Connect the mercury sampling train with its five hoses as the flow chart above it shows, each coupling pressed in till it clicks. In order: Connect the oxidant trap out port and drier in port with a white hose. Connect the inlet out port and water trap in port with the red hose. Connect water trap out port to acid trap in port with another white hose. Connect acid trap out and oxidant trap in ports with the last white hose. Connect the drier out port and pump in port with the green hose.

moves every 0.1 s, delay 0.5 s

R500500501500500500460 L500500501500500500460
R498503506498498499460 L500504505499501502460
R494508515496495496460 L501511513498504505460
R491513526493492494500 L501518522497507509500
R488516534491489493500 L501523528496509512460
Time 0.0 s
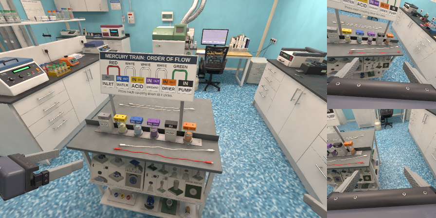C533 R605597296509551586599504487110e552553186 L438580315551547572586478454110e456553211

R486518537491488492460 L501526531496509513460
R486518537491488491460 L501526531496509513461
R486518536490488491470 L501526530495509513500
R486518537490487491500 L501526531495510513500
R487518537491487491500 L501526531496510513500
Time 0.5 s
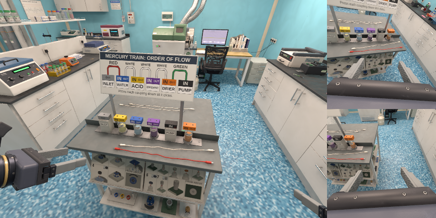C533 R602601305505557582600497497088e557550191 L438586322551554567584485448077e451550216

R487518535491488491500 L500525530496509513500
R488518534491488491500 L500525529496509513500
R488518534491488491500 L500525529496509514500
R488519534491487491500 L500525530496509514500
R489519534491487491500 L499525530496510513500
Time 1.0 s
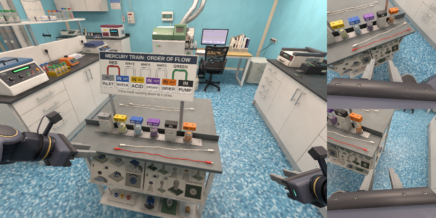C533 R594611325497571570596481523036e572540212 L438601339547572552575499434031e440541236

R490518533492487491500 L499524529496510513500
R490518531492487491500 L499524528496509513500
R491518530492487491500 L499523528496509513500
R491519530493486490500 L499523528496509513500
R492518529493486491500 L499523528496508512500
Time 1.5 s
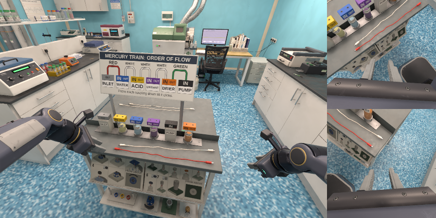C533 R587622344495583555583472549036e587541237 L438615356534586537560511420031e433539259

R492518529493486491500 L499523528496509512500
R493519529494486490500 L499522528496509513500
R494519528494486491500 L498521527497509513500
R494518527494486491500 L499521527497509512500
R494519527494486491500 L499522528496509512500
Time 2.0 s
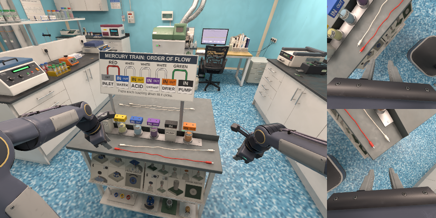C533 R581633363499592539559469575036e593550268 L438630373516596523539515409031e429543287

R494519527494486491500 L499521527496509512500
R494519527494486491500 L499521527497509512500
R494518526494486491500 L499521526497509513500
R494518526494486491500 L498520526496509513500
R495519525494486491500 L499520525496509512500
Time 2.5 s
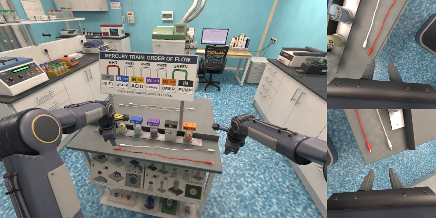C533 R578643378506596529533471590036e590559286 L437642388498599515521515403031e432551305

R496519523493486490500 L499520523497509512500
R495518520493487491500 L500519519497509512500
R495518515494487491500 L500518515497509512500
R497514509496490493500 L500514509497507510500
R498509506497493495500 L500509505498505507500
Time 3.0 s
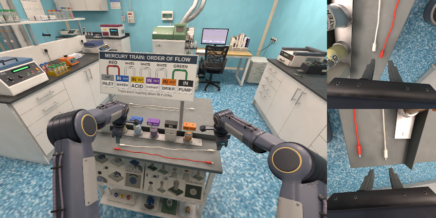C533 R575654393516597519503480598036e581575305 L436654403477597509500509400031e441564324

R499505502498496497500 L500504502499503504500
hold
hold
hold
R501500499
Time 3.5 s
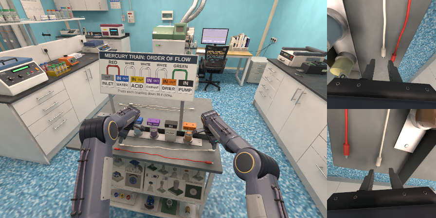C533 R572664402528595512477494597036e566595318 L435664412458591507483500401031e452578336

hold
L500499498
R500499498
L500498498
hold
L501499498
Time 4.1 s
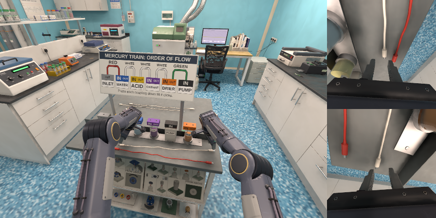C533 R572665403529595512476495597036e565597318 L435665413457590507482499402031e452579337

R500501498 L501501498
R499508495 L501508496
R499515493500500499500 L500516495501500500500
R499516494 L500517496
R499513496 L500513497
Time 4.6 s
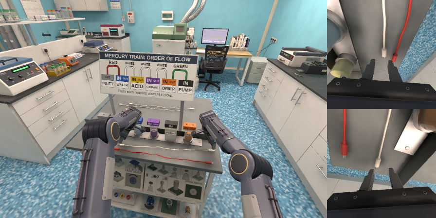C533 R572665403528595512476495597036e565597318 L435665412457590507482500402031e452579337

R500511497 L500510498
R501510498 L501509498
R501506499 L501505499
hold
L500500499
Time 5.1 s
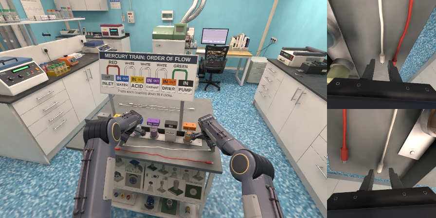C533 R571671401529595512476495597036e566597318 L435671411457590508482500402031e452580338

L500500499500500500469
hold
hold
hold
hold
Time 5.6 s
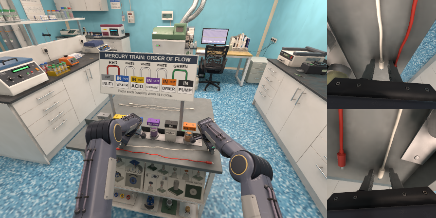C533 R571674401529595512476495597036e566598319 L435674411457590508482500402031e453582338

hold
R500500499500500500464
hold
hold
hold
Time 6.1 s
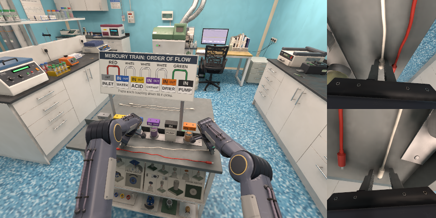C533 R571674401529595512476495597036e566599319 L435674411457590508482500402012e453582339

hold
hold
hold
hold
R500497498501501501500 L501497498
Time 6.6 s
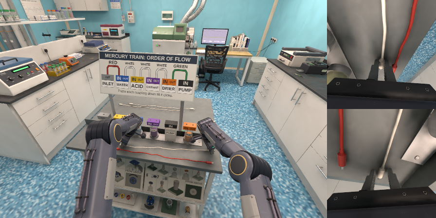C533 R571675401530595511476496597022e566599319 L435674411457590508482500402012e453582339

R496486496502503504500 L504487495502498497500
R492474493504505507500 L508475492504496494500
R487467491505507510500 L511467490505494490500
R485465493506509512500e515476488 L514465491505492487500e484477483
R486471495506510513500 L516471495506491487500e484483486
R488479498506510513500 L516478497506491487500e488487488
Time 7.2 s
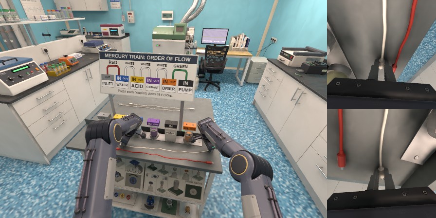C534 R571674401528595512477494597012e566598318 L436674410458590508482501402012e453582338

R488482500506510514500 L517482499506491486500
R488484500506510514500 L516484500507491486500
R488485500506510514500 L517485501507491486500
R489486500507510514500 L517486501507491485500
R490487501507510514500 L517487501507491485500
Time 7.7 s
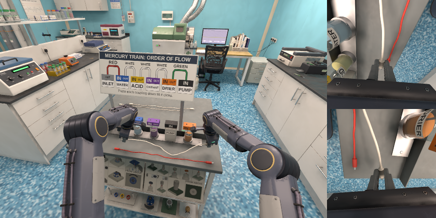C533 R563657398509598520498480598012e575582311 L444657407478596514500515401012e445567328

R489487502506510514500 L517487501507491486500
R489488502506510514500 L517487502506492486500
R490488502506510514500 L516488502506492486500
R490487501506510514500 L516487502507491486500
R490486502507511514500 L517487502507491486500
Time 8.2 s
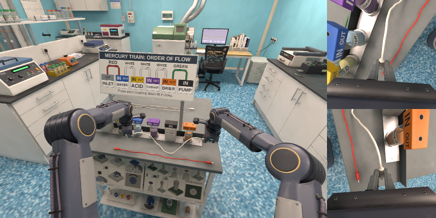C533 R557650399490595531521472594012e580578307 L452650408499597524520524405012e441563323

R491487502507510514500 L516486502507491486500
R491487502506509514500 L516486502507491486500
R491487502506510513500 L516486502507492486500
R490487502506511514500e509498493 L516486502507491486500
R491486502506510514500 L516486502507491486500
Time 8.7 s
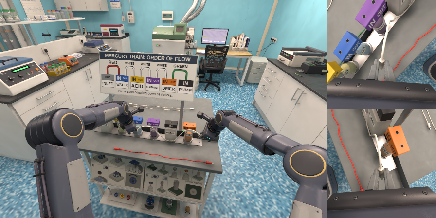C533 R551643401474586545546471584012e587573301 L461643410519591537543527414012e436559318

R492486502507510514500 L516486503507491486500
R491487503507510514500 L516486504507491486500
R491487505507510513500 L516487505507492486500
R491488507507511513500 L516488506507492487500
R491490509507511513500 L515489508506492487500
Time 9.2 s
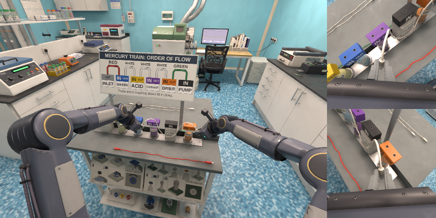C533 R546636402463571560569477569012e591571297 L470636412533578553563523426012e432556313

R490491513508511513500 L518491512506492487500
R490495518508511511500 L518495517506492488500
R490499526509511509500 L518500524505493490500
R491503531509510506500e476516524 L517503528504495492500
R494504527507508504500e480516521 L515504524503497494500
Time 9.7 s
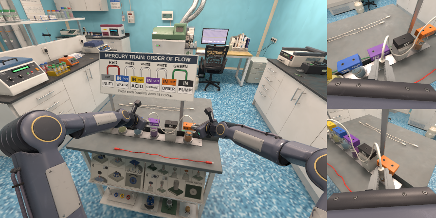C533 R540629407461551577587491549012e591568295 L479629416542559569580512442012e428557311

R496503519505506503500e484513515 L511503517503498496500
R498501509e491508508 L506500508
Re497504503
L501498498500500500500
hold
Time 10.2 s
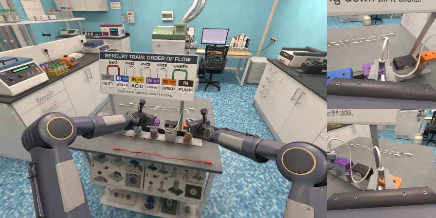C533 R535630420470533590595499532012e580573304 L488630429543546578588501452012e429566322

hold
R500499499500501500500
R501498498 L500499499
hold
hold
hold
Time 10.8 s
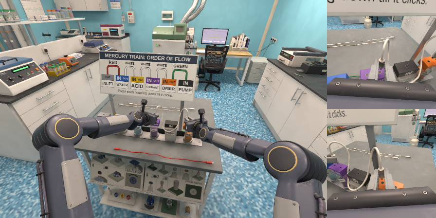C533 R535630423472531591596500529012e578574306 L490630431543544579588500453012e429568324

L501500499
R500501499 L501502499
R500504499 L500503499
R500505499 L499504499
R500505499 L500504499
R500504499 L500504499
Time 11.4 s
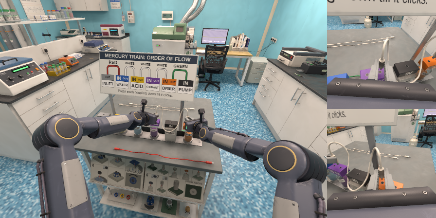C533 R535630423473531591596500528012e577574305 L490630431543544579588500453012e429568324

R500504499 L500504499
R500504499 L500504499
R500504499 L501504498
R500504498 L501504498
R501504498 L500504499
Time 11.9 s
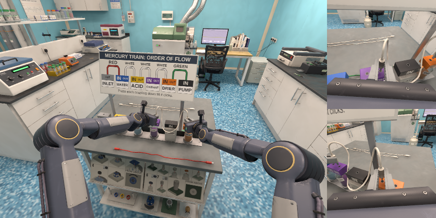C533 R535632423473531591596500528012e577575306 L490632431543544579588500452012e429570325

R501506498 L500506499
R500507498 L500507499
R500509498 L500508499
R500510498 L500509499
R500510498 L501511499
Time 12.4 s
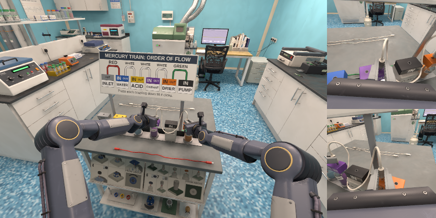C533 R534635423473531591596500528012e578577307 L489635431543543579588500453012e428572326

R500512499 L501513499
R500514499 L500514499
R500516499 L500516499
R500517499 L500513499
L501514499
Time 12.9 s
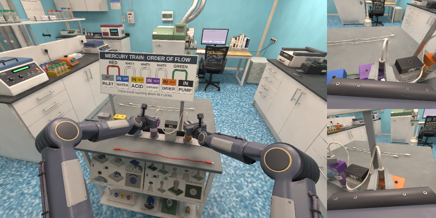C533 R534636424473529592596499528012e579579309 L489636432543542580588501453012e426574328

L501514499497500501500
hold
hold
R500507498 L501507499
R500501498496499499513 L501502499497500501513
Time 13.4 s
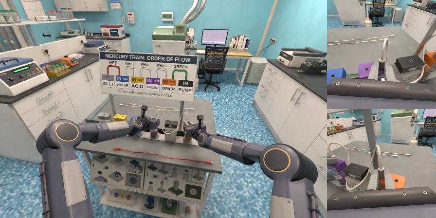C533 R534637425473528592596500528012e579581310 L489637433543541581588501453012e425576329

R500500498 L501500498
hold
hold
R501498496 L499498496
R504499485 L493499486
R509501472 L487501475499501501500
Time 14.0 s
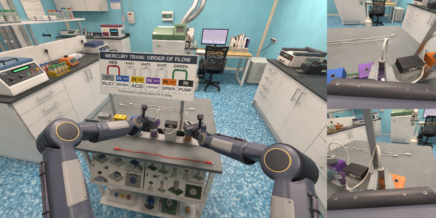C533 R535637424473530592596500529012e579580309 L489637432542542580588501453012e426575328

R515502462497498498500 L484502466498503504500
R520504458493496495506 L484504462497505509505
R522505461491495492500 L487506466496507513500
R523506466489494490500 L490507471495508515500
R522507471488493490500 L492506476494509516500
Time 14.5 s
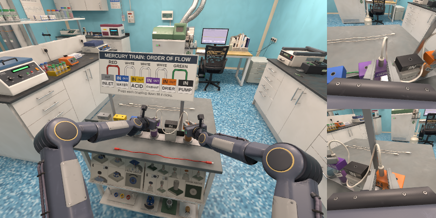C533 R535638421473531591596500529025e580578307 L488638429542543580588500453025e425573325

R521507474488493490500 L493505478494509516500
R520506475488493490500 L494505479494508516500
R521505475488493490500 L493505479494508516500e524483491
R521505476488493490500 L494505480494508515500e520487492
R521505475488493490500 L493505480494508516500
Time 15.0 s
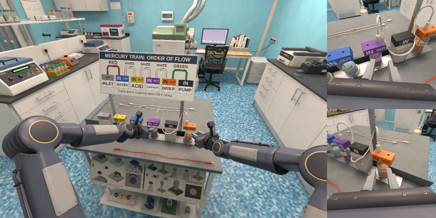C533 R545640401471546584593493536025e590566294 L481640411541556572582513444030e423562314

R522505475488493490500 L494505480494509516500
R523505474488493489500 L494505479494509516500
R523505473488493489500e502495492 L495505477493508515500
R523505473488492489500 L496504477493508515500
R525505473488492488500 L496505477493508515500
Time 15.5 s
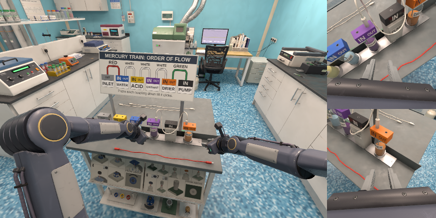C533 R558644386472571565584485552031e593559284 L476644399531576557563529428030e438550307

R525505472488492487500 L497505476492508515500
R525504471488492487500 L498505475492508514500
R526504471488492487500 L499505475492508513500
R526504472489492487500 L499504475492508513500
R526504471489492487500 L500504474492507513500
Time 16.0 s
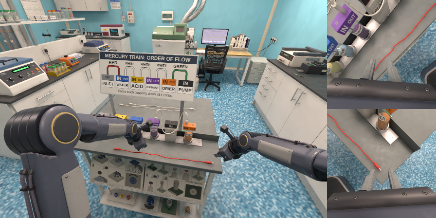C533 R571647372481588544572482567031e593556279 L473647388515589543540535415030e447545303

R527504470489492487500 L501504473491507513500
R526503472489492487500e499499498 L500504474491507512500e509501501
R526503473489492487500 L500504475492507512500e509501502
R525503473489492487500 L500503476492506512500
R523502475489492487500 L500502477491506512500
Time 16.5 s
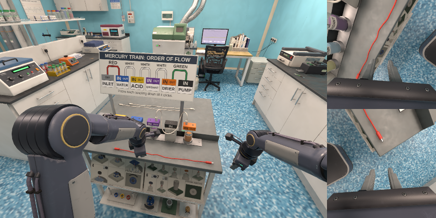C533 R584650358497597524558482580031e592553276 L472649376498595530520530407030e452544301

R521501478489492487500 L500502480491507513500
R516500483489493487500 L499501485492508512500
R510499489490493489500 L498500491494507511500
R505499494492495491500 L498499495495505509500
R502499497495497494500 L499499498496504507500
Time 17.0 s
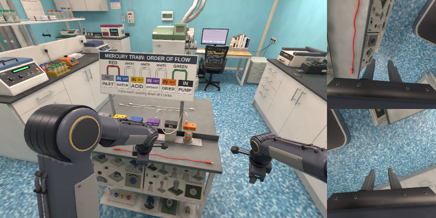C533 R599652343519598505540488591031e590551274 L473652362478596516502517401030e458543300

R501499498497498497500
L499500499
hold
hold
L500499499
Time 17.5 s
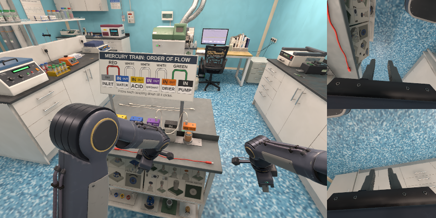C533 R607652335541591490526499597031e586552278 L472652355458591507487501401030e467545303

hold
R499500499
R498500499
hold
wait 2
B500503500
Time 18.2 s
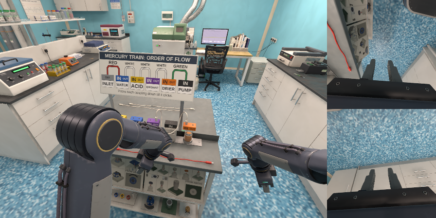C533 R607652335542590489525500597031e586552279 L472652355456590506486500401030e467545303

B501513499
B503526498
B505539497
B506549497
B507557496
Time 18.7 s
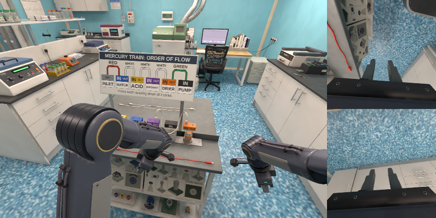C533 R607652335542590489525500597031e586552279 L472652355456590506486500401030e467545303

B507559496
B507558496
B507557496
R499499500 B506548497
B504539497
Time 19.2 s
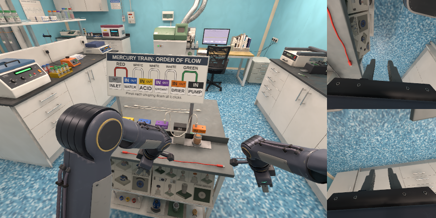C533 R606652335542590489524500597031e588552278 L472652355456590506486500401030e469545302

B503527498
R502500498500500500500 B502514499
hold
hold
hold
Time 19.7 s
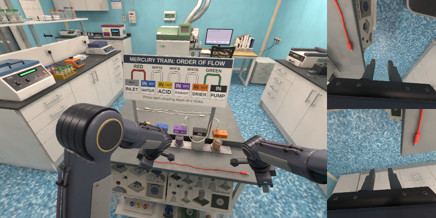C533 R607652335542590489525500597031e587552278 L473652355457590506486500401030e468545303

hold
hold
hold
hold
R501502512 L501502512
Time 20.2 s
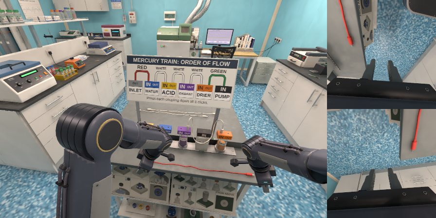C533 R607652335542590489525500597031e586552279 L472652355456590506486500401030e467545303

R503505526 L503505526
R505508539502500499500 L505508539
R507510545504500499500 L505510545
R506514542504500499500 L505515543
R505518536 L504519537
R503519524499500500500 L503519524
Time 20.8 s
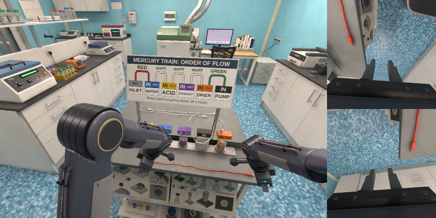C533 R607652338543590489525500597031e586553281 L473652358457590506486500401030e468546305

R501517512496500501500 L501516512
R500509503 L501509504501501500500
R500502500
hold
hold
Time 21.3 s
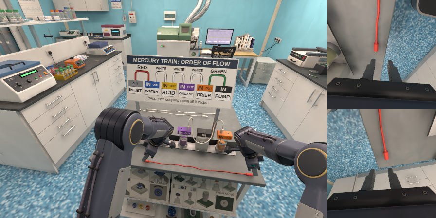C533 R610660359543590492525496597031e584566296 L475660379456590506486499401030e475559319

hold
hold
L499499499
L498499500
hold
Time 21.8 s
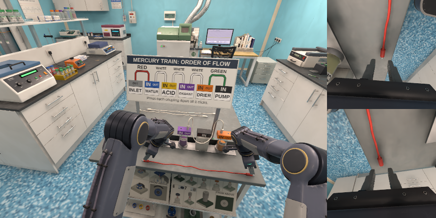C533 R611665363543590489525500597031e584571301 L476665383456590507485500401030e477562323

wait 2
R499508498 L500509498
R500517498 L500517497500499499500
R500518499500499500500 L500517497
R500513499e504509504 L500514497
R499511498 L500512498
R499510499 L500510499
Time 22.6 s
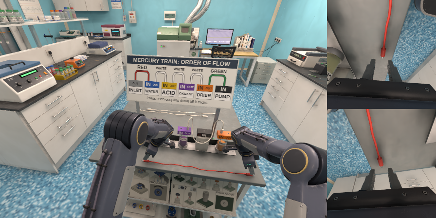C533 R610665363543590489525500597031e584571301 L475665383456590507485500401030e477562323

R500505499 L499505499
R500501499 L499501499
hold
R500500499500500500469 L499500499500500500470
hold
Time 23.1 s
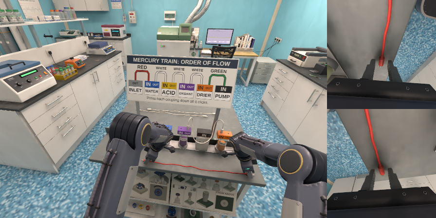C533 R610673362543590490524500597031e585575303 L476673382457590506486500401030e479566325

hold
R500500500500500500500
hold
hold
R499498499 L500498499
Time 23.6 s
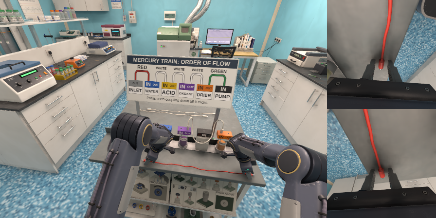C533 R610674362543590489524500597030e585576304 L476674382457590506486500401030e479567326

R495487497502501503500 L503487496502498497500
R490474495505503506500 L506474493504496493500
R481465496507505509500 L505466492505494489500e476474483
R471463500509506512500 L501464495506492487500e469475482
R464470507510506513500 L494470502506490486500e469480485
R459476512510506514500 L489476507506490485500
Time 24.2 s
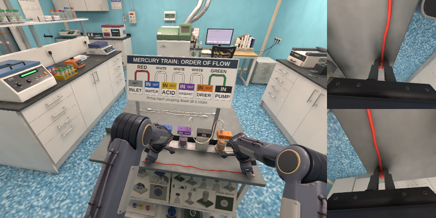C533 R610674362542590489524500597012e585576304 L476674382457590506486500401012e479567326

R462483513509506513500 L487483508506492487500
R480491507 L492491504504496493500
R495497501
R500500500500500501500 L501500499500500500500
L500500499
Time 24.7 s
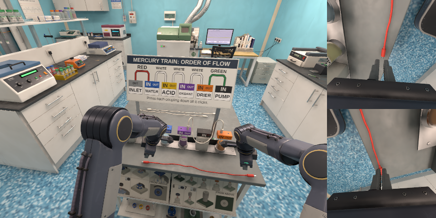C533 R596657363522598501535491593000e587563293 L476657381477597512503513401000e463553315

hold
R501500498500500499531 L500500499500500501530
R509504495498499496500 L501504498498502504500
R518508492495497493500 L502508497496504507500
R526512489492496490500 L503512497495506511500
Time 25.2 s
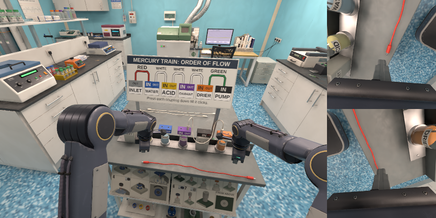C533 R588654366513599506540489591000e587562292 L473654383486598515509517402000e459551313

R531515487490495488500 L504515495494508514500
R532515487490495487500 L504515496493508514500
R529514488492496488500 L503514496494507513500
R522510490494497490500 L503510497495506510500
R516506493495498493500 L502506497497504507500
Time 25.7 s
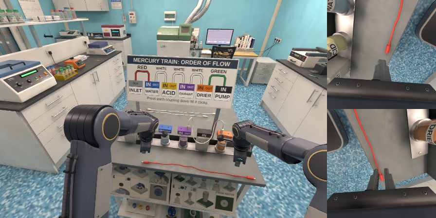C533 R592656365518598503537490592020e587563293 L474656383481597513506514401000e462553315

R507503496 L500503498499502503500
R502500498
L499500499500500500500
hold
L500499499
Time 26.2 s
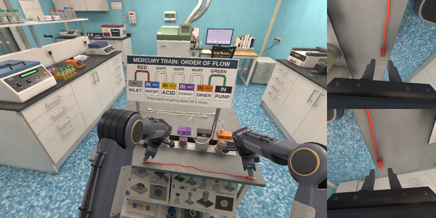C533 R609664358541591489528499596031e584569299 L476664381458591505489501401030e476561322

hold
hold
L501499499
hold
hold
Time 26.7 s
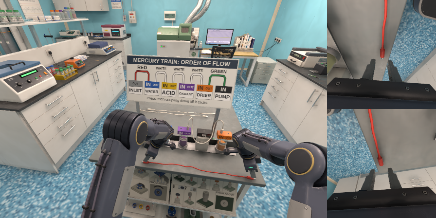C533 R610665358542590488528500596031e584569299 L476665380457590505488500401030e477562322

hold
R499508499 L498509499500502500500
R498517499 L497517499500503500500
R499518499500501499500 L497518499500503500500
R499514499 L498514499500502500500
R499511499e504509505 L499512498
R499510498e504508504 L499510499
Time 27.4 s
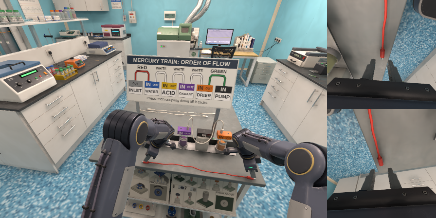C533 R610665358542590488528500596031e584569300 L476665381457590506488500401030e477562322

R500506499 L499505500
L499501499
hold
R499500499500500500469 L500500499500500500470
hold
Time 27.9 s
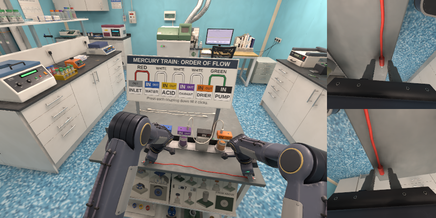C533 R610674358543590487529500596031e585574303 L475674380457590507484500401030e479566325

hold
hold
hold
R500500500 L499500499
R499498499501500501500 L500498498
R495487497502501503500 L503487495501498497500
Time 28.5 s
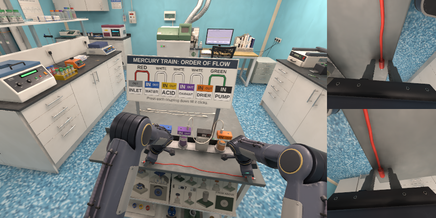C533 R610675358543590487529500596028e584574303 L475675380457590507484500401029e479566325

R490474495504503506500 L506474492503496493500
R480466497507504509500 L504466492505494489500
R472464502510505512500 L500464496506492487500
R465469508510506513500 L494470503506491485500
R460476513510507514500 L489476508506491484500
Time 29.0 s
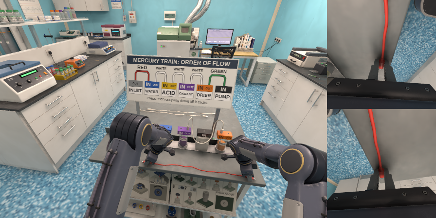C533 R609674357541590488529500596012e585574302 L476674380457590507484500401012e479566325

R457481518511506514500 L485481511506491484500
R456482519512506515500e503496493 L482482513507490484500
R455483519512507515500e503498496 L481483513507491484500
R457484520511507515500 L482484514507491485500
R456485521511506515500 L481485515506491485500
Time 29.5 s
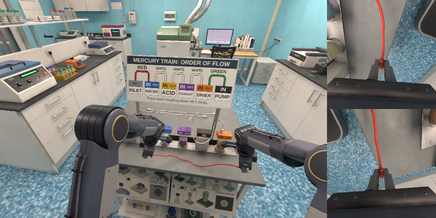C533 R595657359522598499538492592012e586562292 L476657379478597512500512401012e466553315

R456486521512506514500 L480485515506491484500
R456485521512506514500 L481485515507491484500
R456484521511506515500 L480484515507491484500
R456484521511506515500 L480484515507491485500
R456484521512506514500e497503505 L480484516507491485500
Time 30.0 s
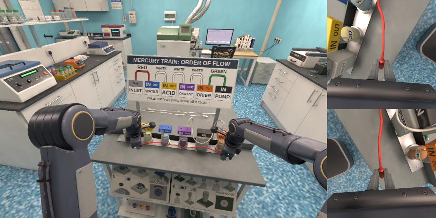C533 R571648371496598519553486583012e587559288 L466648387504597523522521405012e449549309

R456484521512506514500 L480483516507491484500
R457483521512506514500 L481484515506491484500
R458484522511506514500 L482485516506491484500
R458485522511506514500 L483485517507491484500
R460486523511506514500 L485486519507491485500
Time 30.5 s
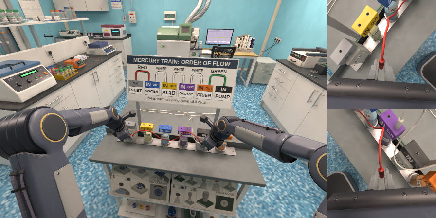C533 R546640383474587541567486573012e584558289 L455640396526589537545523414012e436549305

R460487524511506514500 L488487520507490485500e481512503
R461489526510506512500e474509518 L493490522507490485500e481514506
R464493528509505511500e472513519 L498493524508490485500e485516509
R468498531508504509500 L507498528508491486500
R474504531506503506500 L515502529507492487500
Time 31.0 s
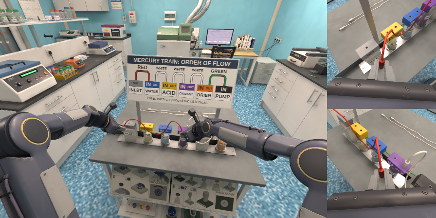C533 R521631396458566563579492561012e577561295 L444631407544571555567515427012e424554304

R480505525504502504500 L515503524505493490500
R487504516503501503500 L511502515504495494500
R494500506 L507500507502497497500
R500499501
hold
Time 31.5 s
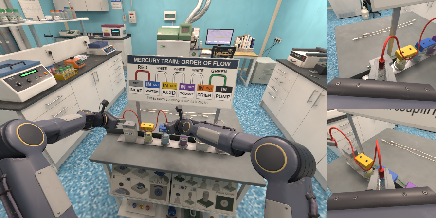C533 R503629411454548574584498554012e566567303 L444629420549551570580504440012e417561308

hold
hold
hold
hold
R502499498 L502498498
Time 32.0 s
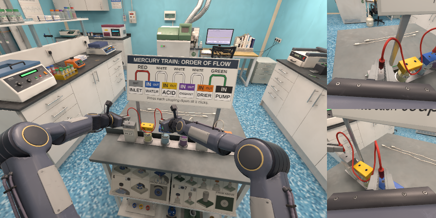C533 R498630418453544577585499552012e560574309 L448630426549544575584500446012e415567313

hold
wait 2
L501499499501500500500
R501500499 L501501498501500499500
R501502499500501501500 L501504498502500499500
R501503499 L501505498502500499500
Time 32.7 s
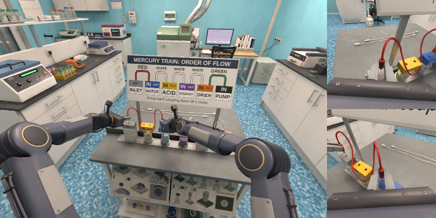C533 R498630418453544577585499552012e561574309 L448630426549544575584500446012e415566313

R500504498 L501505497502500499500
R501504498 L500503498502500499500
R501504498 L500503498
R501503499 L501504498
R501503499 L501504499
R501504499 L501504499
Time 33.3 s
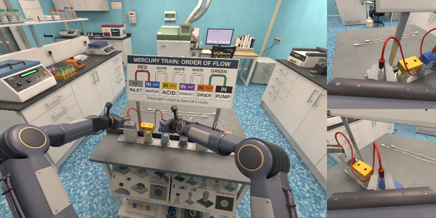C533 R498631418453544577586500552012e561575309 L448632426549542576584500446012e412569313

R500504499 L501504499
R500505499 L501506499
R500506499 L501507499
R500508499 L501508499
R501510499 L501508499
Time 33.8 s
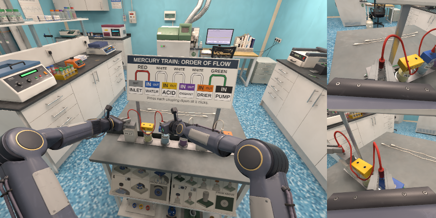C533 R498634418453544577586500552012e561576310 L448634426550540577584500446012e410571313

R501510499 L501510499
R500512499 L501512499
R500514499 L501514499
R500516499 L501515500
R500516499 L501514499
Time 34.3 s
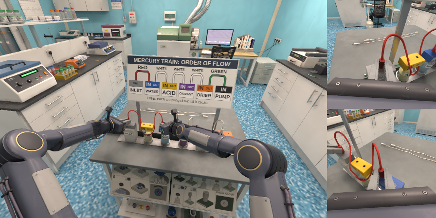C533 R498636418453543577586500552012e562578312 L448636426550539577584501446012e408573314

hold
R500514499
hold
hold
R500507498 L501508499
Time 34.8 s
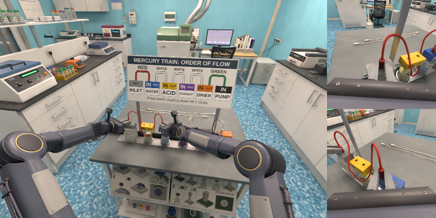C533 R498637419453541578586500551012e563580313 L448638427550538578584501446012e407575315

R501501498497499499513 L501502499497500501513
R501499498 L501500499
R501499498498500499500
hold
hold
hold
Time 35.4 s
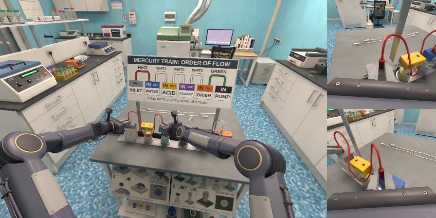C533 R498637418453542578586500552012e563579313 L448637426550538578584501446012e407575314

R501499496 L500499496
R507500487 L494500487
R514501477 L486501477499500500500
R521500465499497497500 L480503470496499501500
R524499458497494493509 L478505468492498503507
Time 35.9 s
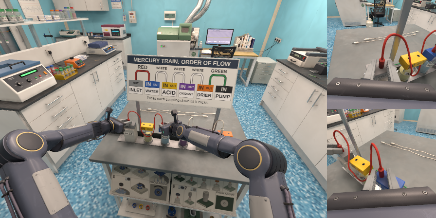C533 R498637417453544577586500552025e562578311 L448638426550540577584500446025e408574313

R524497459495492490500 L481506473487497505500
R520496464494490489500 L485506480484496505500
R518496468494490487500 L486506485483496505500
R517496470494490487500e507483481 L487506487483496506500
R515495471493489487500e508486483 L488506488483496506500
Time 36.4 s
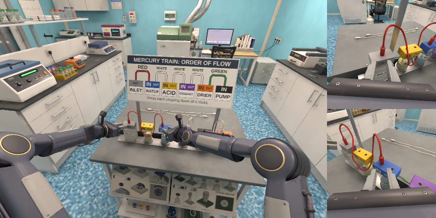C533 R505638406453547575584498554025e569572307 L441639415548544576585499447025e406570307

R516496472494489486500e505487484 L489505489483495506500
R516498472495489486500 L489505490483495506500
R516500472495490487500 L490504490483495505500
R516501472495490487500 L490504490483495505500
R516502472496490486500 L490504490483496506500
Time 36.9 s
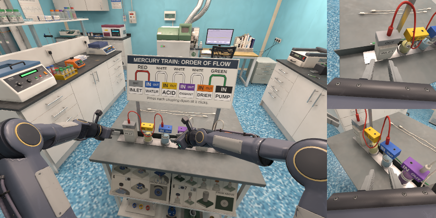C533 R515636388453564561571487569034e577560294 L433643406538569562589492454032e418558305

R517504473496490486500 L490504491483496506500
R517506473497490486500 L490503492483496506500
R517508473497489486500 L491503492483496506500
R517509474498490486500 L491503492484496506500
R517509474498490486500 L491503492483495506500
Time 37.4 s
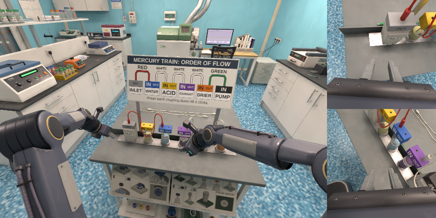C533 R525636371463581544549477584034e579552283 L426646400524590536594488467032e430556312

R515509475498490486500 L491503492483495505500
R516510478498490486500 L492503493484496505500
R515510481498490486500 L491504492483496506500
R513509488497491487500 L494504492484496505500
R510508496497492489500 L495504492486496504500
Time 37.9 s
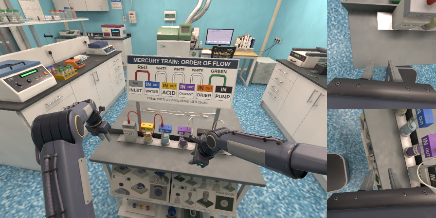C533 R533640359477591535527471592034e578548278 L421648397513599509597489477032e436561320

R506507502498493491500 L497504493489497504500
R504505505499496494500e497506512 L499503495493499503500
R503502503499498497500 L500501496
L501500497499500500500
L501499499
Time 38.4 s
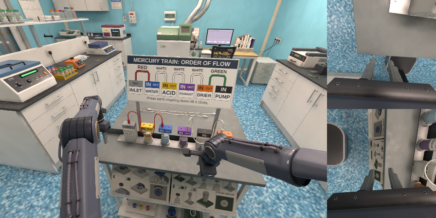C533 R541645350496596528499472596034e575546275 L416650393504597476599494489032e439577334

hold
R500499499
hold
B499502499
B498505496
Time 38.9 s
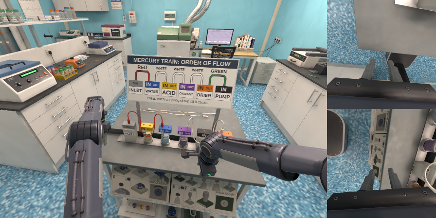C533 R542647351500596526494474596034e574547278 L415651392502595470599495491032e440581336

B497509493
B496513491
B495517488
B494520485
B493524482
B492527480
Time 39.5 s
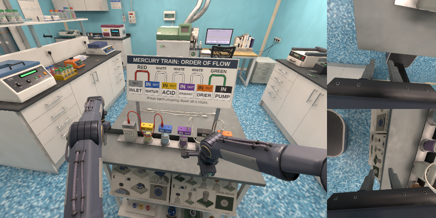C533 R542647351500596527494474596034e574547278 L415651392502595470599495491032e439581336

B491531477
B490535475
B489538473
B488541470
B487543468
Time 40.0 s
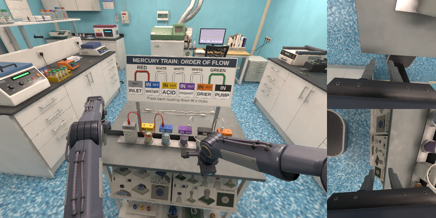C533 R542647351500596527494473596034e574547278 L415651392502595470599495491032e439581336

B486547466
B486549464
B486553461
B485554460
B484558458
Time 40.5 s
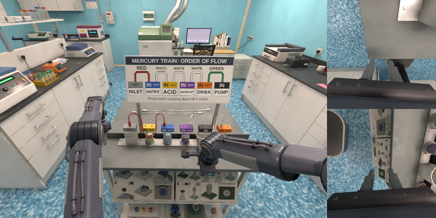C533 R542647351500596527494473596034e574547278 L415651392502595470599495491032e440581336

B483559458
B483563454
B483563454
L501499499 B482566452
B482566452
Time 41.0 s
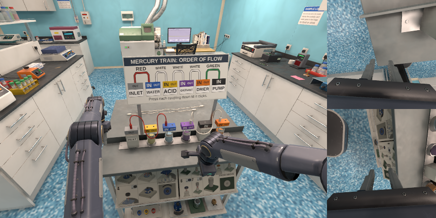C533 R542647351500596527494474596034e574547278 L415651392501595470599495491032e439581336

B481569449
B481568450
B481571449
B481572448
B481572447
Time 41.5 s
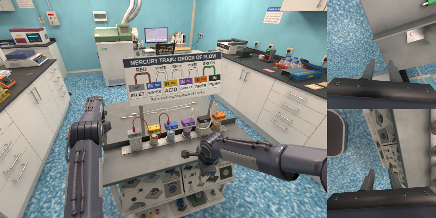C533 R542647351500596527494473596034e574547278 L415652392502595470599495491032e440581336

B481571448
B480573447
B481571449
B481571448
B481570449
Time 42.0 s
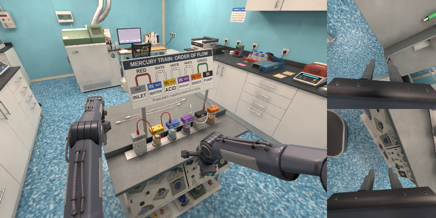C533 R542647352500596527494473596034e574547278 L415651392502595470599495491032e439581336

B480572448
B481570449
B482569450
B482567451
B482565453
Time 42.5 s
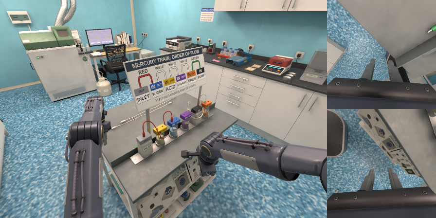C533 R542647352500596527494473596034e574547278 L416652392502595470599495491032e440581336

B482564453
B483564453
B484560456
B484558458
B484557459
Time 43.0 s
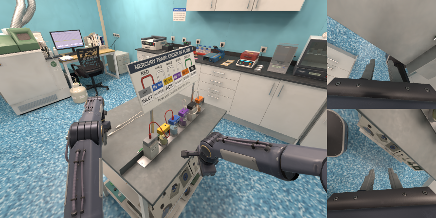C533 R542647352500596527494474596034e574547278 L416652392502595470599495491032e440581336

B484554460
B485550463
B486548465
B487546467
B488543468
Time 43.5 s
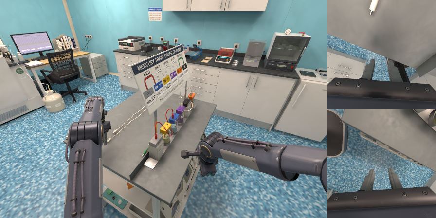C533 R542647351500596527494474596034e574547278 L416651392502595470599495491032e440581336

B489539472
B490536474
B490533475
B491528479
B492526481
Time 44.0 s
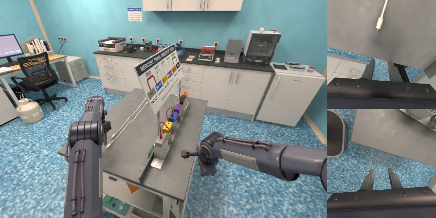C533 R542647351500596527494474596034e574547278 L415651392502595470599495491032e440581336

B494522484
B495518487
B495515489
B496511492
B498507495
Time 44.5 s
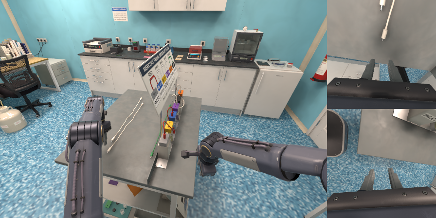C533 R542647351500596527494474596034e574547278 L416651392502595470599495491032e440581336

hold
hold
hold
hold
hold
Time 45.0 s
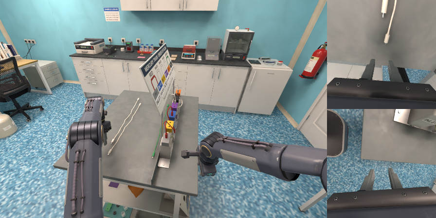C533 R542647351500596527494474596034e574547278 L416651392502595470599495491032e440581336

hold
hold
L504509502499504501500
L507520506498508503500
L510529509497511504500
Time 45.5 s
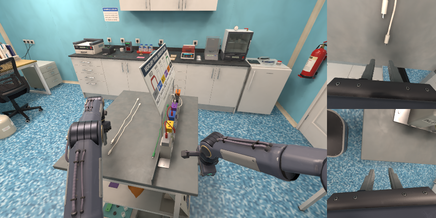C533 R542647351500596527494474596034e574547278 L415651392502595470599495491032e440581336

L510531509497511504500
L508527507498509503500
L506519504499507502500
L504515502499505501500
L503514501
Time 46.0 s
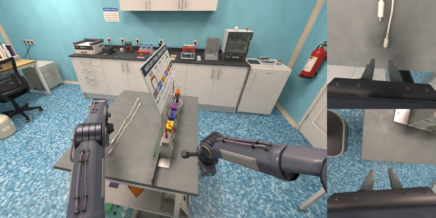C533 R542647351500596527494474596034e574547278 L417657394497595468598498483032e441585338

L501514500500501500500
L501512499
L501506499
hold
hold
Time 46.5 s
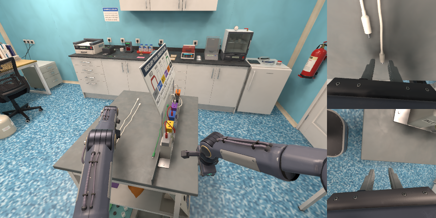C533 R542647351500596527494473596034e574547278 L420670397488593465595501469032e445596343

L500499498500500500468
hold
hold
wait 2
L501499499
L502498498
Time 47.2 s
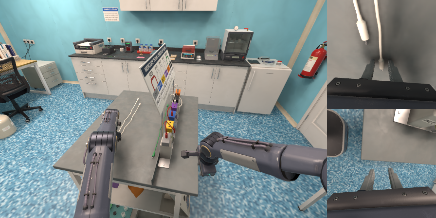C533 R542647351500596527494474596034e574547278 L421675398488593465595500468032e446599344

L505488496
L509477492500501501500
L517471485501503501500
L525471479500505500500
L532475474500506500500
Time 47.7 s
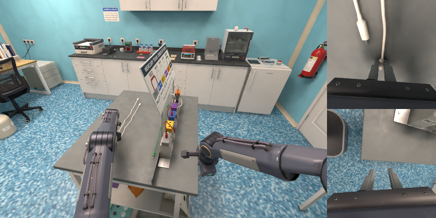C533 R542647351500596527494474596034e574547278 L420675397488593465595500468012e446599344

L536483471500506500500
L538488469500506500500
L538491469499506500500
L538492469499507500500
L538493469500507500500
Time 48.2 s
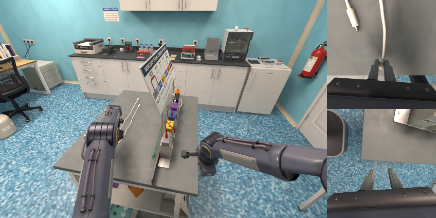C533 R542647351500596526494474596034e574547278 L429663391486593466593501463012e453578337

L535493471500506500500
L530494475500505500500
L523496481499504499500
L516497487499503499500
L509498493
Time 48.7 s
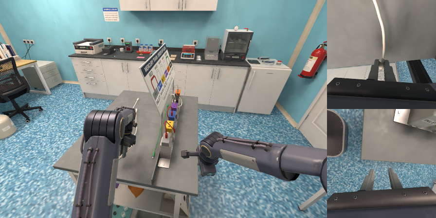C533 R542647351500596526494474596034e574547278 L448658376482593468588501453012e462564327

L502499497
hold
hold
hold
hold
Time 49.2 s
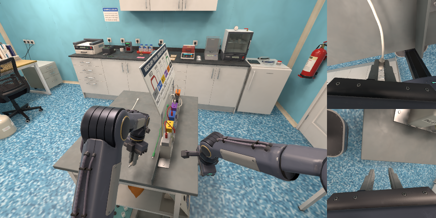C533 R542647351500596527494474596034e574547278 L463656364479593469584501445012e467556318

hold
R499499499
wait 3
B500499502
B501498509
B502495518
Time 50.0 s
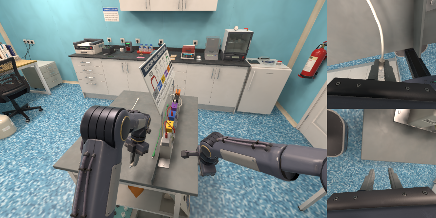C533 R542647351500596527494473596034e574547278 L463655364479593469584500445012e467555318

B503492527
L500499499 B504489536
B504487544
B505485552
B507483558
B508482564
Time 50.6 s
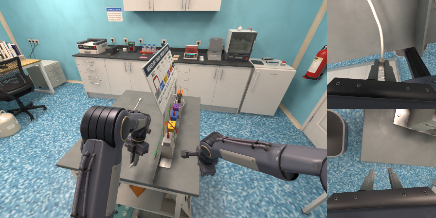C533 R542647351500596527494474596034e574547278 L463656364479593469584500445012e467555318

B508481570
B508479576
B508478576
B509477579
B509477580
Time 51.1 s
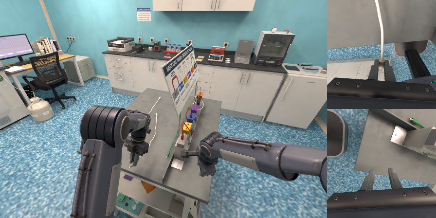C533 R542647352500596527494473596034e574547279 L463655364479593469584500445012e467555318

B509478578
B509478577
B508479574
B508479571
B508481566
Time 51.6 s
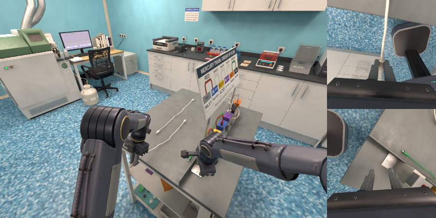C533 R542647352500596527494473596034e574547279 L463655364479593469584500445012e467555318

B507483559
B506485553
B505486547
B504489539
B503492530
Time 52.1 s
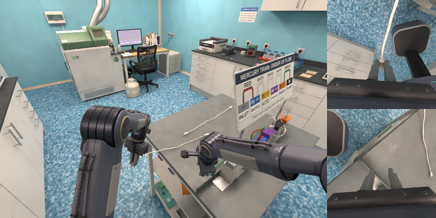C533 R542647352500596527494474596034e574547280 L463655364479593469584500445012e466555317

B502494519
B501497510
hold
hold
hold
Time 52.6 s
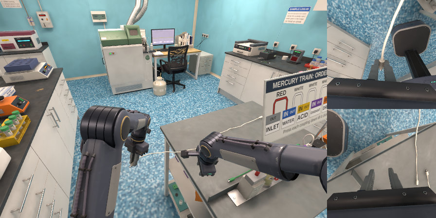C533 R542647351500596527494474596034e573547279 L463655364479593469584500445012e466555318

hold
R507503511500498497503
R515506524499496494500
R522510535498494492500
R527512541498493491500
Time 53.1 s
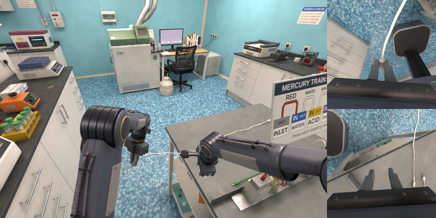C533 R542647351500596527494474596034e574547278 L463655364479593469584500445012e467555318

R529512543498493490500
R530512545499493489500
R530512545499492488500
R531512543499492488500
R533513542498492488500e497539530
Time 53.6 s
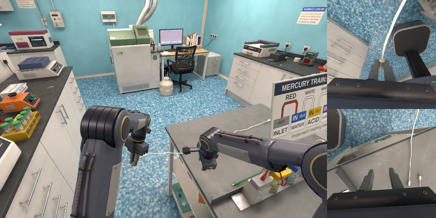C533 R547649361506597525486476596037e573552286 L463655364479593469583501445012e467555318

R536513540498491488500
R537513536499491488500
R535512531499492488500
R526509523499494491500
R519506516500496494500
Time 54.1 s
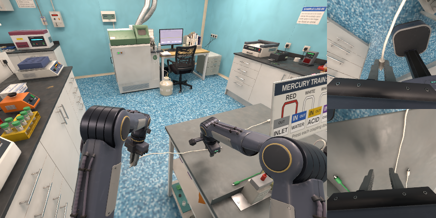C533 R564657386522595523469484594037e569568303 L463655364479593469584501445012e467555318

R511502508501498496500
hold
hold
hold
hold
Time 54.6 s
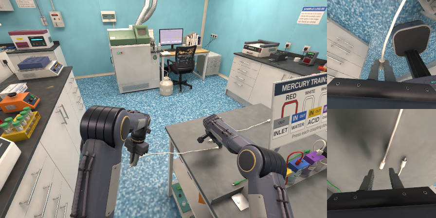C533 R581664404537590524453496588037e567588315 L463656364479593469584500445012e467555317

hold
R499508499
R499516499
R500517499
R500513499500500501500
R500511499
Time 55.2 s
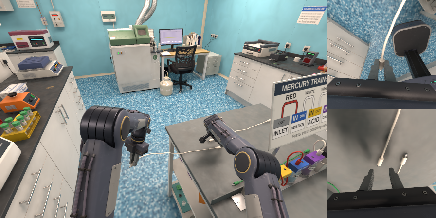C533 R584665407540588525452497587037e567591316 L463656364479593469584500445012e467555318

R500510498
R500506498
hold
R500499499500500500463
hold
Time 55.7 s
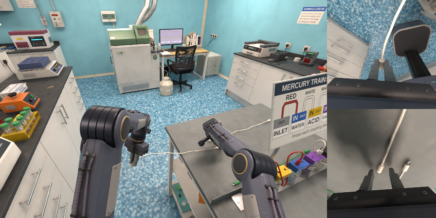C533 R584672407539588525452497587037e567596318 L463656364479593469584500445012e467555318

hold
hold
hold
hold
hold
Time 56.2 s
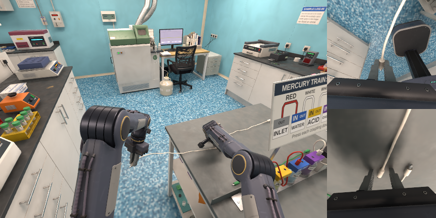C533 R584674407539589525452497587037e567597318 L463656364479593469584500445012e467555318

hold
R500497498 L501499499
R496487497501502502500 L504497502502500499500
R491474495502504504500 L508494505504500497500
R485465487504506507500 L513492507506501495500
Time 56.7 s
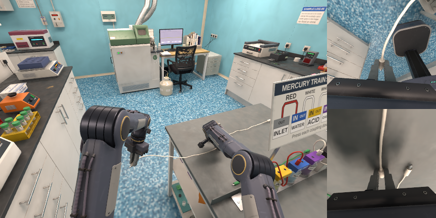C533 R584674407539589525452497587013e567597318 L463656364479593469584500445012e467555318

R482462479505509510500 L516491510508501494500
R483469471505511512500 L516491510508500494500
R484477465506512514500e518460472 L515491510507500495500
R485482462506512514500e519463469 L515491509507501495500
R487485462506512514500 L514491509507501495500
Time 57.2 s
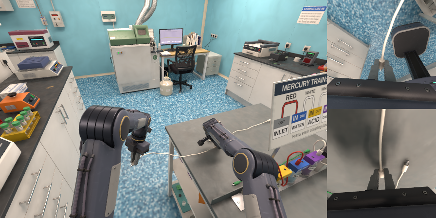C533 R581667405537590525456493589013e567587315 L465654365482595473583500445012e466554316

R487487461506512514500 L513492509506501495500
R488488461506512514500 L514492509506500495500
R488488462506512513500 L513492508506500495500
R488488461506512514500 L513492508507500495500
R487488461506512514500 L513492508507501495500
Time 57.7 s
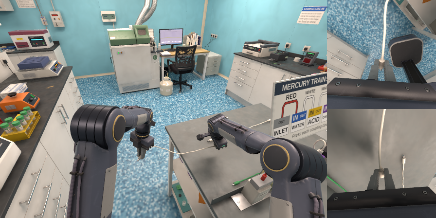C533 R572653389521593530479475594013e575564299 L474649371492599487583499444012e465551312

R488488461506512514500 L513491508506501495500
R488489462506512513500 L513491508506500496500
R488489463506512513500 L513492508506500496500
R488488464506511513500 L512492508506501495500
R490489467505510511500 L511492507506501496500
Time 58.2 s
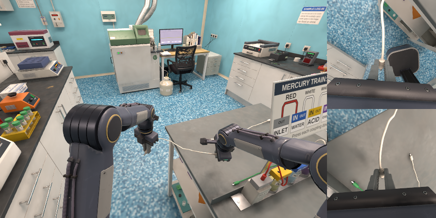C533 R566647370506593537506462592013e579552283 L480646376500600497582499443012e464550311

R492492474504508509500 L508494505505500497500
R495495482502505506500 L506496503503500498500
R497497491501502503500 L503498502
hold
hold
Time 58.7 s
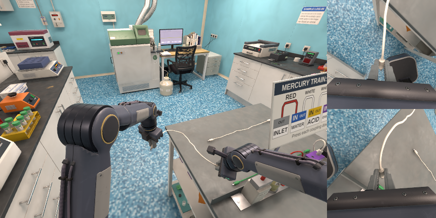C533 R560641350493587548537457583013e581542261 L487641381508599508581498442012e463548309

R499499499
hold
hold
hold
L499499498
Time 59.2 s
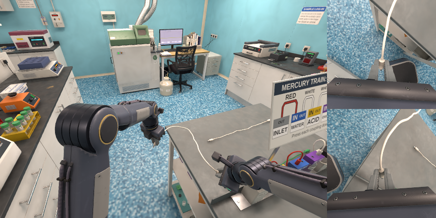C533 R557639342489584553548458577013e582540252 L490640384511599513581498442012e463548308

hold
hold
hold
B496500502
B483498508
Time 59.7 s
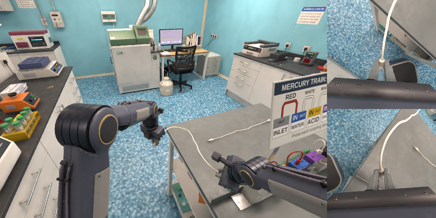C533 R557638342489584553548458577013e582540252 L490640384511599513581498442012e463548308

L499499498 B467496515
B458495519
B456495519
B462496517
B478498510
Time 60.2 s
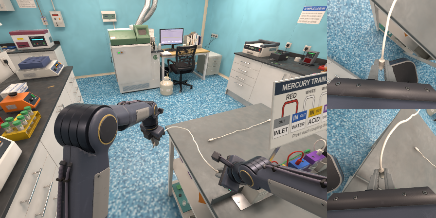C534 R557639341489584552548458577013e581540251 L490640383511599512581498442012e463548308

B492498504
B499495502
B498489505
B495483508
B493477510
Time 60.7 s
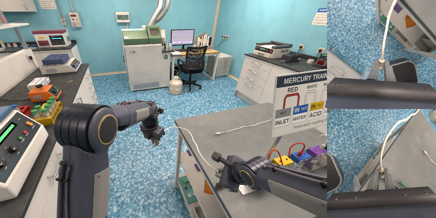C533 R557638342489584553548458577013e582540254 L490639384511598513581499442012e463548311

B492472512
B491465515
B490460518
B489456520
B488452521
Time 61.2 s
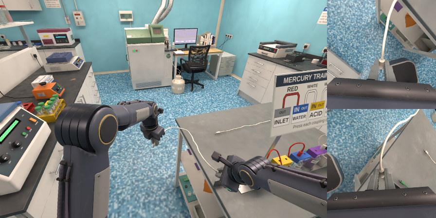C533 R557638341489584553548458577013e581540252 L490640383511599513581498442012e462548309

B486446523
B485442526
B485438527
B484436528
B484435529
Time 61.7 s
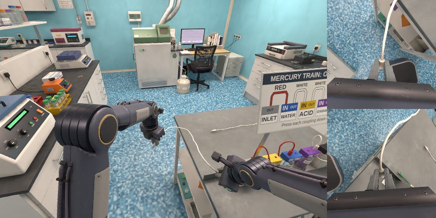C533 R557638342489584553548458577013e580540253 L490640383511599513581498442012e461548310

B483432530
B483431530
B483431530
B483430531
B483431531
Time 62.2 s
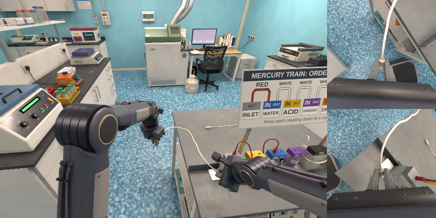C533 R557639342489584553548458577013e579540253 L490640383511599513581498442012e460548311

B483431530
B483433529
B484436528
B484436529
B485440527
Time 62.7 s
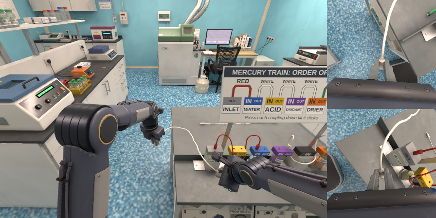C533 R557638342489584553548458577013e578540253 L490640384511599513581498442012e460548311

B486445524
B487448523
B488452521
B489456519
B490463517
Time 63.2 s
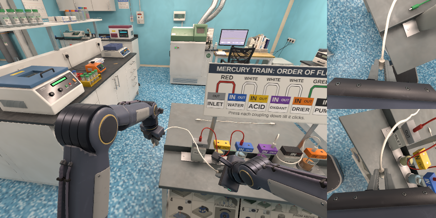C533 R557638342489584553548458577013e581540253 L490640384511599513581499442012e462548309

B491468514
B492472512
B494478510
B496485507
B498491504
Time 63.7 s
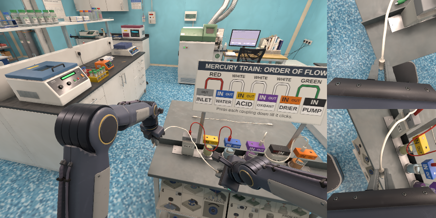C533 R557638342489584553548458577013e579540253 L490640384511599513581499442012e461548310

hold
hold
hold
hold
hold
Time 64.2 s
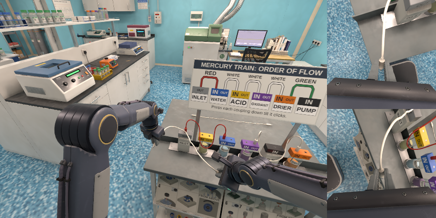C533 R557639342489584553548458577013e581540252 L490640384511599513581499442012e462548309

hold
hold
hold
hold
R505498504502503503500 L507498500503500497500
R511496510503506506500 L516496502507500493500
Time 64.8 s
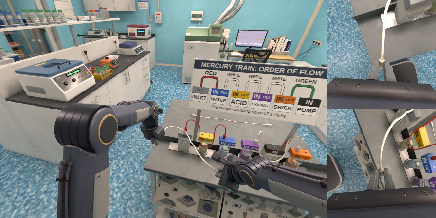C533 R557638342489584553548458577013e582540252 L490640383511599513581498442012e463548308

R516494516504508509500 L524494503510500490500
R519492519506510511500 L529492504512500488500
R521492520507511512500 L531492504512501487500
R521492521506511512500 L531491503512501487500
R522492522506510512500 L532491503513500488500
R523492523507511512500 L535490504514500488500
R525491524507511512500 L539489503514501488500
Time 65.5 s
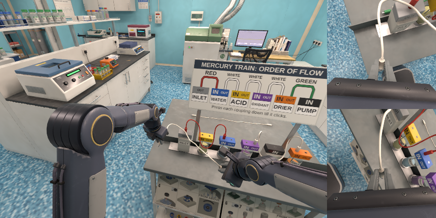C533 R563637347486580558559460570013e584541253 L498638385522595524581496442012e461546306

R526490525507511513500 L541489502515501489500
R527490526507511513500 L543490503515500490500
R527490528507511513500 L546490503516500491500
R524492531507511513500 L546491506516500491500
R519495533507511512500 L543493511515500491500e513517523
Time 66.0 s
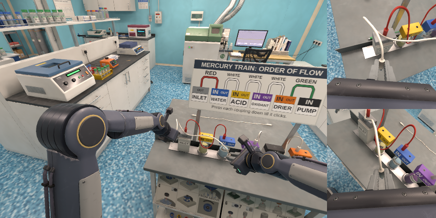C533 R575633360482569570581469551013e594546255 L517634388543578545579492439012e458545304

R511499536506511511500 L537497519513500492500e511523530
R502503535505510510500 L529501523512500494500
R497503528504508508500 L520502520509501495500
R497502519502505505500 L512501515506501497500
R497500509501503502500 L505499508
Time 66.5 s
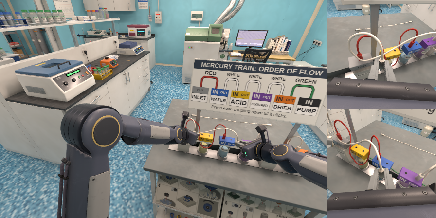C533 R589628377482555582595487530013e607556260 L542629391555554564577496437012e465548308

L501500501501500499500
hold
hold
hold
hold
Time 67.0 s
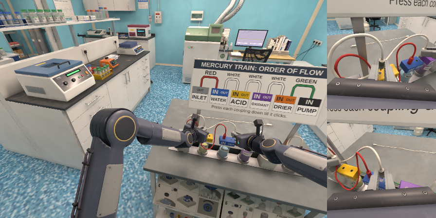C533 R590630392487547587599500515013e609564272 L554630401559537572577500436012e470559321

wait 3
R498500499 L498500499
R498501499 L498502499
R498503499 L498504499
R498504498 L498505499501500500500
R498503498 L498504499
R498503499 L498504499
R499504499 L498504499
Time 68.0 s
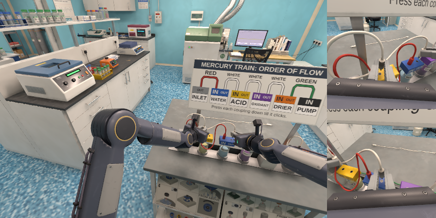C533 R590630392487547587599500514013e609564273 L554630401559537572577500436012e469560322

R499505499 L499505499
R499504499 L499505499
R499504499 L499505499
R499506499 L499505499
R499507499 L499507500
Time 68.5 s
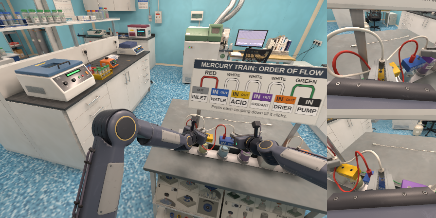C533 R589632392487547587599500514013e610566273 L554633401559536572577500436012e469561324

R499509500 L499508500
R499509500 L498509500
R499511500 L499510500
R499513500 L499512500
R499515500 L499514500
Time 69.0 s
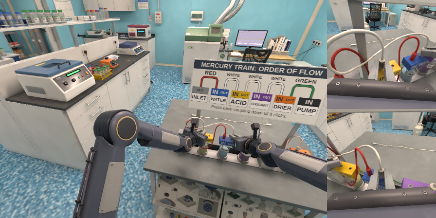C533 R589634392487546588599500514013e612568274 L554635401560535572577500436012e469563326

R499513500 L499516500
R499516500 L499515500
L498515500
R499517500
hold
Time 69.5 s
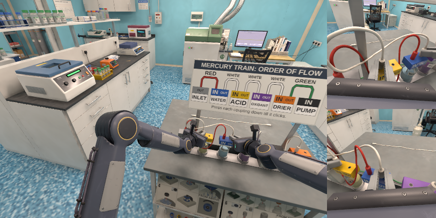C533 R590636392488545588599499514013e614570276 L554636402560534573577501436012e469565328

hold
R499508499 L499508499
R499501499495499501512 L499501499496500503513
R499500499 L498500499
L498500499499500501500e504496497
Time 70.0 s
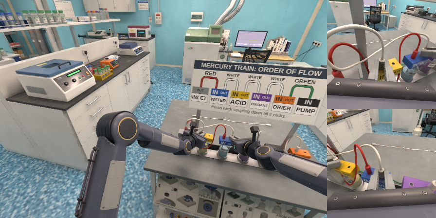C533 R590636393488543589599499514013e616572276 L554637402560532573577501436012e469567330

hold
R498498498
hold
R500499496 L498499497
R502501486 L490500489
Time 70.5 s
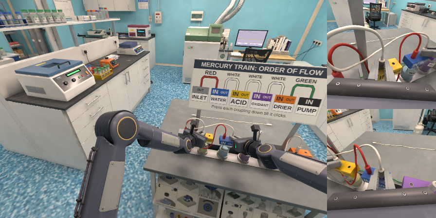C533 R590636392487546588599501515013e613570274 L554637401560536572577500436013e469565327

R502502473500500499500 L481502479499500500500
R499503461498496497500 L468504474496499502500
R496504457496492494509 L460506475492498504510
R492505460494488492500 L457507482488497506500
R488505467492486491500 L459508489486497507500
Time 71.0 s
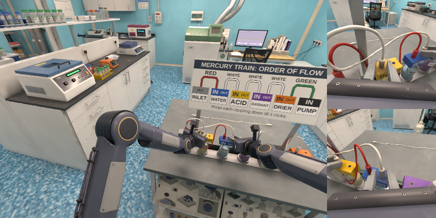C533 R590637390487547587599501515025e614569272 L553638400559536572577500436025e468563325

R488504473492486490500 L462508493485497508500
R487503474492485490500e489486491 L462509495485497508500
R487503475492486490500e489488493 L464507496485497508500
R487503477492486489500 L464507497485497508500
R487503478492486489500 L466505497485497507500
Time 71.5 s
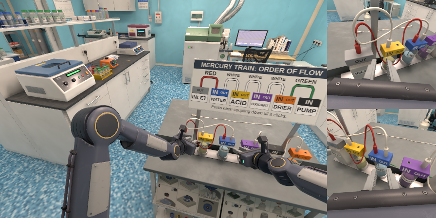C533 R588639370480554582596493528025e615563258 L535640389554550568579497439025e457554317

R487503478492486489500 L464506498485496508500e510495491
R488504479492487489500 L464505499486497508500e508498496
R488505479491488489500 L464506499486497508500e507501501
R488505480491489489500 L466506499486497507500
R488505480491488488500 L465505500486497508500
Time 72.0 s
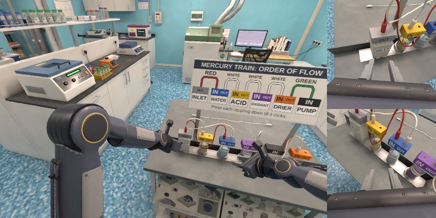C533 R582641358473569568584482552034e609556254 L517645386543572555583493444035e458548309

R489504482492488487500 L466505501486497508500
R488505482492489487500 L465505501486497507500
R488505482492490487500 L465505502486497507500
R489505483491490486500 L465504502486497507500
R490506484491490486500 L466504502486497507500
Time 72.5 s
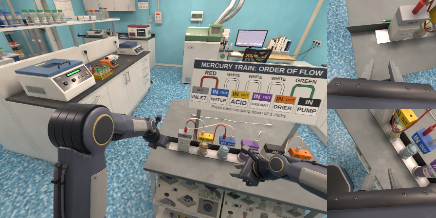C533 R575644346476585547561476575034e600549254 L496648386528591532587490453035e462547308

R490506485492490486500 L468504503487497507500
R490505485492490486500 L468504503487497507500
R490505485491490486500 L468503502487497507500
R491506487492491486500 L471503502488497507500
R493505489492491486500e492504521 L473503503488497507500
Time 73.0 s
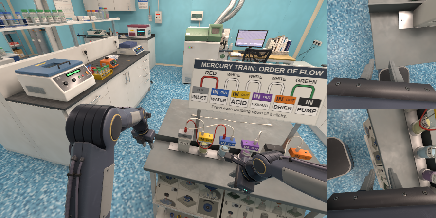C533 R570646337490594531540475588034e594546257 L479650387515598510591490460035e463552314

R494505491491491486500 L475504502487498507500
R497505495492491486500 L480504502488498506500
R500504500492491486500 L488503502490498505500
R502503504492493488500 L495503501491498505500
R503503504494495491500 L498503500493498504500
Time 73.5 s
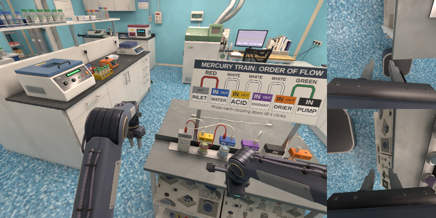C533 R565650330511598516517482597034e588546264 L461652389502599486594493467035e464562325

R503502503496496493500 L500502499495499502500
R502500501 L500500498498500501500
hold
hold
hold
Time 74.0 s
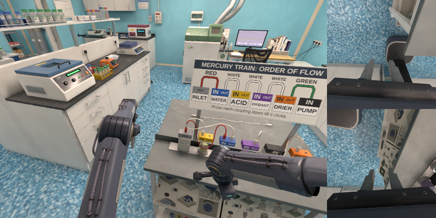C533 R564652328535594504497496600034e582549277 L452655390493593465596497472035e465577336

R500500499
hold
R501500498 L501499499
R501501498
L501499499
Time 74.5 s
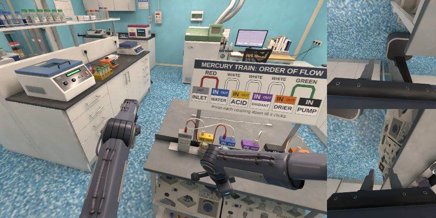C533 R565653330540591502494500600034e580550280 L452655390491591461596498473035e465580338

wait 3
B500502498
B500506495
B500510491
B501514488
B501518484
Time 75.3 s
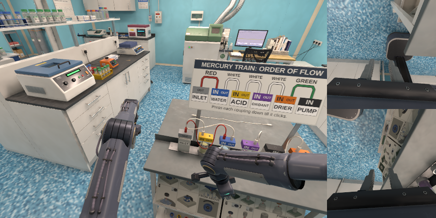C533 R565653329540591502494500600034e580551280 L453655390491591461596498473035e465581338

B501523480
B501527477
B502531473
B502534471
B502537468
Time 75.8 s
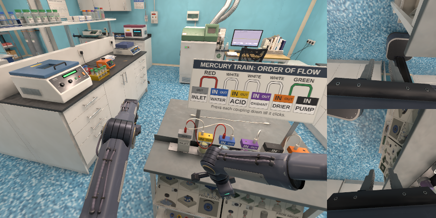C533 R565653330540592503494500600034e581551281 L452655390491591461596498473035e465581337

B503542463
B503545460
B503548457
B504551456
B505555452
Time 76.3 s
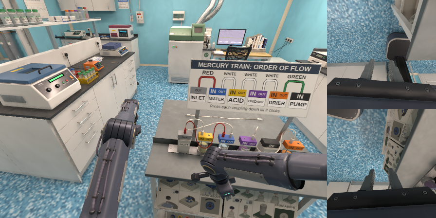C533 R565653329540592503494500600034e582551281 L452655390491591461596498473035e465581337

B504557450
B504560447
B505561447
B506565443
B506565443
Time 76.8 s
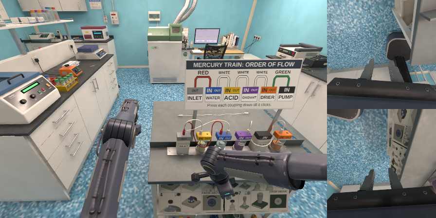C533 R565653330540592503494500600034e581551281 L453655390491591461596498473035e465581338

B506569439
B506571438
B506572438
B507572437
B507574435
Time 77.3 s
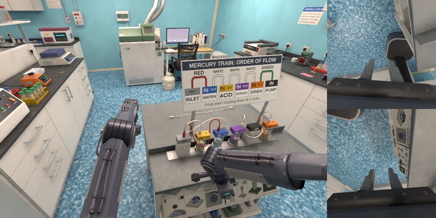C533 R565653330540592503494500600034e580551281 L452655390491591461596498473035e465581338

B506573436
B507575435
R500499499 B507574435
B507573436
B507574435
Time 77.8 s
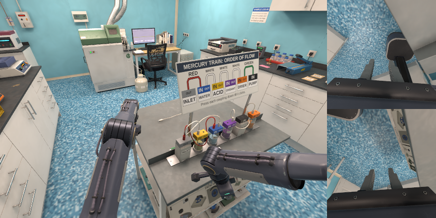C533 R565653330540591503494500600034e583551282 L453655391491591461596498473035e466581336

B506572436
B506573436
B507573437
B507571437
B506567441
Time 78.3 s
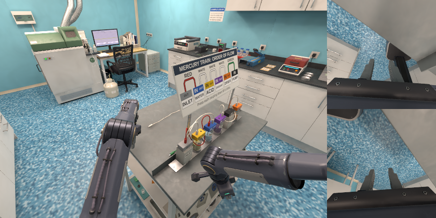C533 R565653330540591502494500600034e583551281 L453655391491591461596498473035e466581336

B506568440
B505566442
B505564445
B505561447
B505558449
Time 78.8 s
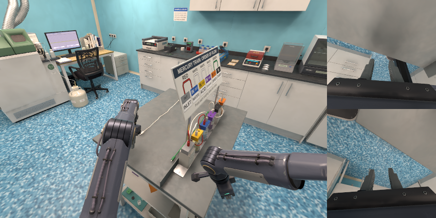C533 R565653330540591502494500600034e584551281 L453656390491591460596498473035e467581336

B504556451
B504554453
B504549457
B504547458
B503543462
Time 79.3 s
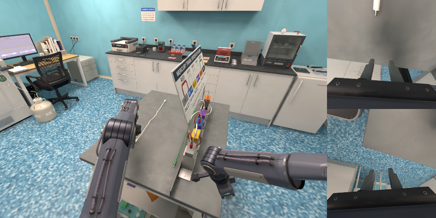C533 R565653330540591503494500600034e581551280 L453655390491591460596498473035e465581338

B502540466
B502536469
B502532472
B502529474
B501525477
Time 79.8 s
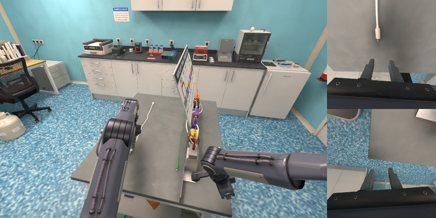C533 R565653330540591502494500600034e582551281 L453656390491591460596498473035e466581337

B501521482
B501517486
B500512489
B500508492
B500504497
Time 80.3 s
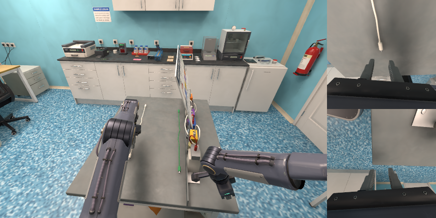C533 R565653329540591502494500600034e581551280 L453656390491591460596498473035e465581338

hold
hold
L500501498
L499511494499499501500
L499523490499497502500
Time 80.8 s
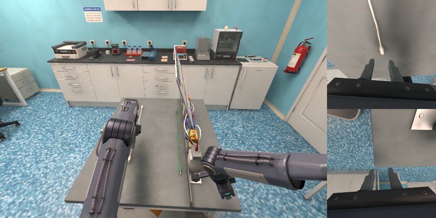C533 R565653330540591503494500600034e581551280 L453655390491591461596498473035e465581338

L499528489499497502500
L499527489498497501500
L499522492499498501500
L499516495500499501500
L500513497
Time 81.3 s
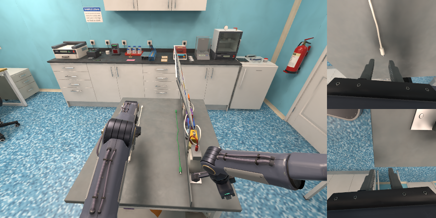C533 R565653330540591503494500600034e580551280 L452659389491591460597498475035e465581338

L500512498500499500500
L500507499
hold
hold
L500500499500500500465
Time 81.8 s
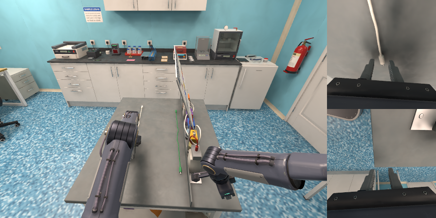C533 R565653330540591502494500600034e580551280 L452672385490590457598500478035e466584339

hold
hold
hold
hold
hold
L501493496500501500500
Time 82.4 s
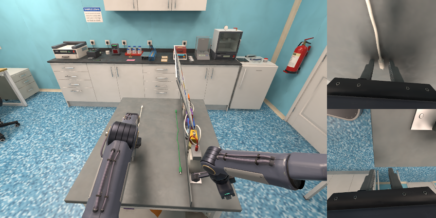C533 R565653330540591503494500600034e580551280 L452674385491590457598500479035e466586340

L504481491500502500500
L509471483500504500500
L515467472500507500500
L520471463500510500500
L523480458500513500500
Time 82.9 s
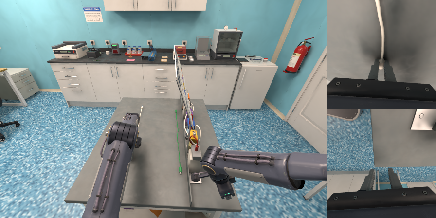C533 R565653329540591502494500600034e581551280 L452674384491590457598500479012e467585340

L524487456500514500500
L523492458500513500500
L519494465499511500500
L514495473499508500500
L508497484500505500500
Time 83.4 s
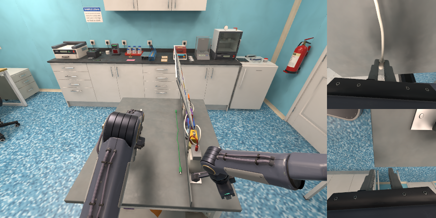C533 R565653330540591502494500600034e580551280 L459660371485590459594500466012e471569330

hold
hold
hold
hold
hold
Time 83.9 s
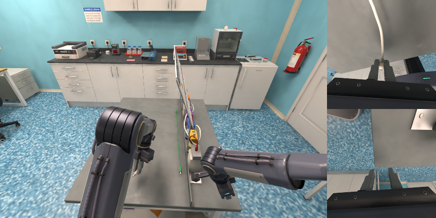C533 R565653330540592502494500600034e580551281 L469657353477590463585500448012e477555315

hold
R499499499 L500499499
hold
R500499499
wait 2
B500499504
B499497512
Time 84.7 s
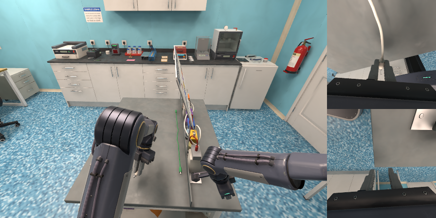C533 R565653330540591502494500600034e580551281 L470657352477590463585500447012e477554313

B499494521
B498491529
B498488537
B498486544
B498484551
B497482558
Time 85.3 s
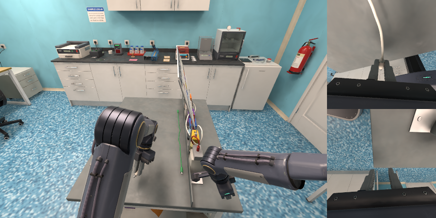C533 R565653330540592502494500600034e581551280 L470657352477590463585500447012e477554314

B497480563
B497479568
B497477573
B497476577
B497476577
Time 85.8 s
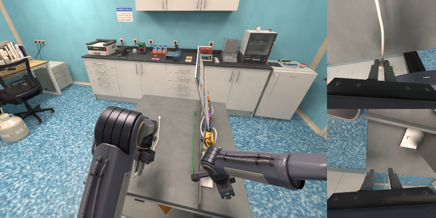C533 R565653330540591502494500600034e581551279 L470657352477590463585500447012e478554314

B497475582
B497475582
B497475580
B497475580
B497476578
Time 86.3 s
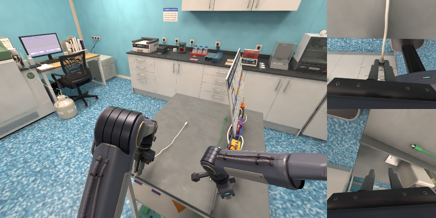C533 R565653330540591502494500600034e580551281 L470657352477590463585500447012e477554313

B497476575
B497478570
B497480565
B497481561
B498483554
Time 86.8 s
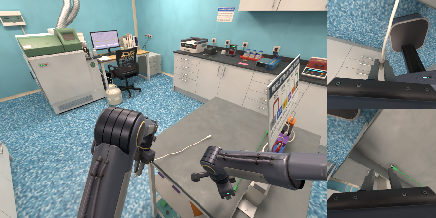C533 R565653330540591502494500600034e580551279 L470657352477590463585500447012e478554315

B498485547
B498488539
B498491531
B499493525
B499495516
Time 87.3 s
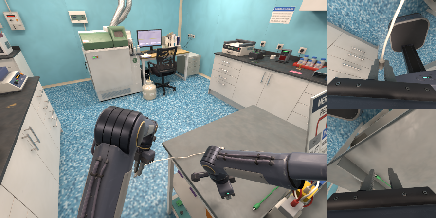C533 R565653330540591502494500600034e580551279 L470657352477590463585500447012e478554314

B500497507
hold
hold
hold
hold
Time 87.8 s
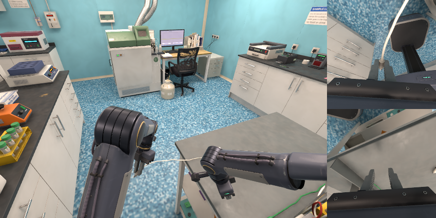C533 R565653330540591502494500600034e580551280 L470657352477590463585500447012e477554314

R505500512500500501497
R510502527
R514503538499501502500
R517503545499501502500
R520503549500501502500
R519504550e504526527
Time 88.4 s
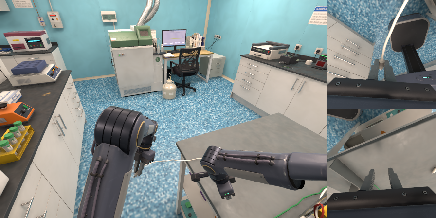C533 R565653330540591502494500600034e580551281 L470657352477590463585500447012e477554313

R520504551501498499500e501529528
R519505550501496498500e497530527
R519505548502494496500
R517505544502493495500
R513504534502494496500
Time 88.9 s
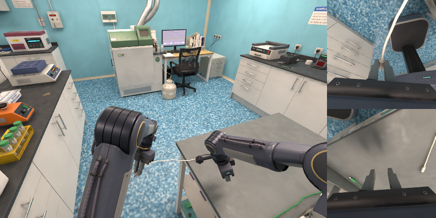C533 R573655351537593500495502600031e582559291 L470657352477590463585500447012e477554313

R509503524502496496500
R504500511
hold
R500499499501499500500
hold
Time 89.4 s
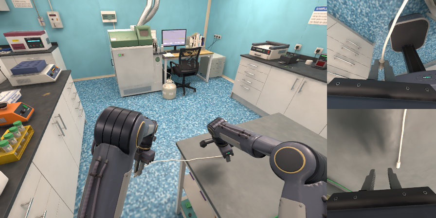C533 R583658378541591504488501599031e579575305 L470657352477590463585500447012e477554313

R500499499
hold
hold
R506508506500499500500
R511517513500498500500
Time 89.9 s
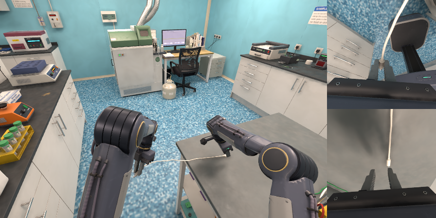C533 R586659384543590507484500599031e578579308 L470656352477590463585500447012e477554313

R513521514500498500500
R511519512500497500500
R508517508
R505515504
R502513502
R500512500
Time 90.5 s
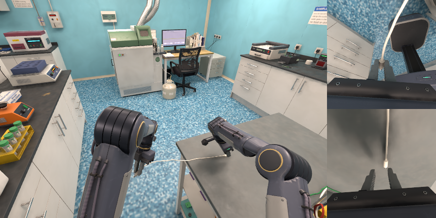C533 R589665389543590508482500598031e578585312 L470657352477590463585500447012e477554313

R499508499
hold
hold
R499500499500500500470
hold
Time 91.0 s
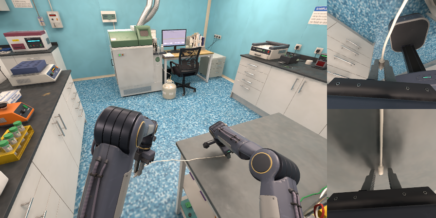C533 R592673392543590508480500598031e578591314 L470657352477590463585500447012e477554313

hold
hold
hold
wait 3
R499498498 L501499500
R495487497501501502500 L503496503503500498500
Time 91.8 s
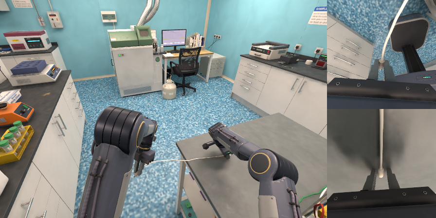C533 R592674392543590508480500598013e577592315 L470657352477590463585500447012e477554313

R491473495503503503500e505484493 L507493507506500496500
R485464488505506506500 L511490512509500494500
R482463481507508509500 L515488516512500493500
R482467475508510511500 L515487517513500492500
R483475469508511513500 L514488516512500492500
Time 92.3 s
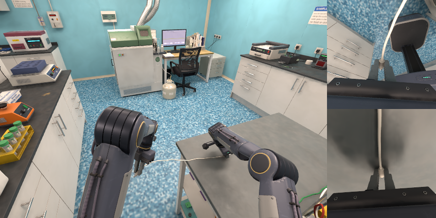C533 R591673392542590509481499598012e577591314 L470656353478591465585500447012e476553312

R483481466509511513500 L514488516512500492500
R484484466509511513500 L514488516511500493500
R484485466509512513500 L514488515511500493500
R486486466508512513500e514477464 L513488515511500493500
R486487466508511513500e512479463 L512488514511500493500
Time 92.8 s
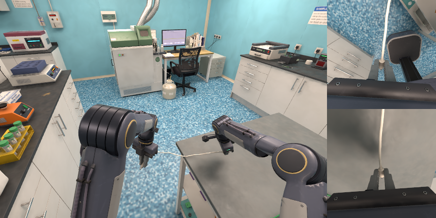C533 R583656383530594515495486599012e583576305 L477651361489598482585500447012e473549308

R486487467509511513500e508479462 L513488514511500493500
R485486466509511513500e504480461 L513487514511500493500
R485486466509511512500e501481460 L512487514510500493500
R487488469508510511500 L511488514510500494500
R488488471507510511500 L511489513509500494500
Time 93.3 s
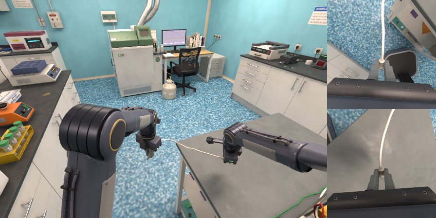C533 R574647363510596528524470592012e592556280 L485644371503600505585500447012e468545302

R491490477506507509500 L509492510507500495500
R493493484504505506500 L505494506505500497500
L502497503503500499500
R499499497
L500499499
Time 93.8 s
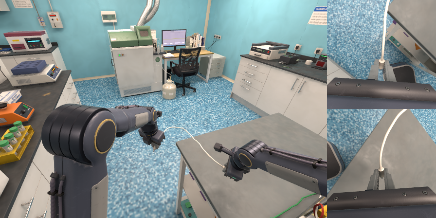C533 R567641347497591541547465581012e592547263 L491638378514597522585500447012e465543300

hold
hold
hold
hold
hold
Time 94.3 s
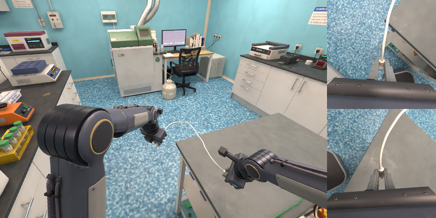C533 R565639342493589546555465576012e591544253 L493637381517595528585500447012e464543299

hold
hold
hold
B497498502
B490493504
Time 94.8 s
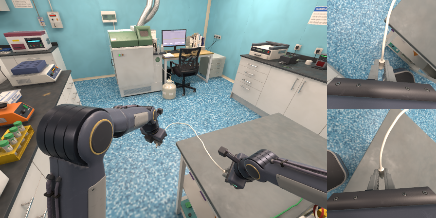C533 R565639342494589546555465576012e591544253 L494636381517595528585500447012e464543299

B481487508
B473481511
R500499498 B466476514
L501499498 B460472516
B455469518
B450465520
B447463522
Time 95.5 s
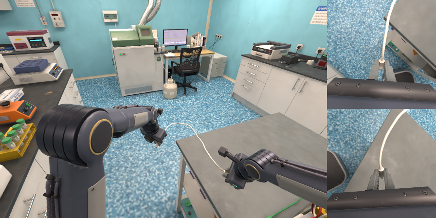C534 R565639341494589546555465576012e591544252 L494637380517595527585500447012e464542297

B445461523
B446462522
B446462522
B450464520
B453467519
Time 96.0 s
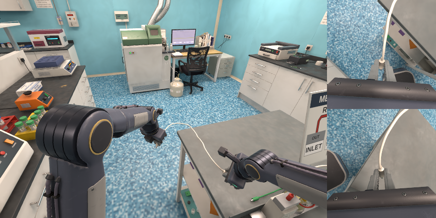C533 R565639342494589546555465576012e591544253 L494636380517595528585500447012e464542298

B458471517
B464475515
B472480512
B480486508
B487491505
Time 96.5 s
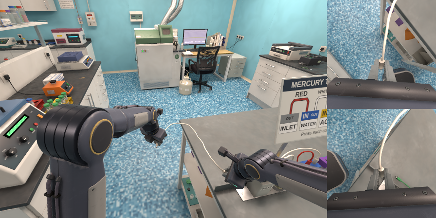C533 R565639342494589546555465576012e592544252 L494636381517595528585500447012e465543296

B495496502
B498496502
B498491504
B498484506
B497477507
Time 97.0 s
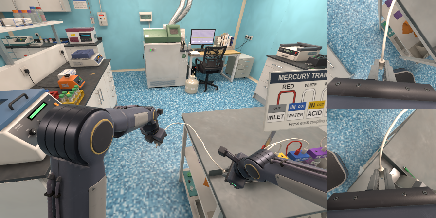C533 R565639342494589546555465576012e591544254 L493636381517595528585500447012e464543299

B496471509
B495465512
B494460514
B493454516
B492451517
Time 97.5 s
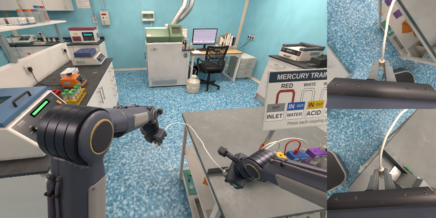C533 R565639342494589546555465576012e592544253 L494637381518595527585500447012e465543298

B491445519
B491442520
B491437522
B491434523
B491433523
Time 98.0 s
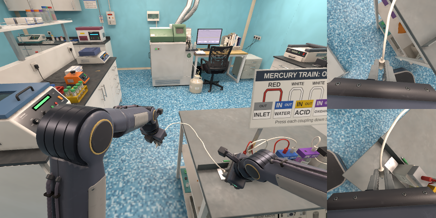C533 R565639342494589546555465576012e591544253 L494636381517595528585500447012e464543299

B490431524
B490430524
B490429524
B490429525
B490431524
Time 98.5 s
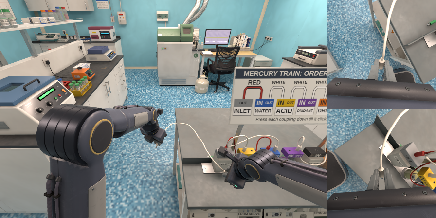C533 R565639342494589546555465576012e591544253 L494636381517595528585500447012e464543299

B490431524
B490432524
B490437522
B491437522
B492443519
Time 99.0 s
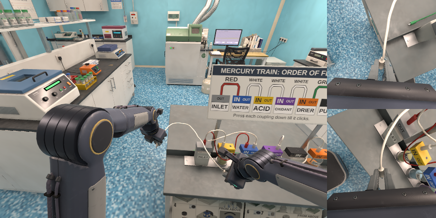C533 R565639342493589546555465576012e590544254 L493636381517595528585500447012e464543299

B492445518
B492450517
B493456516
B494460514
B495467511
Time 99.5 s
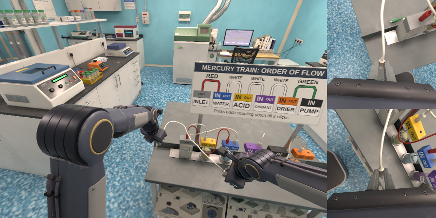C533 R565639342493589546555465576012e590544254 L493636381517595528585500447012e464543299

B496472510
B497479508
B497485505
B498491503
hold
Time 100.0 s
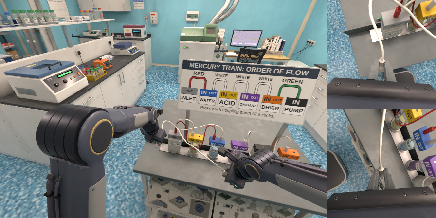C533 R565639342493589546555465576012e590544254 L493636381517595528585500447012e463543299

hold
hold
hold
R503497504502503503500 L507497500503501497500
R507495510505506506500 L514496501505502494500
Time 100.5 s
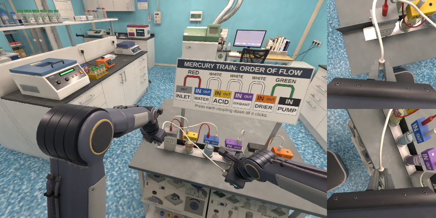C533 R565639342493589546555465576012e590544253 L493636381517595528585500447012e464543299

R510494514507508509500 L520496502507502492500
R512493517508510511500 L524495504509502490500
R514492520509511512500 L527493504510502489500
R514491521510511511500 L527493504511502489500
R513491521510511511500 L527494505511502490500
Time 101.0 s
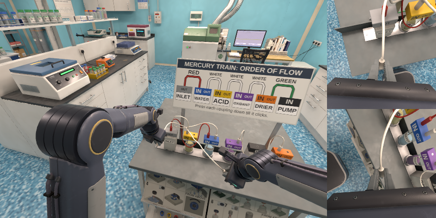C533 R565639343493588547557465575012e591544253 L495636381519594529584499446012e464542298

R512491523509511512500 L527494506510501490500
R512491525509511512500 L528494507510500491500
R512492525509511511500 L529495507511499491500
R511491526509511511500 L530496508511498491500
R511491527509511512500 L529496509511497492500
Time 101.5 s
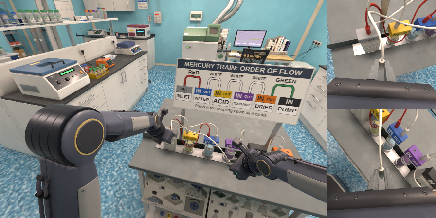C533 R573635354486576563577469555012e595546254 L509633384538581544581494442012e459542299

R511492528509511512500 L530496510511497492500
R511493529509510511500 L529496512511497493500
R510495531509510510500e510515521 L528497515511497495500
R510498529508510510500e510517521 L525497518511498497500e522513516
R509502524506507507500e508516519 L517498518509499500500e521511511
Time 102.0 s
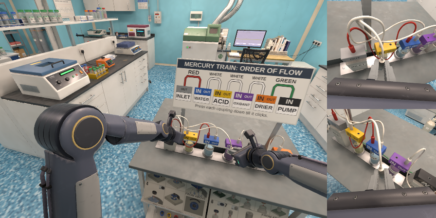C533 R579631367485563576592480535012e598549259 L524631388548565558581492442012e458545304

R506504517504504504500 L509499516506499502500
R502503509 L504499510
hold
hold
L498499499
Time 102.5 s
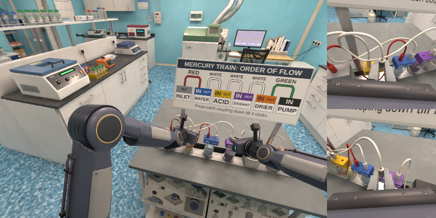C533 R585629384490547587599497514012e603557268 L540630396551547572583495445012e465552313

hold
hold
hold
L498499500
hold
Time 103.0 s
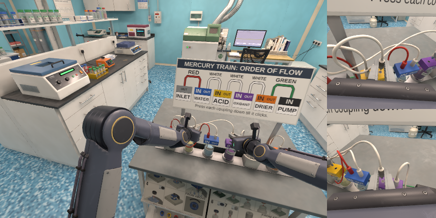C533 R587630389491544589599500510012e605560272 L542630401549544575584500445012e470554315

hold
hold
R500499499
hold
hold
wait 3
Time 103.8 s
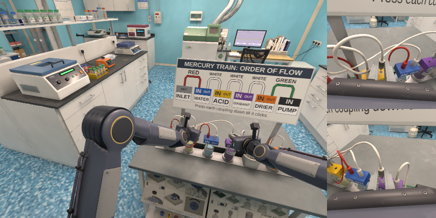C533 R587630389491544589599500510012e605560272 L542630401549544575584500445012e469554315

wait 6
R499501499 L499501499501500500500
R499503499 L500503499502500500500
R499504499501500501500 L500504499502501499500
R499504499 L500504498
R499504498 L500504498501500499500
R499505498 L500504499
R499505499 L499504499
R500504500 L499504500
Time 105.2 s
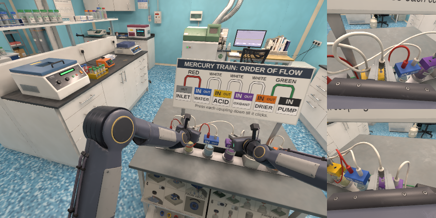C533 R587631389491544590599500510012e606561273 L542631401550542576583500445012e469555317

R500504500 L499505499
R499504499 L499505499
R498505499 L499506499500500500500
R499507499 L499507499
R499508499 L499508499
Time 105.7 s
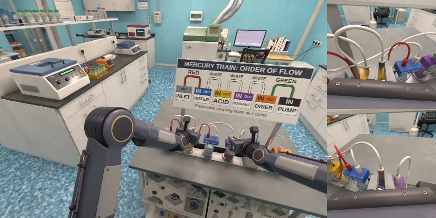C533 R587634389490543590599501510012e607563274 L542633401550541576583500445012e469556318

R499510499499500500500 L499510499
R499510499 L499511499
R499512499 L499513499
R499514499 L499514500
R499516500 L499516500
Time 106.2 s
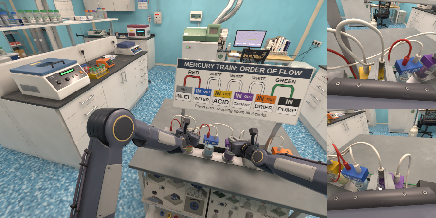C533 R587636389491542590600500510012e608564275 L543635401550540577584500445012e469558321

R499514499 L499514499
hold
hold
R499507499 L499508499
R499501499496500501513 L499502499497500502513
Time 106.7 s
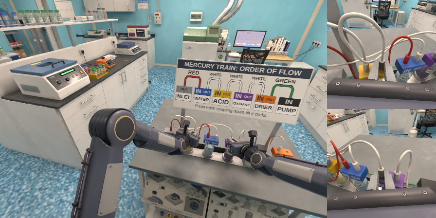C533 R587638390491541591600500510012e610566277 L543637402551538577584500445012e469560323

R499500499 L499500498
hold
hold
hold
hold
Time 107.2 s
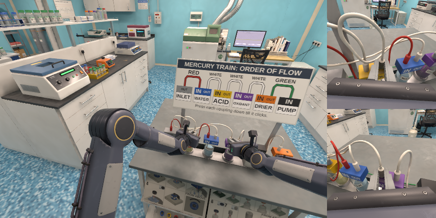C533 R587637389491542591600500510012e609566276 L543637401550539577584500445012e469559322

R499499496 L497500497
R500500486 L491501489
R502501473 L484501479500501500500
R506502460497500500500 L478501470500503503500
R511502453494501500540 L474502467501506506509e480487487
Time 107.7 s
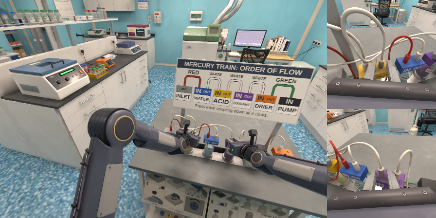C533 R587638389491543590600501510025e608565275 L543637401550540577584501445025e469558321

R515503452491501500540 L475503470502510509500
R517504455489502501540 L476503476503512511500
R518504459488502501540 L478503480503513512500
R519504461487502501540 L478502482503514512500
R519503463488502501540 L480502483503514512500
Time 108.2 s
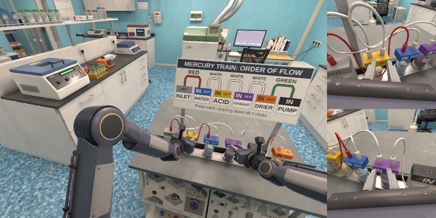C533 R590639372492547588600501509025e610560263 L534638389552542574581505441025e461554317

R519503463488502501540 L480502484503513512500
R519503463487502501532 L481502484503513513500
R518502464487502501500 L482502483503513512500
R519502465488503501500 L483502484503513512500
R519502466488502501500 L483502484502514512500
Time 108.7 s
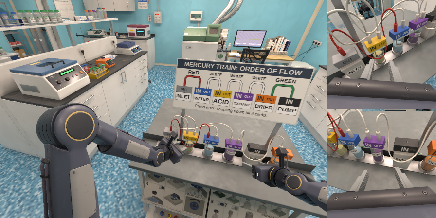C533 R600641351494565576600504504078e608553245 L522640378559551563561524424034e447550310

R519502465487502501500 L484502483502514512500
R519502465487503501500 L484502483503513512500
R519502466488503500500 L486502482503513512500
R520502466488502500500 L486503481503513512500
R520502466488502501500 L487502482503514512500
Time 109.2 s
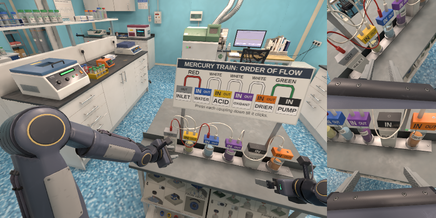C533 R610642333496579561600506499110e602549237 L513641370560560553535539415034e438549305

R520502467487502501500 L488502482503514512500
R520501468487502501500 L488502482502513512500e487504493
R519501469488502501500 L489502482502513512500e490502493
R518502470488503501500 L489503483503513512500e494500493
R518502471488503500500 L489503484503513512500
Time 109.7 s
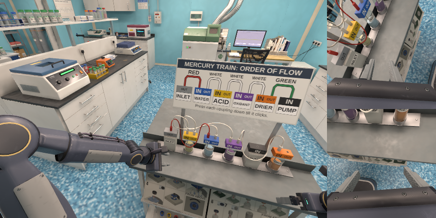C533 R622644313496592539599507493110e595545233 L504642360556573540499549413034e422551299

R518502474488502500500 L490503487503513512500
R516502478488502501500 L491503489503513512500
R512503486488502501500 L494504495503513512500
R509504495489502500500 L497505501502511510500
R505504502492501500500 L499505505501508508500
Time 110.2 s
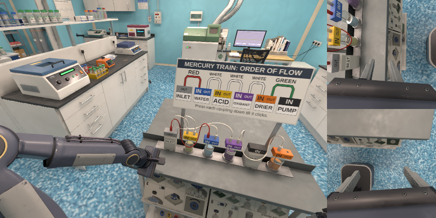C533 R632645298496598519599507487110e596545233 L499644351547582532469550419034e418552296

R502503504494501500500 L500504505501506506500
L500502503
hold
L499499499501500500500
hold
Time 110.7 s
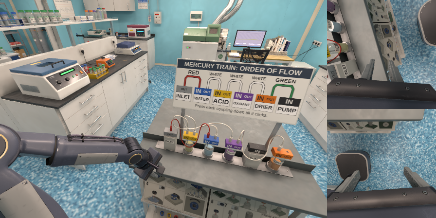C533 R639647291495600498598504482110e602549236 L496646349536589526442544431034e418552296

hold
R499500500
hold
hold
L500499498
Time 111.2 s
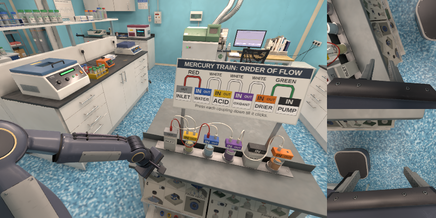C533 R640647291495600494598504482110e605550238 L496647350534591526437542434034e419553300

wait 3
B499499501
B498496503
B496492507
B494488511
L500499499 B492484515
B491481518
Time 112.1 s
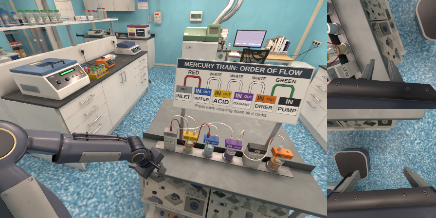C533 R640648292495600494598504482110e605550238 L496647350534590526438542434034e419553299

B489477521
B487473524
B485469529
B484466531
B482461535
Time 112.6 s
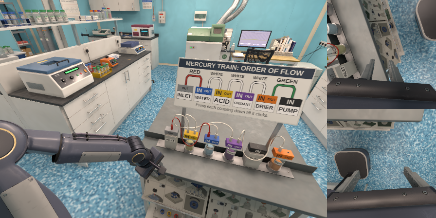C533 R640647291495600494598504482110e606550238 L496647350534590526438542434034e420553298

B481459538
B479455541
B478453543
B477451546
B476447549
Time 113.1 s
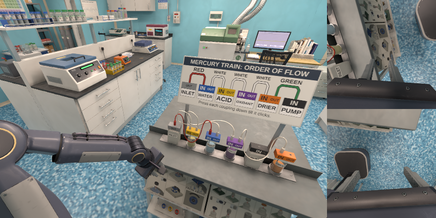C533 R640647292495600494598504482110e607550238 L496647350534590526438542434034e421553296

B475444551
B474442552
B473440554
B473439556
B472438557
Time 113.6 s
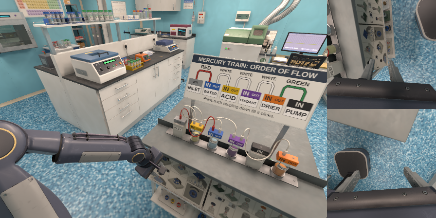C533 R640647292495600494598504482110e605550238 L496647350534590526438542434034e420553299

B471436559
B471435559
B471434560
B470432561
B470433560
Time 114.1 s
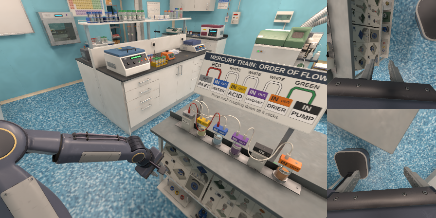C533 R640647292495600494598504482110e608551238 L496647350534590526438542434034e421553295

B470431563
B470432562
B471434560
B471434560
B471434560
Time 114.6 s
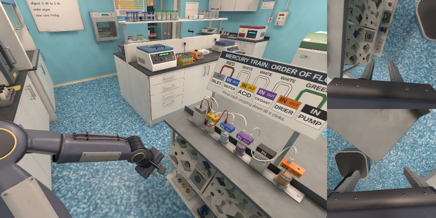C533 R640648292495600494598504482110e605551238 L496647350534590526438542434034e419553300

B471434560
B471435559
B472438556
B473439556
B474442553
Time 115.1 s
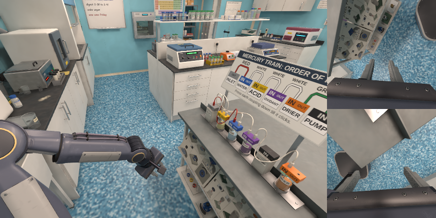C533 R640648292495600494598504482110e605551238 L496647350534590526438542434034e419553300

B475445550
B476447548
B476448548
B478452545
B479455542
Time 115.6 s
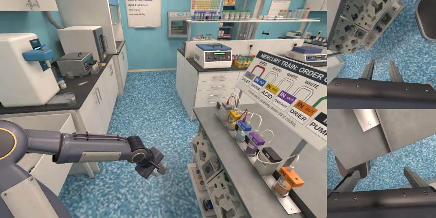C533 R640648292495600494598504482110e605551238 L496647350534590526438542434034e419553300

B480457539
B482462535
B484465532
B485469529
B486471526
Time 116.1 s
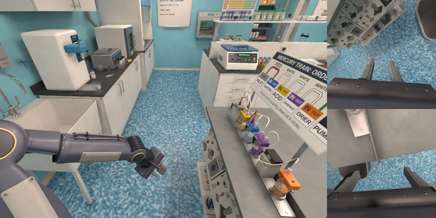C533 R640648292495600494598504482110e604551239 L496647350534590526438542434034e419553300

B488476522
B490480519
B492483516
B494487512
B495491508
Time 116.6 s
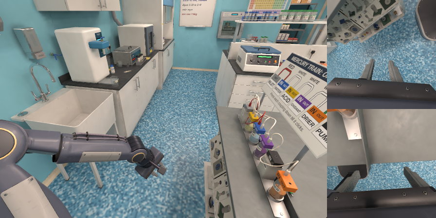C533 R640648292495600494598504482110e605551238 L496647350534590526438542434034e419553299

B498496504
hold
hold
hold
hold
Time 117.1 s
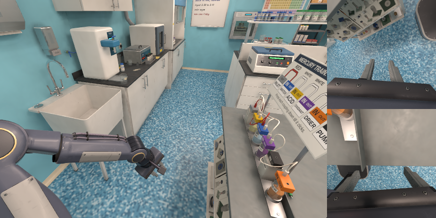C533 R640648292495600494598504482110e605551238 L496647350534590526438542434034e419553300

R506502508
R514506519500499500500
R521509529500498500500
R525511535500498500500
R525513538
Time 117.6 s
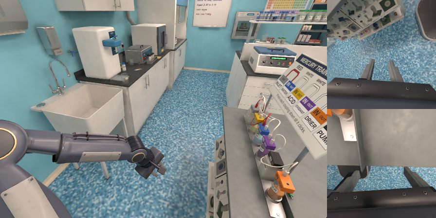C533 R640648292495600494598504482110e605550238 L496647350534590526438542434034e419553299

R522514540500501500500e524533531
R517515542500503499500e519534533
R513516543501504499500
R508516541501504499500
R505514537500505499500
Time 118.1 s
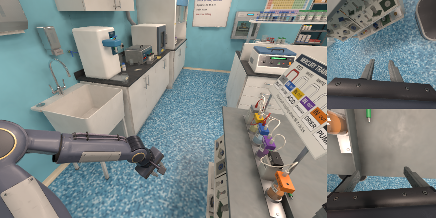C533 R648651304495600494599504484110e614559246 L496647350534590526438542434034e419553299

R503511528500504500500
R501507519501503500500
R500503509
hold
hold
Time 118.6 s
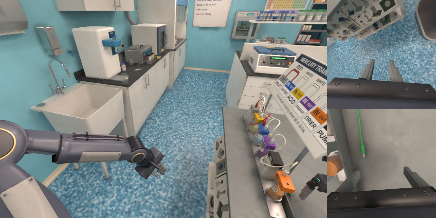C533 R657660326494600494598504479110e623577265 L496647350534590526438542434034e419553299

hold
hold
R497508502
R494516504
R494518503500500499500
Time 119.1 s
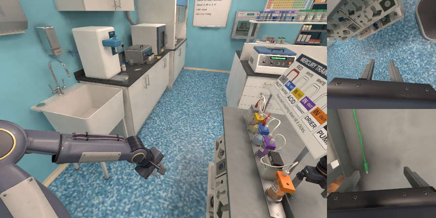C533 R658664336494600495596504474110e623584274 L496647350534590526438542434034e419553299

R495516501
R497514500500500500500e504510502
R498511500
R499507499
hold
hold
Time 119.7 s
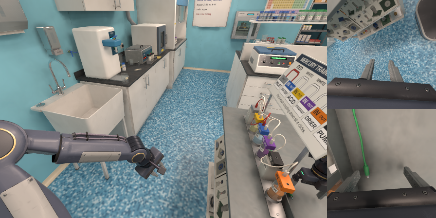C533 R656670337495600494597504474110e624586275 L496647350534590526438542434034e419553299

R499501499500500500460
R499501499500500501460
R499500499500500501460
hold
hold
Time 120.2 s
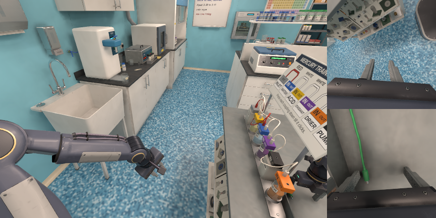C533 R656675338495600494597503474110e625589276 L496647350534590526438542434034e419553299

R498500499500500501460
R498500499500500501460
R498500499500500501460
R498500499500500501460
R498500499500500501460
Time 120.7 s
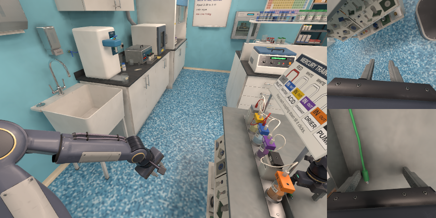C533 R656675338496600494596503474098e624589276 L496647350534590526438542434034e419553299

R498500500500500500460
R498500500500500500460
hold
hold
hold
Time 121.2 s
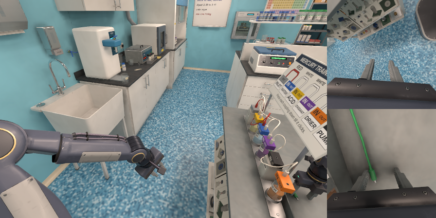C533 R656675337495600494596503474055e625589276 L496647350534590526438542434034e419553299

hold
hold
hold
R497487494501499501500
R495474486501498501500
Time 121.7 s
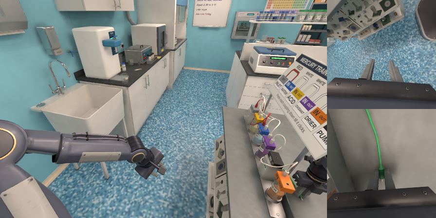C533 R656675337495600494596503474013e624589276 L496647350534590526438542434034e419553299

R492469473500495500500
R488472461500493500500
R485481453500492501500e494467460
R484489450500490501500e493471459
R484495449500490501500e489473462
R483497449500490500500e485474465
R484498451500491500500
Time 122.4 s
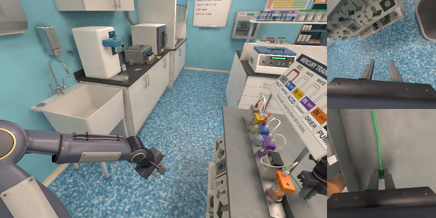C533 R653665329495600494598504479013e623576265 L496647350534590526438542434034e419553299

R485498454500491500500
R489498465499493501500
R492499476499496501500
R496499487500498500500
hold
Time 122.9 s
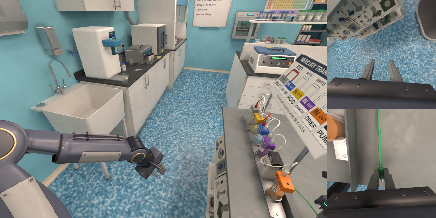C533 R646661305496600494600504495013e618563248 L496647350534590526438542434034e419553299

hold
hold
hold
B500499500
B500494496
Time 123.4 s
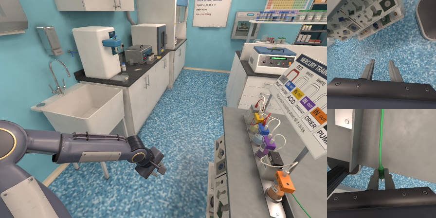C533 R641661288496600493600504507013e610555239 L496647350534590526438542434034e419553299

B500484489
B501472480
B501461473
B500451466
B500446462
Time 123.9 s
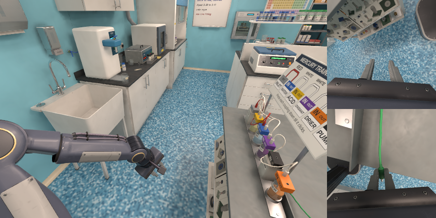C533 R641661288496600493600504507013e610555239 L496647350534590526438542434034e419553299

B500440458
B500437456
B500434454
B500438457
B500441458
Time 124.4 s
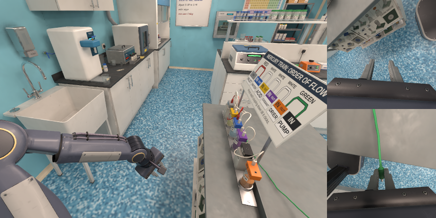C533 R641661288496600493600504506013e608555241 L496647350534590526438542434034e416553298

R498499499 B500447462
B500454468
B500463475
B500473481
B500485489
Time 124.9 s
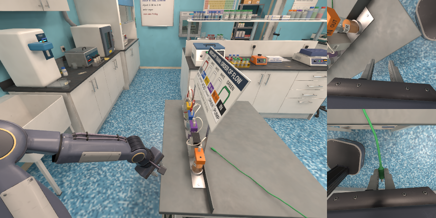C533 R640661288496600493600505506013e606555241 L496647350533591526437542434034e415553298

hold
hold
hold
hold
hold
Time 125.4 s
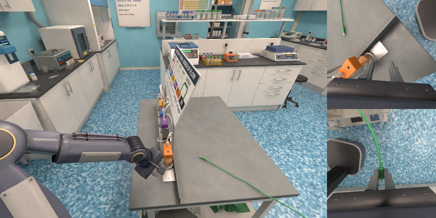C533 R640661288496600494600505507013e608555239 L495647350533591526437542434034e417553299

hold
hold
L510502505500502503503
L521504512500504506500
L531506518500505509500
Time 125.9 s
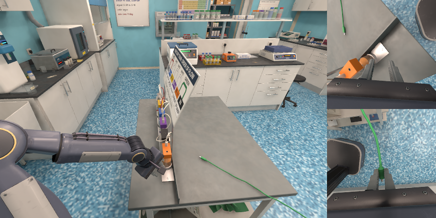C533 R640661288496600493600504507013e610555239 L496647350534590526438542434034e419553299

L537508521501506511500
L541508522501506511500
L541508522501506511500e546524540
L541509523501506512500
L540509523502506512500
L541510524503505511500
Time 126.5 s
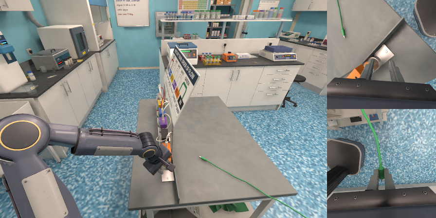C533 R641661288496600493600504507013e610555239 L504649355527593524431536438037e426557311

L539511524504503511500
L540512525505502511500
L539513524506502511500e561531504
L536513523506501510500e558533499
L532512521506500509500e555533494
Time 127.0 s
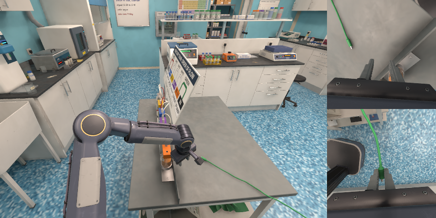C533 R640661288496600493600504507013e610555238 L527654368508597523417520447037e453570331

L524509516506500507500
L516506511504500504500
L507502506502500502500
hold
hold
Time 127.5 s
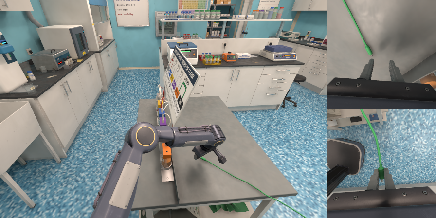C533 R640661288496600493600504507013e610555238 L549661381489594531413505451037e485585335

hold
hold
hold
hold
L499499500
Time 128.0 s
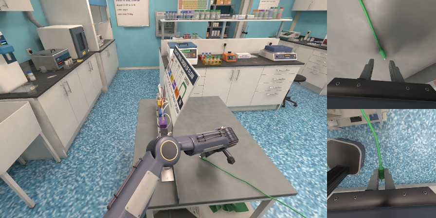C533 R640661288496600493600504507013e609555238 L557665387481591536413501451037e499594332

hold
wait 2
L498499499
L498504499
L498512499500499499500
L498516498500498499500
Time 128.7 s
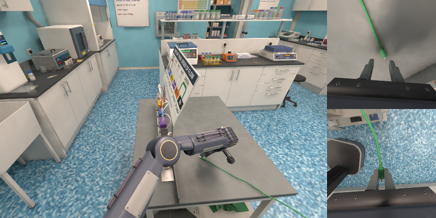C533 R640661288496600493600504507013e609555238 L557665387481591536413501451037e499594332

L499515498
L499513499
L499511499
L499507499
hold
L498500500
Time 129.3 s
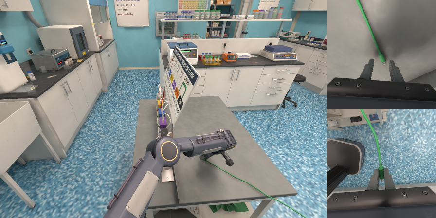C533 R640661288496600493600504507013e610555238 L557671387481592536413501450037e499596333

L498499500501500500463
hold
L499500499500500500500
hold
hold
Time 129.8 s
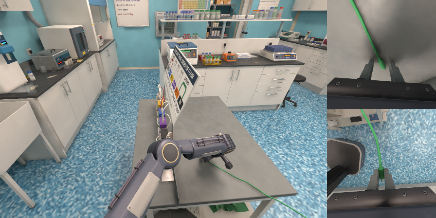C533 R640661288496600493600504507013e609555238 L557674387481592536413502450037e500598333

hold
R498499501501500500500 L500497498
R491496509504500500500 L502488496500499498500
R483492518509500500500 L504476493500497496500
R476489527514500501500 L501467488499495494500
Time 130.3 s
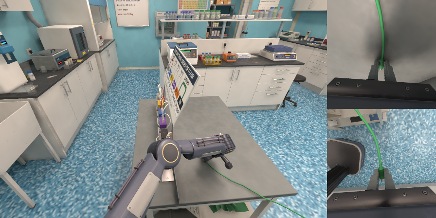C533 R640661288496600493600504507013e610555238 L557674387481591536414502450012e500598333

R471488534517500501500 L496465484498493491500e479475502
R469487537517500501500 L486471482498492489500e466473506
R468485538518500501500 L477476481498490487500
R468485537518500501500 L471480480497489486500
R469485536518500501500 L468483479497489486500
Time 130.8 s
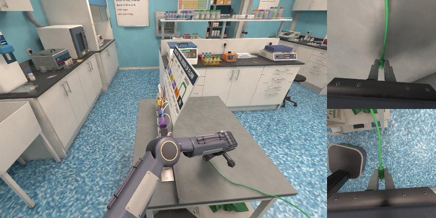C533 R635659294496600503600504507013e608553238 L558668384483592535415505447012e499595332

R470486536518500501500 L467486479497490486500
R470486536518500501500e504502498 L466487478497489486500
R471486534517499501500 L466488479497489487500
R472486533516500501500 L465488480497490487500e450481485
R470485534517500501500 L464488480497490486500
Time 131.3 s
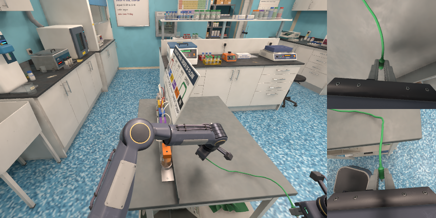C533 R619652314494594534600504508013e602549236 L548654375499595531429521433012e479578334

R470485532517499501500 L465489481497489486500
R471485533517500501500 L465488480497489486500
R471484533516500501500 L465487480497489486500
R473486529515500501500 L468489482497490487500
R477488525514500501500 L472490485498492489500
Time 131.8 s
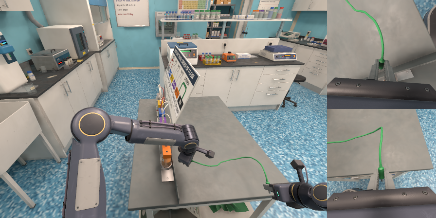C533 R602644335492576564600503509013e604550237 L528647362520594528454534418012e447562325

R482490520511500501500 L478492488498494491500
R487492514508500500500 L484495491499495494500
R493496507 L492497495499497497500
hold
R500499499
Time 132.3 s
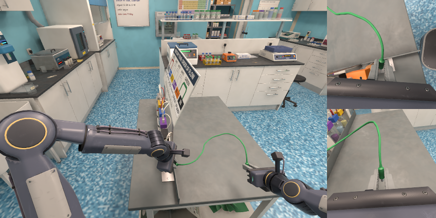C533 R588637351490556582599502510013e607552244 L512641353536588529478539410012e430553308

hold
hold
hold
hold
hold
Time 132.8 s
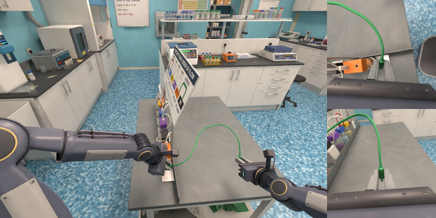C533 R584635357490548587599501510013e609555250 L507639350541586530487538409012e424550298

hold
B499501498
B498506495
B496512490
B494518484
B491523479
B490528474
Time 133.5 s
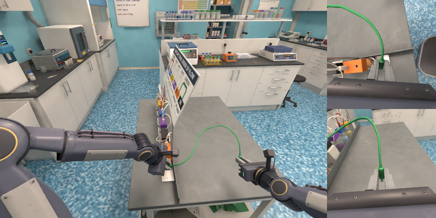C533 R584635357490548587599501510013e609555250 L507639350541586530487538409012e424550298

B488534469
L498500500 B486539465
B485544461
L498499499 B484548457
B483552453
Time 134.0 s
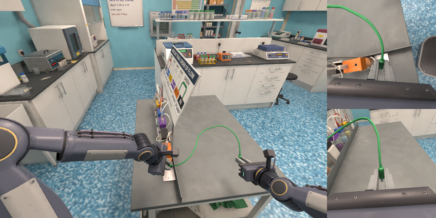C533 R583635356490548587599502510013e607555248 L506639350541586530487538409012e422550298

B481557449
B480559447
B480562445
B479565441
B479567440
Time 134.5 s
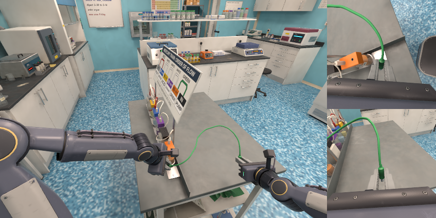C533 R583635357490548587599502510013e606555247 L506639350541586530487538409012e421550299

B478568439
B478567440
B478568439
B478569438
B478569438
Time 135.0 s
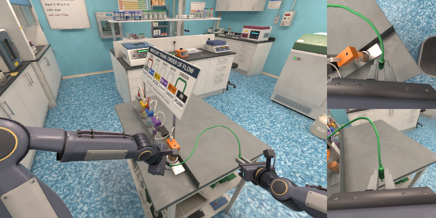C533 R583635357490548587599502510013e609555250 L506639350541586530487538409012e424550298

B479566442
B479565442
B480562444
B481558448
B481557449
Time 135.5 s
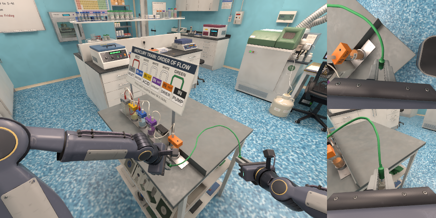C533 R583635357490548587599502510013e609555250 L506639350541586530487538409012e423550298

B483552453
B484549456
B485544461
B486539465
B488534469
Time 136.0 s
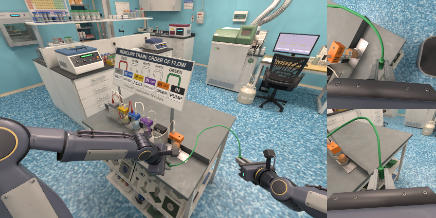C533 R584635357490548587599501510013e606555248 L507639350541586530487538409012e422550299

B490529473
B492523479
B493518484
B495512489
B498506494
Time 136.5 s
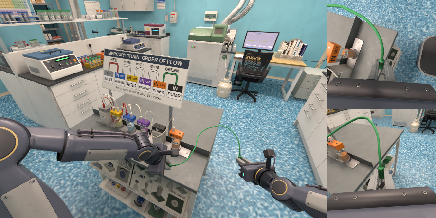C533 R584635357490548587599501510013e609555250 L507639350541586530487538409012e424550298

hold
hold
hold
hold
hold
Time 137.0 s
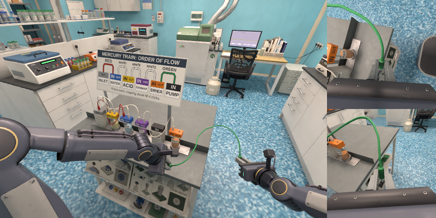C533 R584634357490548587599501510013e610555250 L507639350541586530487538409012e424550298

hold
R490498505502500500500 L496497509500497496500
R479497512504500500500 L491495519499494492500
R469495518506500500500 L487494528498491489500
R464494521507500500500 L486493533498490486500
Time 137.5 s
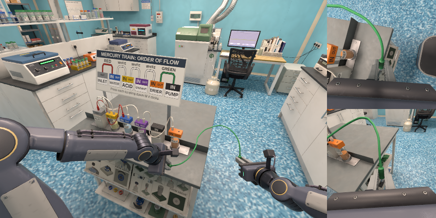C533 R584635357490548587599501510013e609555250 L506639350541586530487538409012e424550298

R461494523508500501500 L484492536498489485500
R461494523508500501500 L483491537498488486500e477521509
R461494522508500500500 L483491538499488486500
R459494523508500500500 L482491541500488485500
R459493524508500501500 L481490541500487486500
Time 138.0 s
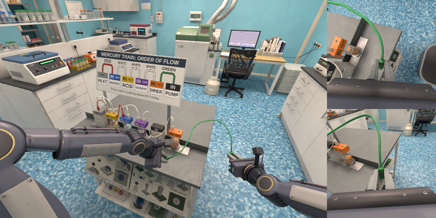C533 R574633363490542590599501511013e608556257 L503637360549581533501537407012e420552298

R457493526509499501500e480518541 L480490544500486487500
R457493526510500501500 L480490545501487487500
R457493527510500501500 L482490546502487487500
R461495530508500501500 L488492545501487487500
R466498533507500500500 L497495542499488486500
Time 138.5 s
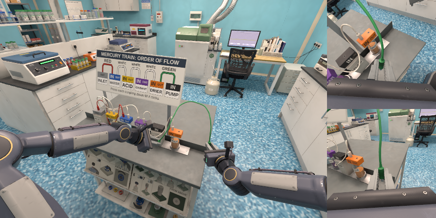C533 R549630377490527596599501511013e602564283 L492632384561565545535529411012e407566303

R476502535506499500500 L510499534497491485500
R483504535504499500500 L519502527496494486500e506529527
R491504527502500500500 L519503518496497489500e506524522
R495502518502500500500 L515502511497498492500e506517516
R499500509 L509500504499499496500e504509509
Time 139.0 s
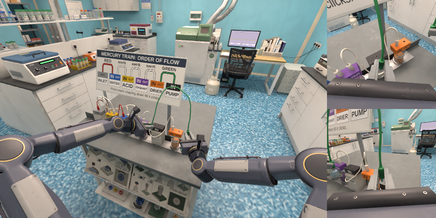C533 R529628392489513599599500511013e591573299 L484628407563550559559519421012e403575310

Le502503503
hold
hold
hold
hold
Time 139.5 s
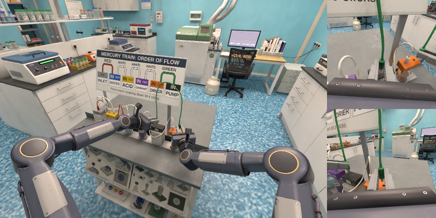C533 R521630408489507599599500511013e582585310 L492630419567541562568500426012e406588321

hold
R502499499 L502499498
hold
hold
hold
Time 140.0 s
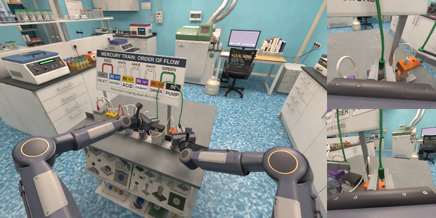C533 R522630408489507599599500511013e582584310 L492630419567541562568500426012e406588322

R500499498
hold
R500501498 L501500499
R501504498500500501500 L501503499
R501505499 L501504499
R501505499 L501504499501500500500
R501504498 L501503499
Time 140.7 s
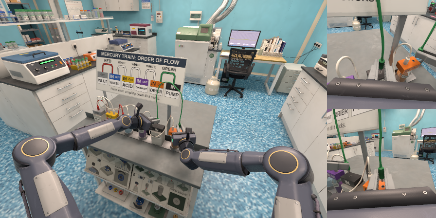C533 R522630408489507599599500511013e582584310 L492630419567541562568500426012e406587322

R501504498 L501504499
R501504499 L501504498
R501504499 L501504498
R501504498 L501504499
R500505498 L501504499
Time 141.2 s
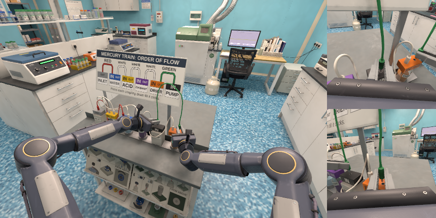C533 R522632408489507599599500511013e582586311 L492632419567540562568500426012e406589322

R500506499499500500500 L500505499
R500508498 L500507499
R500509498 L501508499
R500509498 L501509499
R500511498 L501510499
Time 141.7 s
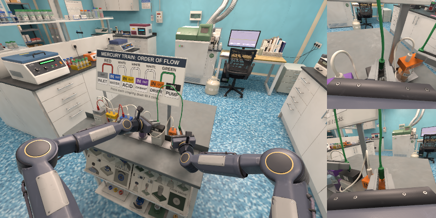C533 R522635408489505599599500511013e582589312 L492635419568540562568500426012e406591323

R500513498 L501512499
R500515498 L501514499
R500516498 L501515499
R500514498 L500513499
hold
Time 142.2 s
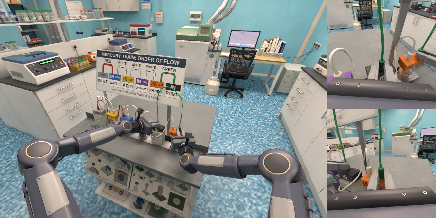C533 R522636408489504599599500511013e582591313 L492636420568538563568501427012e405593324

hold
hold
hold
R500507498e498495499 L501507499
R500501498496499500512e499490497 L501501498497501502513
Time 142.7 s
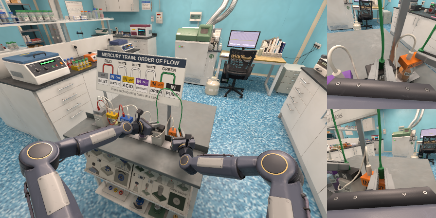C533 R522638409489504599599500511013e582592314 L492637420568537563568501427012e405595325

R500500497 L501500498
R500499497
hold
hold
hold
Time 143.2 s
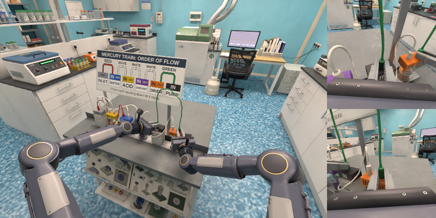C533 R522637408489505599599500511013e582591314 L492637420568538563568501426012e405594324

R501499497 L499498497
R502501488 L492500492
R503503477 L484502485
R504503466 L475503477
R505502459500500500535 L471501472500500500535
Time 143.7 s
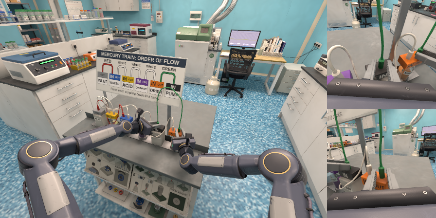C533 R522638407489507599599500511025e582589312 L492637419568540562567500426025e405593323

R505496460 L472496472
R505491465 L475491476
R504490474 L482490482
R503492482 L488492487
R502495491 L495495494
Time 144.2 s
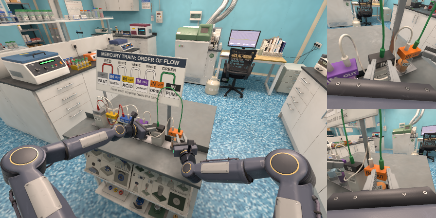C533 R523639396488507599599500512025e585587310 L484639411568540562567500426025e399593317

hold
L501499499
hold
hold
hold
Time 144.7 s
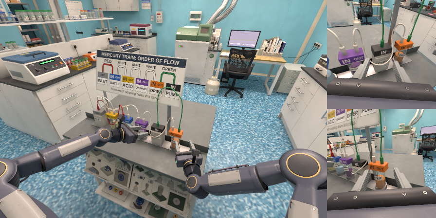C533 R525635382488507599599500512060e590582306 L473635402567540562568500426060e390591304

hold
hold
hold
hold
hold
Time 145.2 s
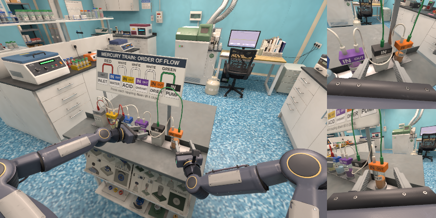C533 R525635382489507599599500511060e590581305 L473635402568540562567500426060e390591303

hold
hold
hold
hold
hold
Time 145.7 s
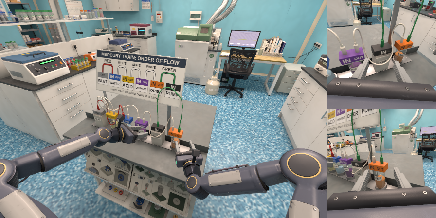C533 R525635382489507599599500511060e590581305 L473635402568540562567500426060e390591303

done
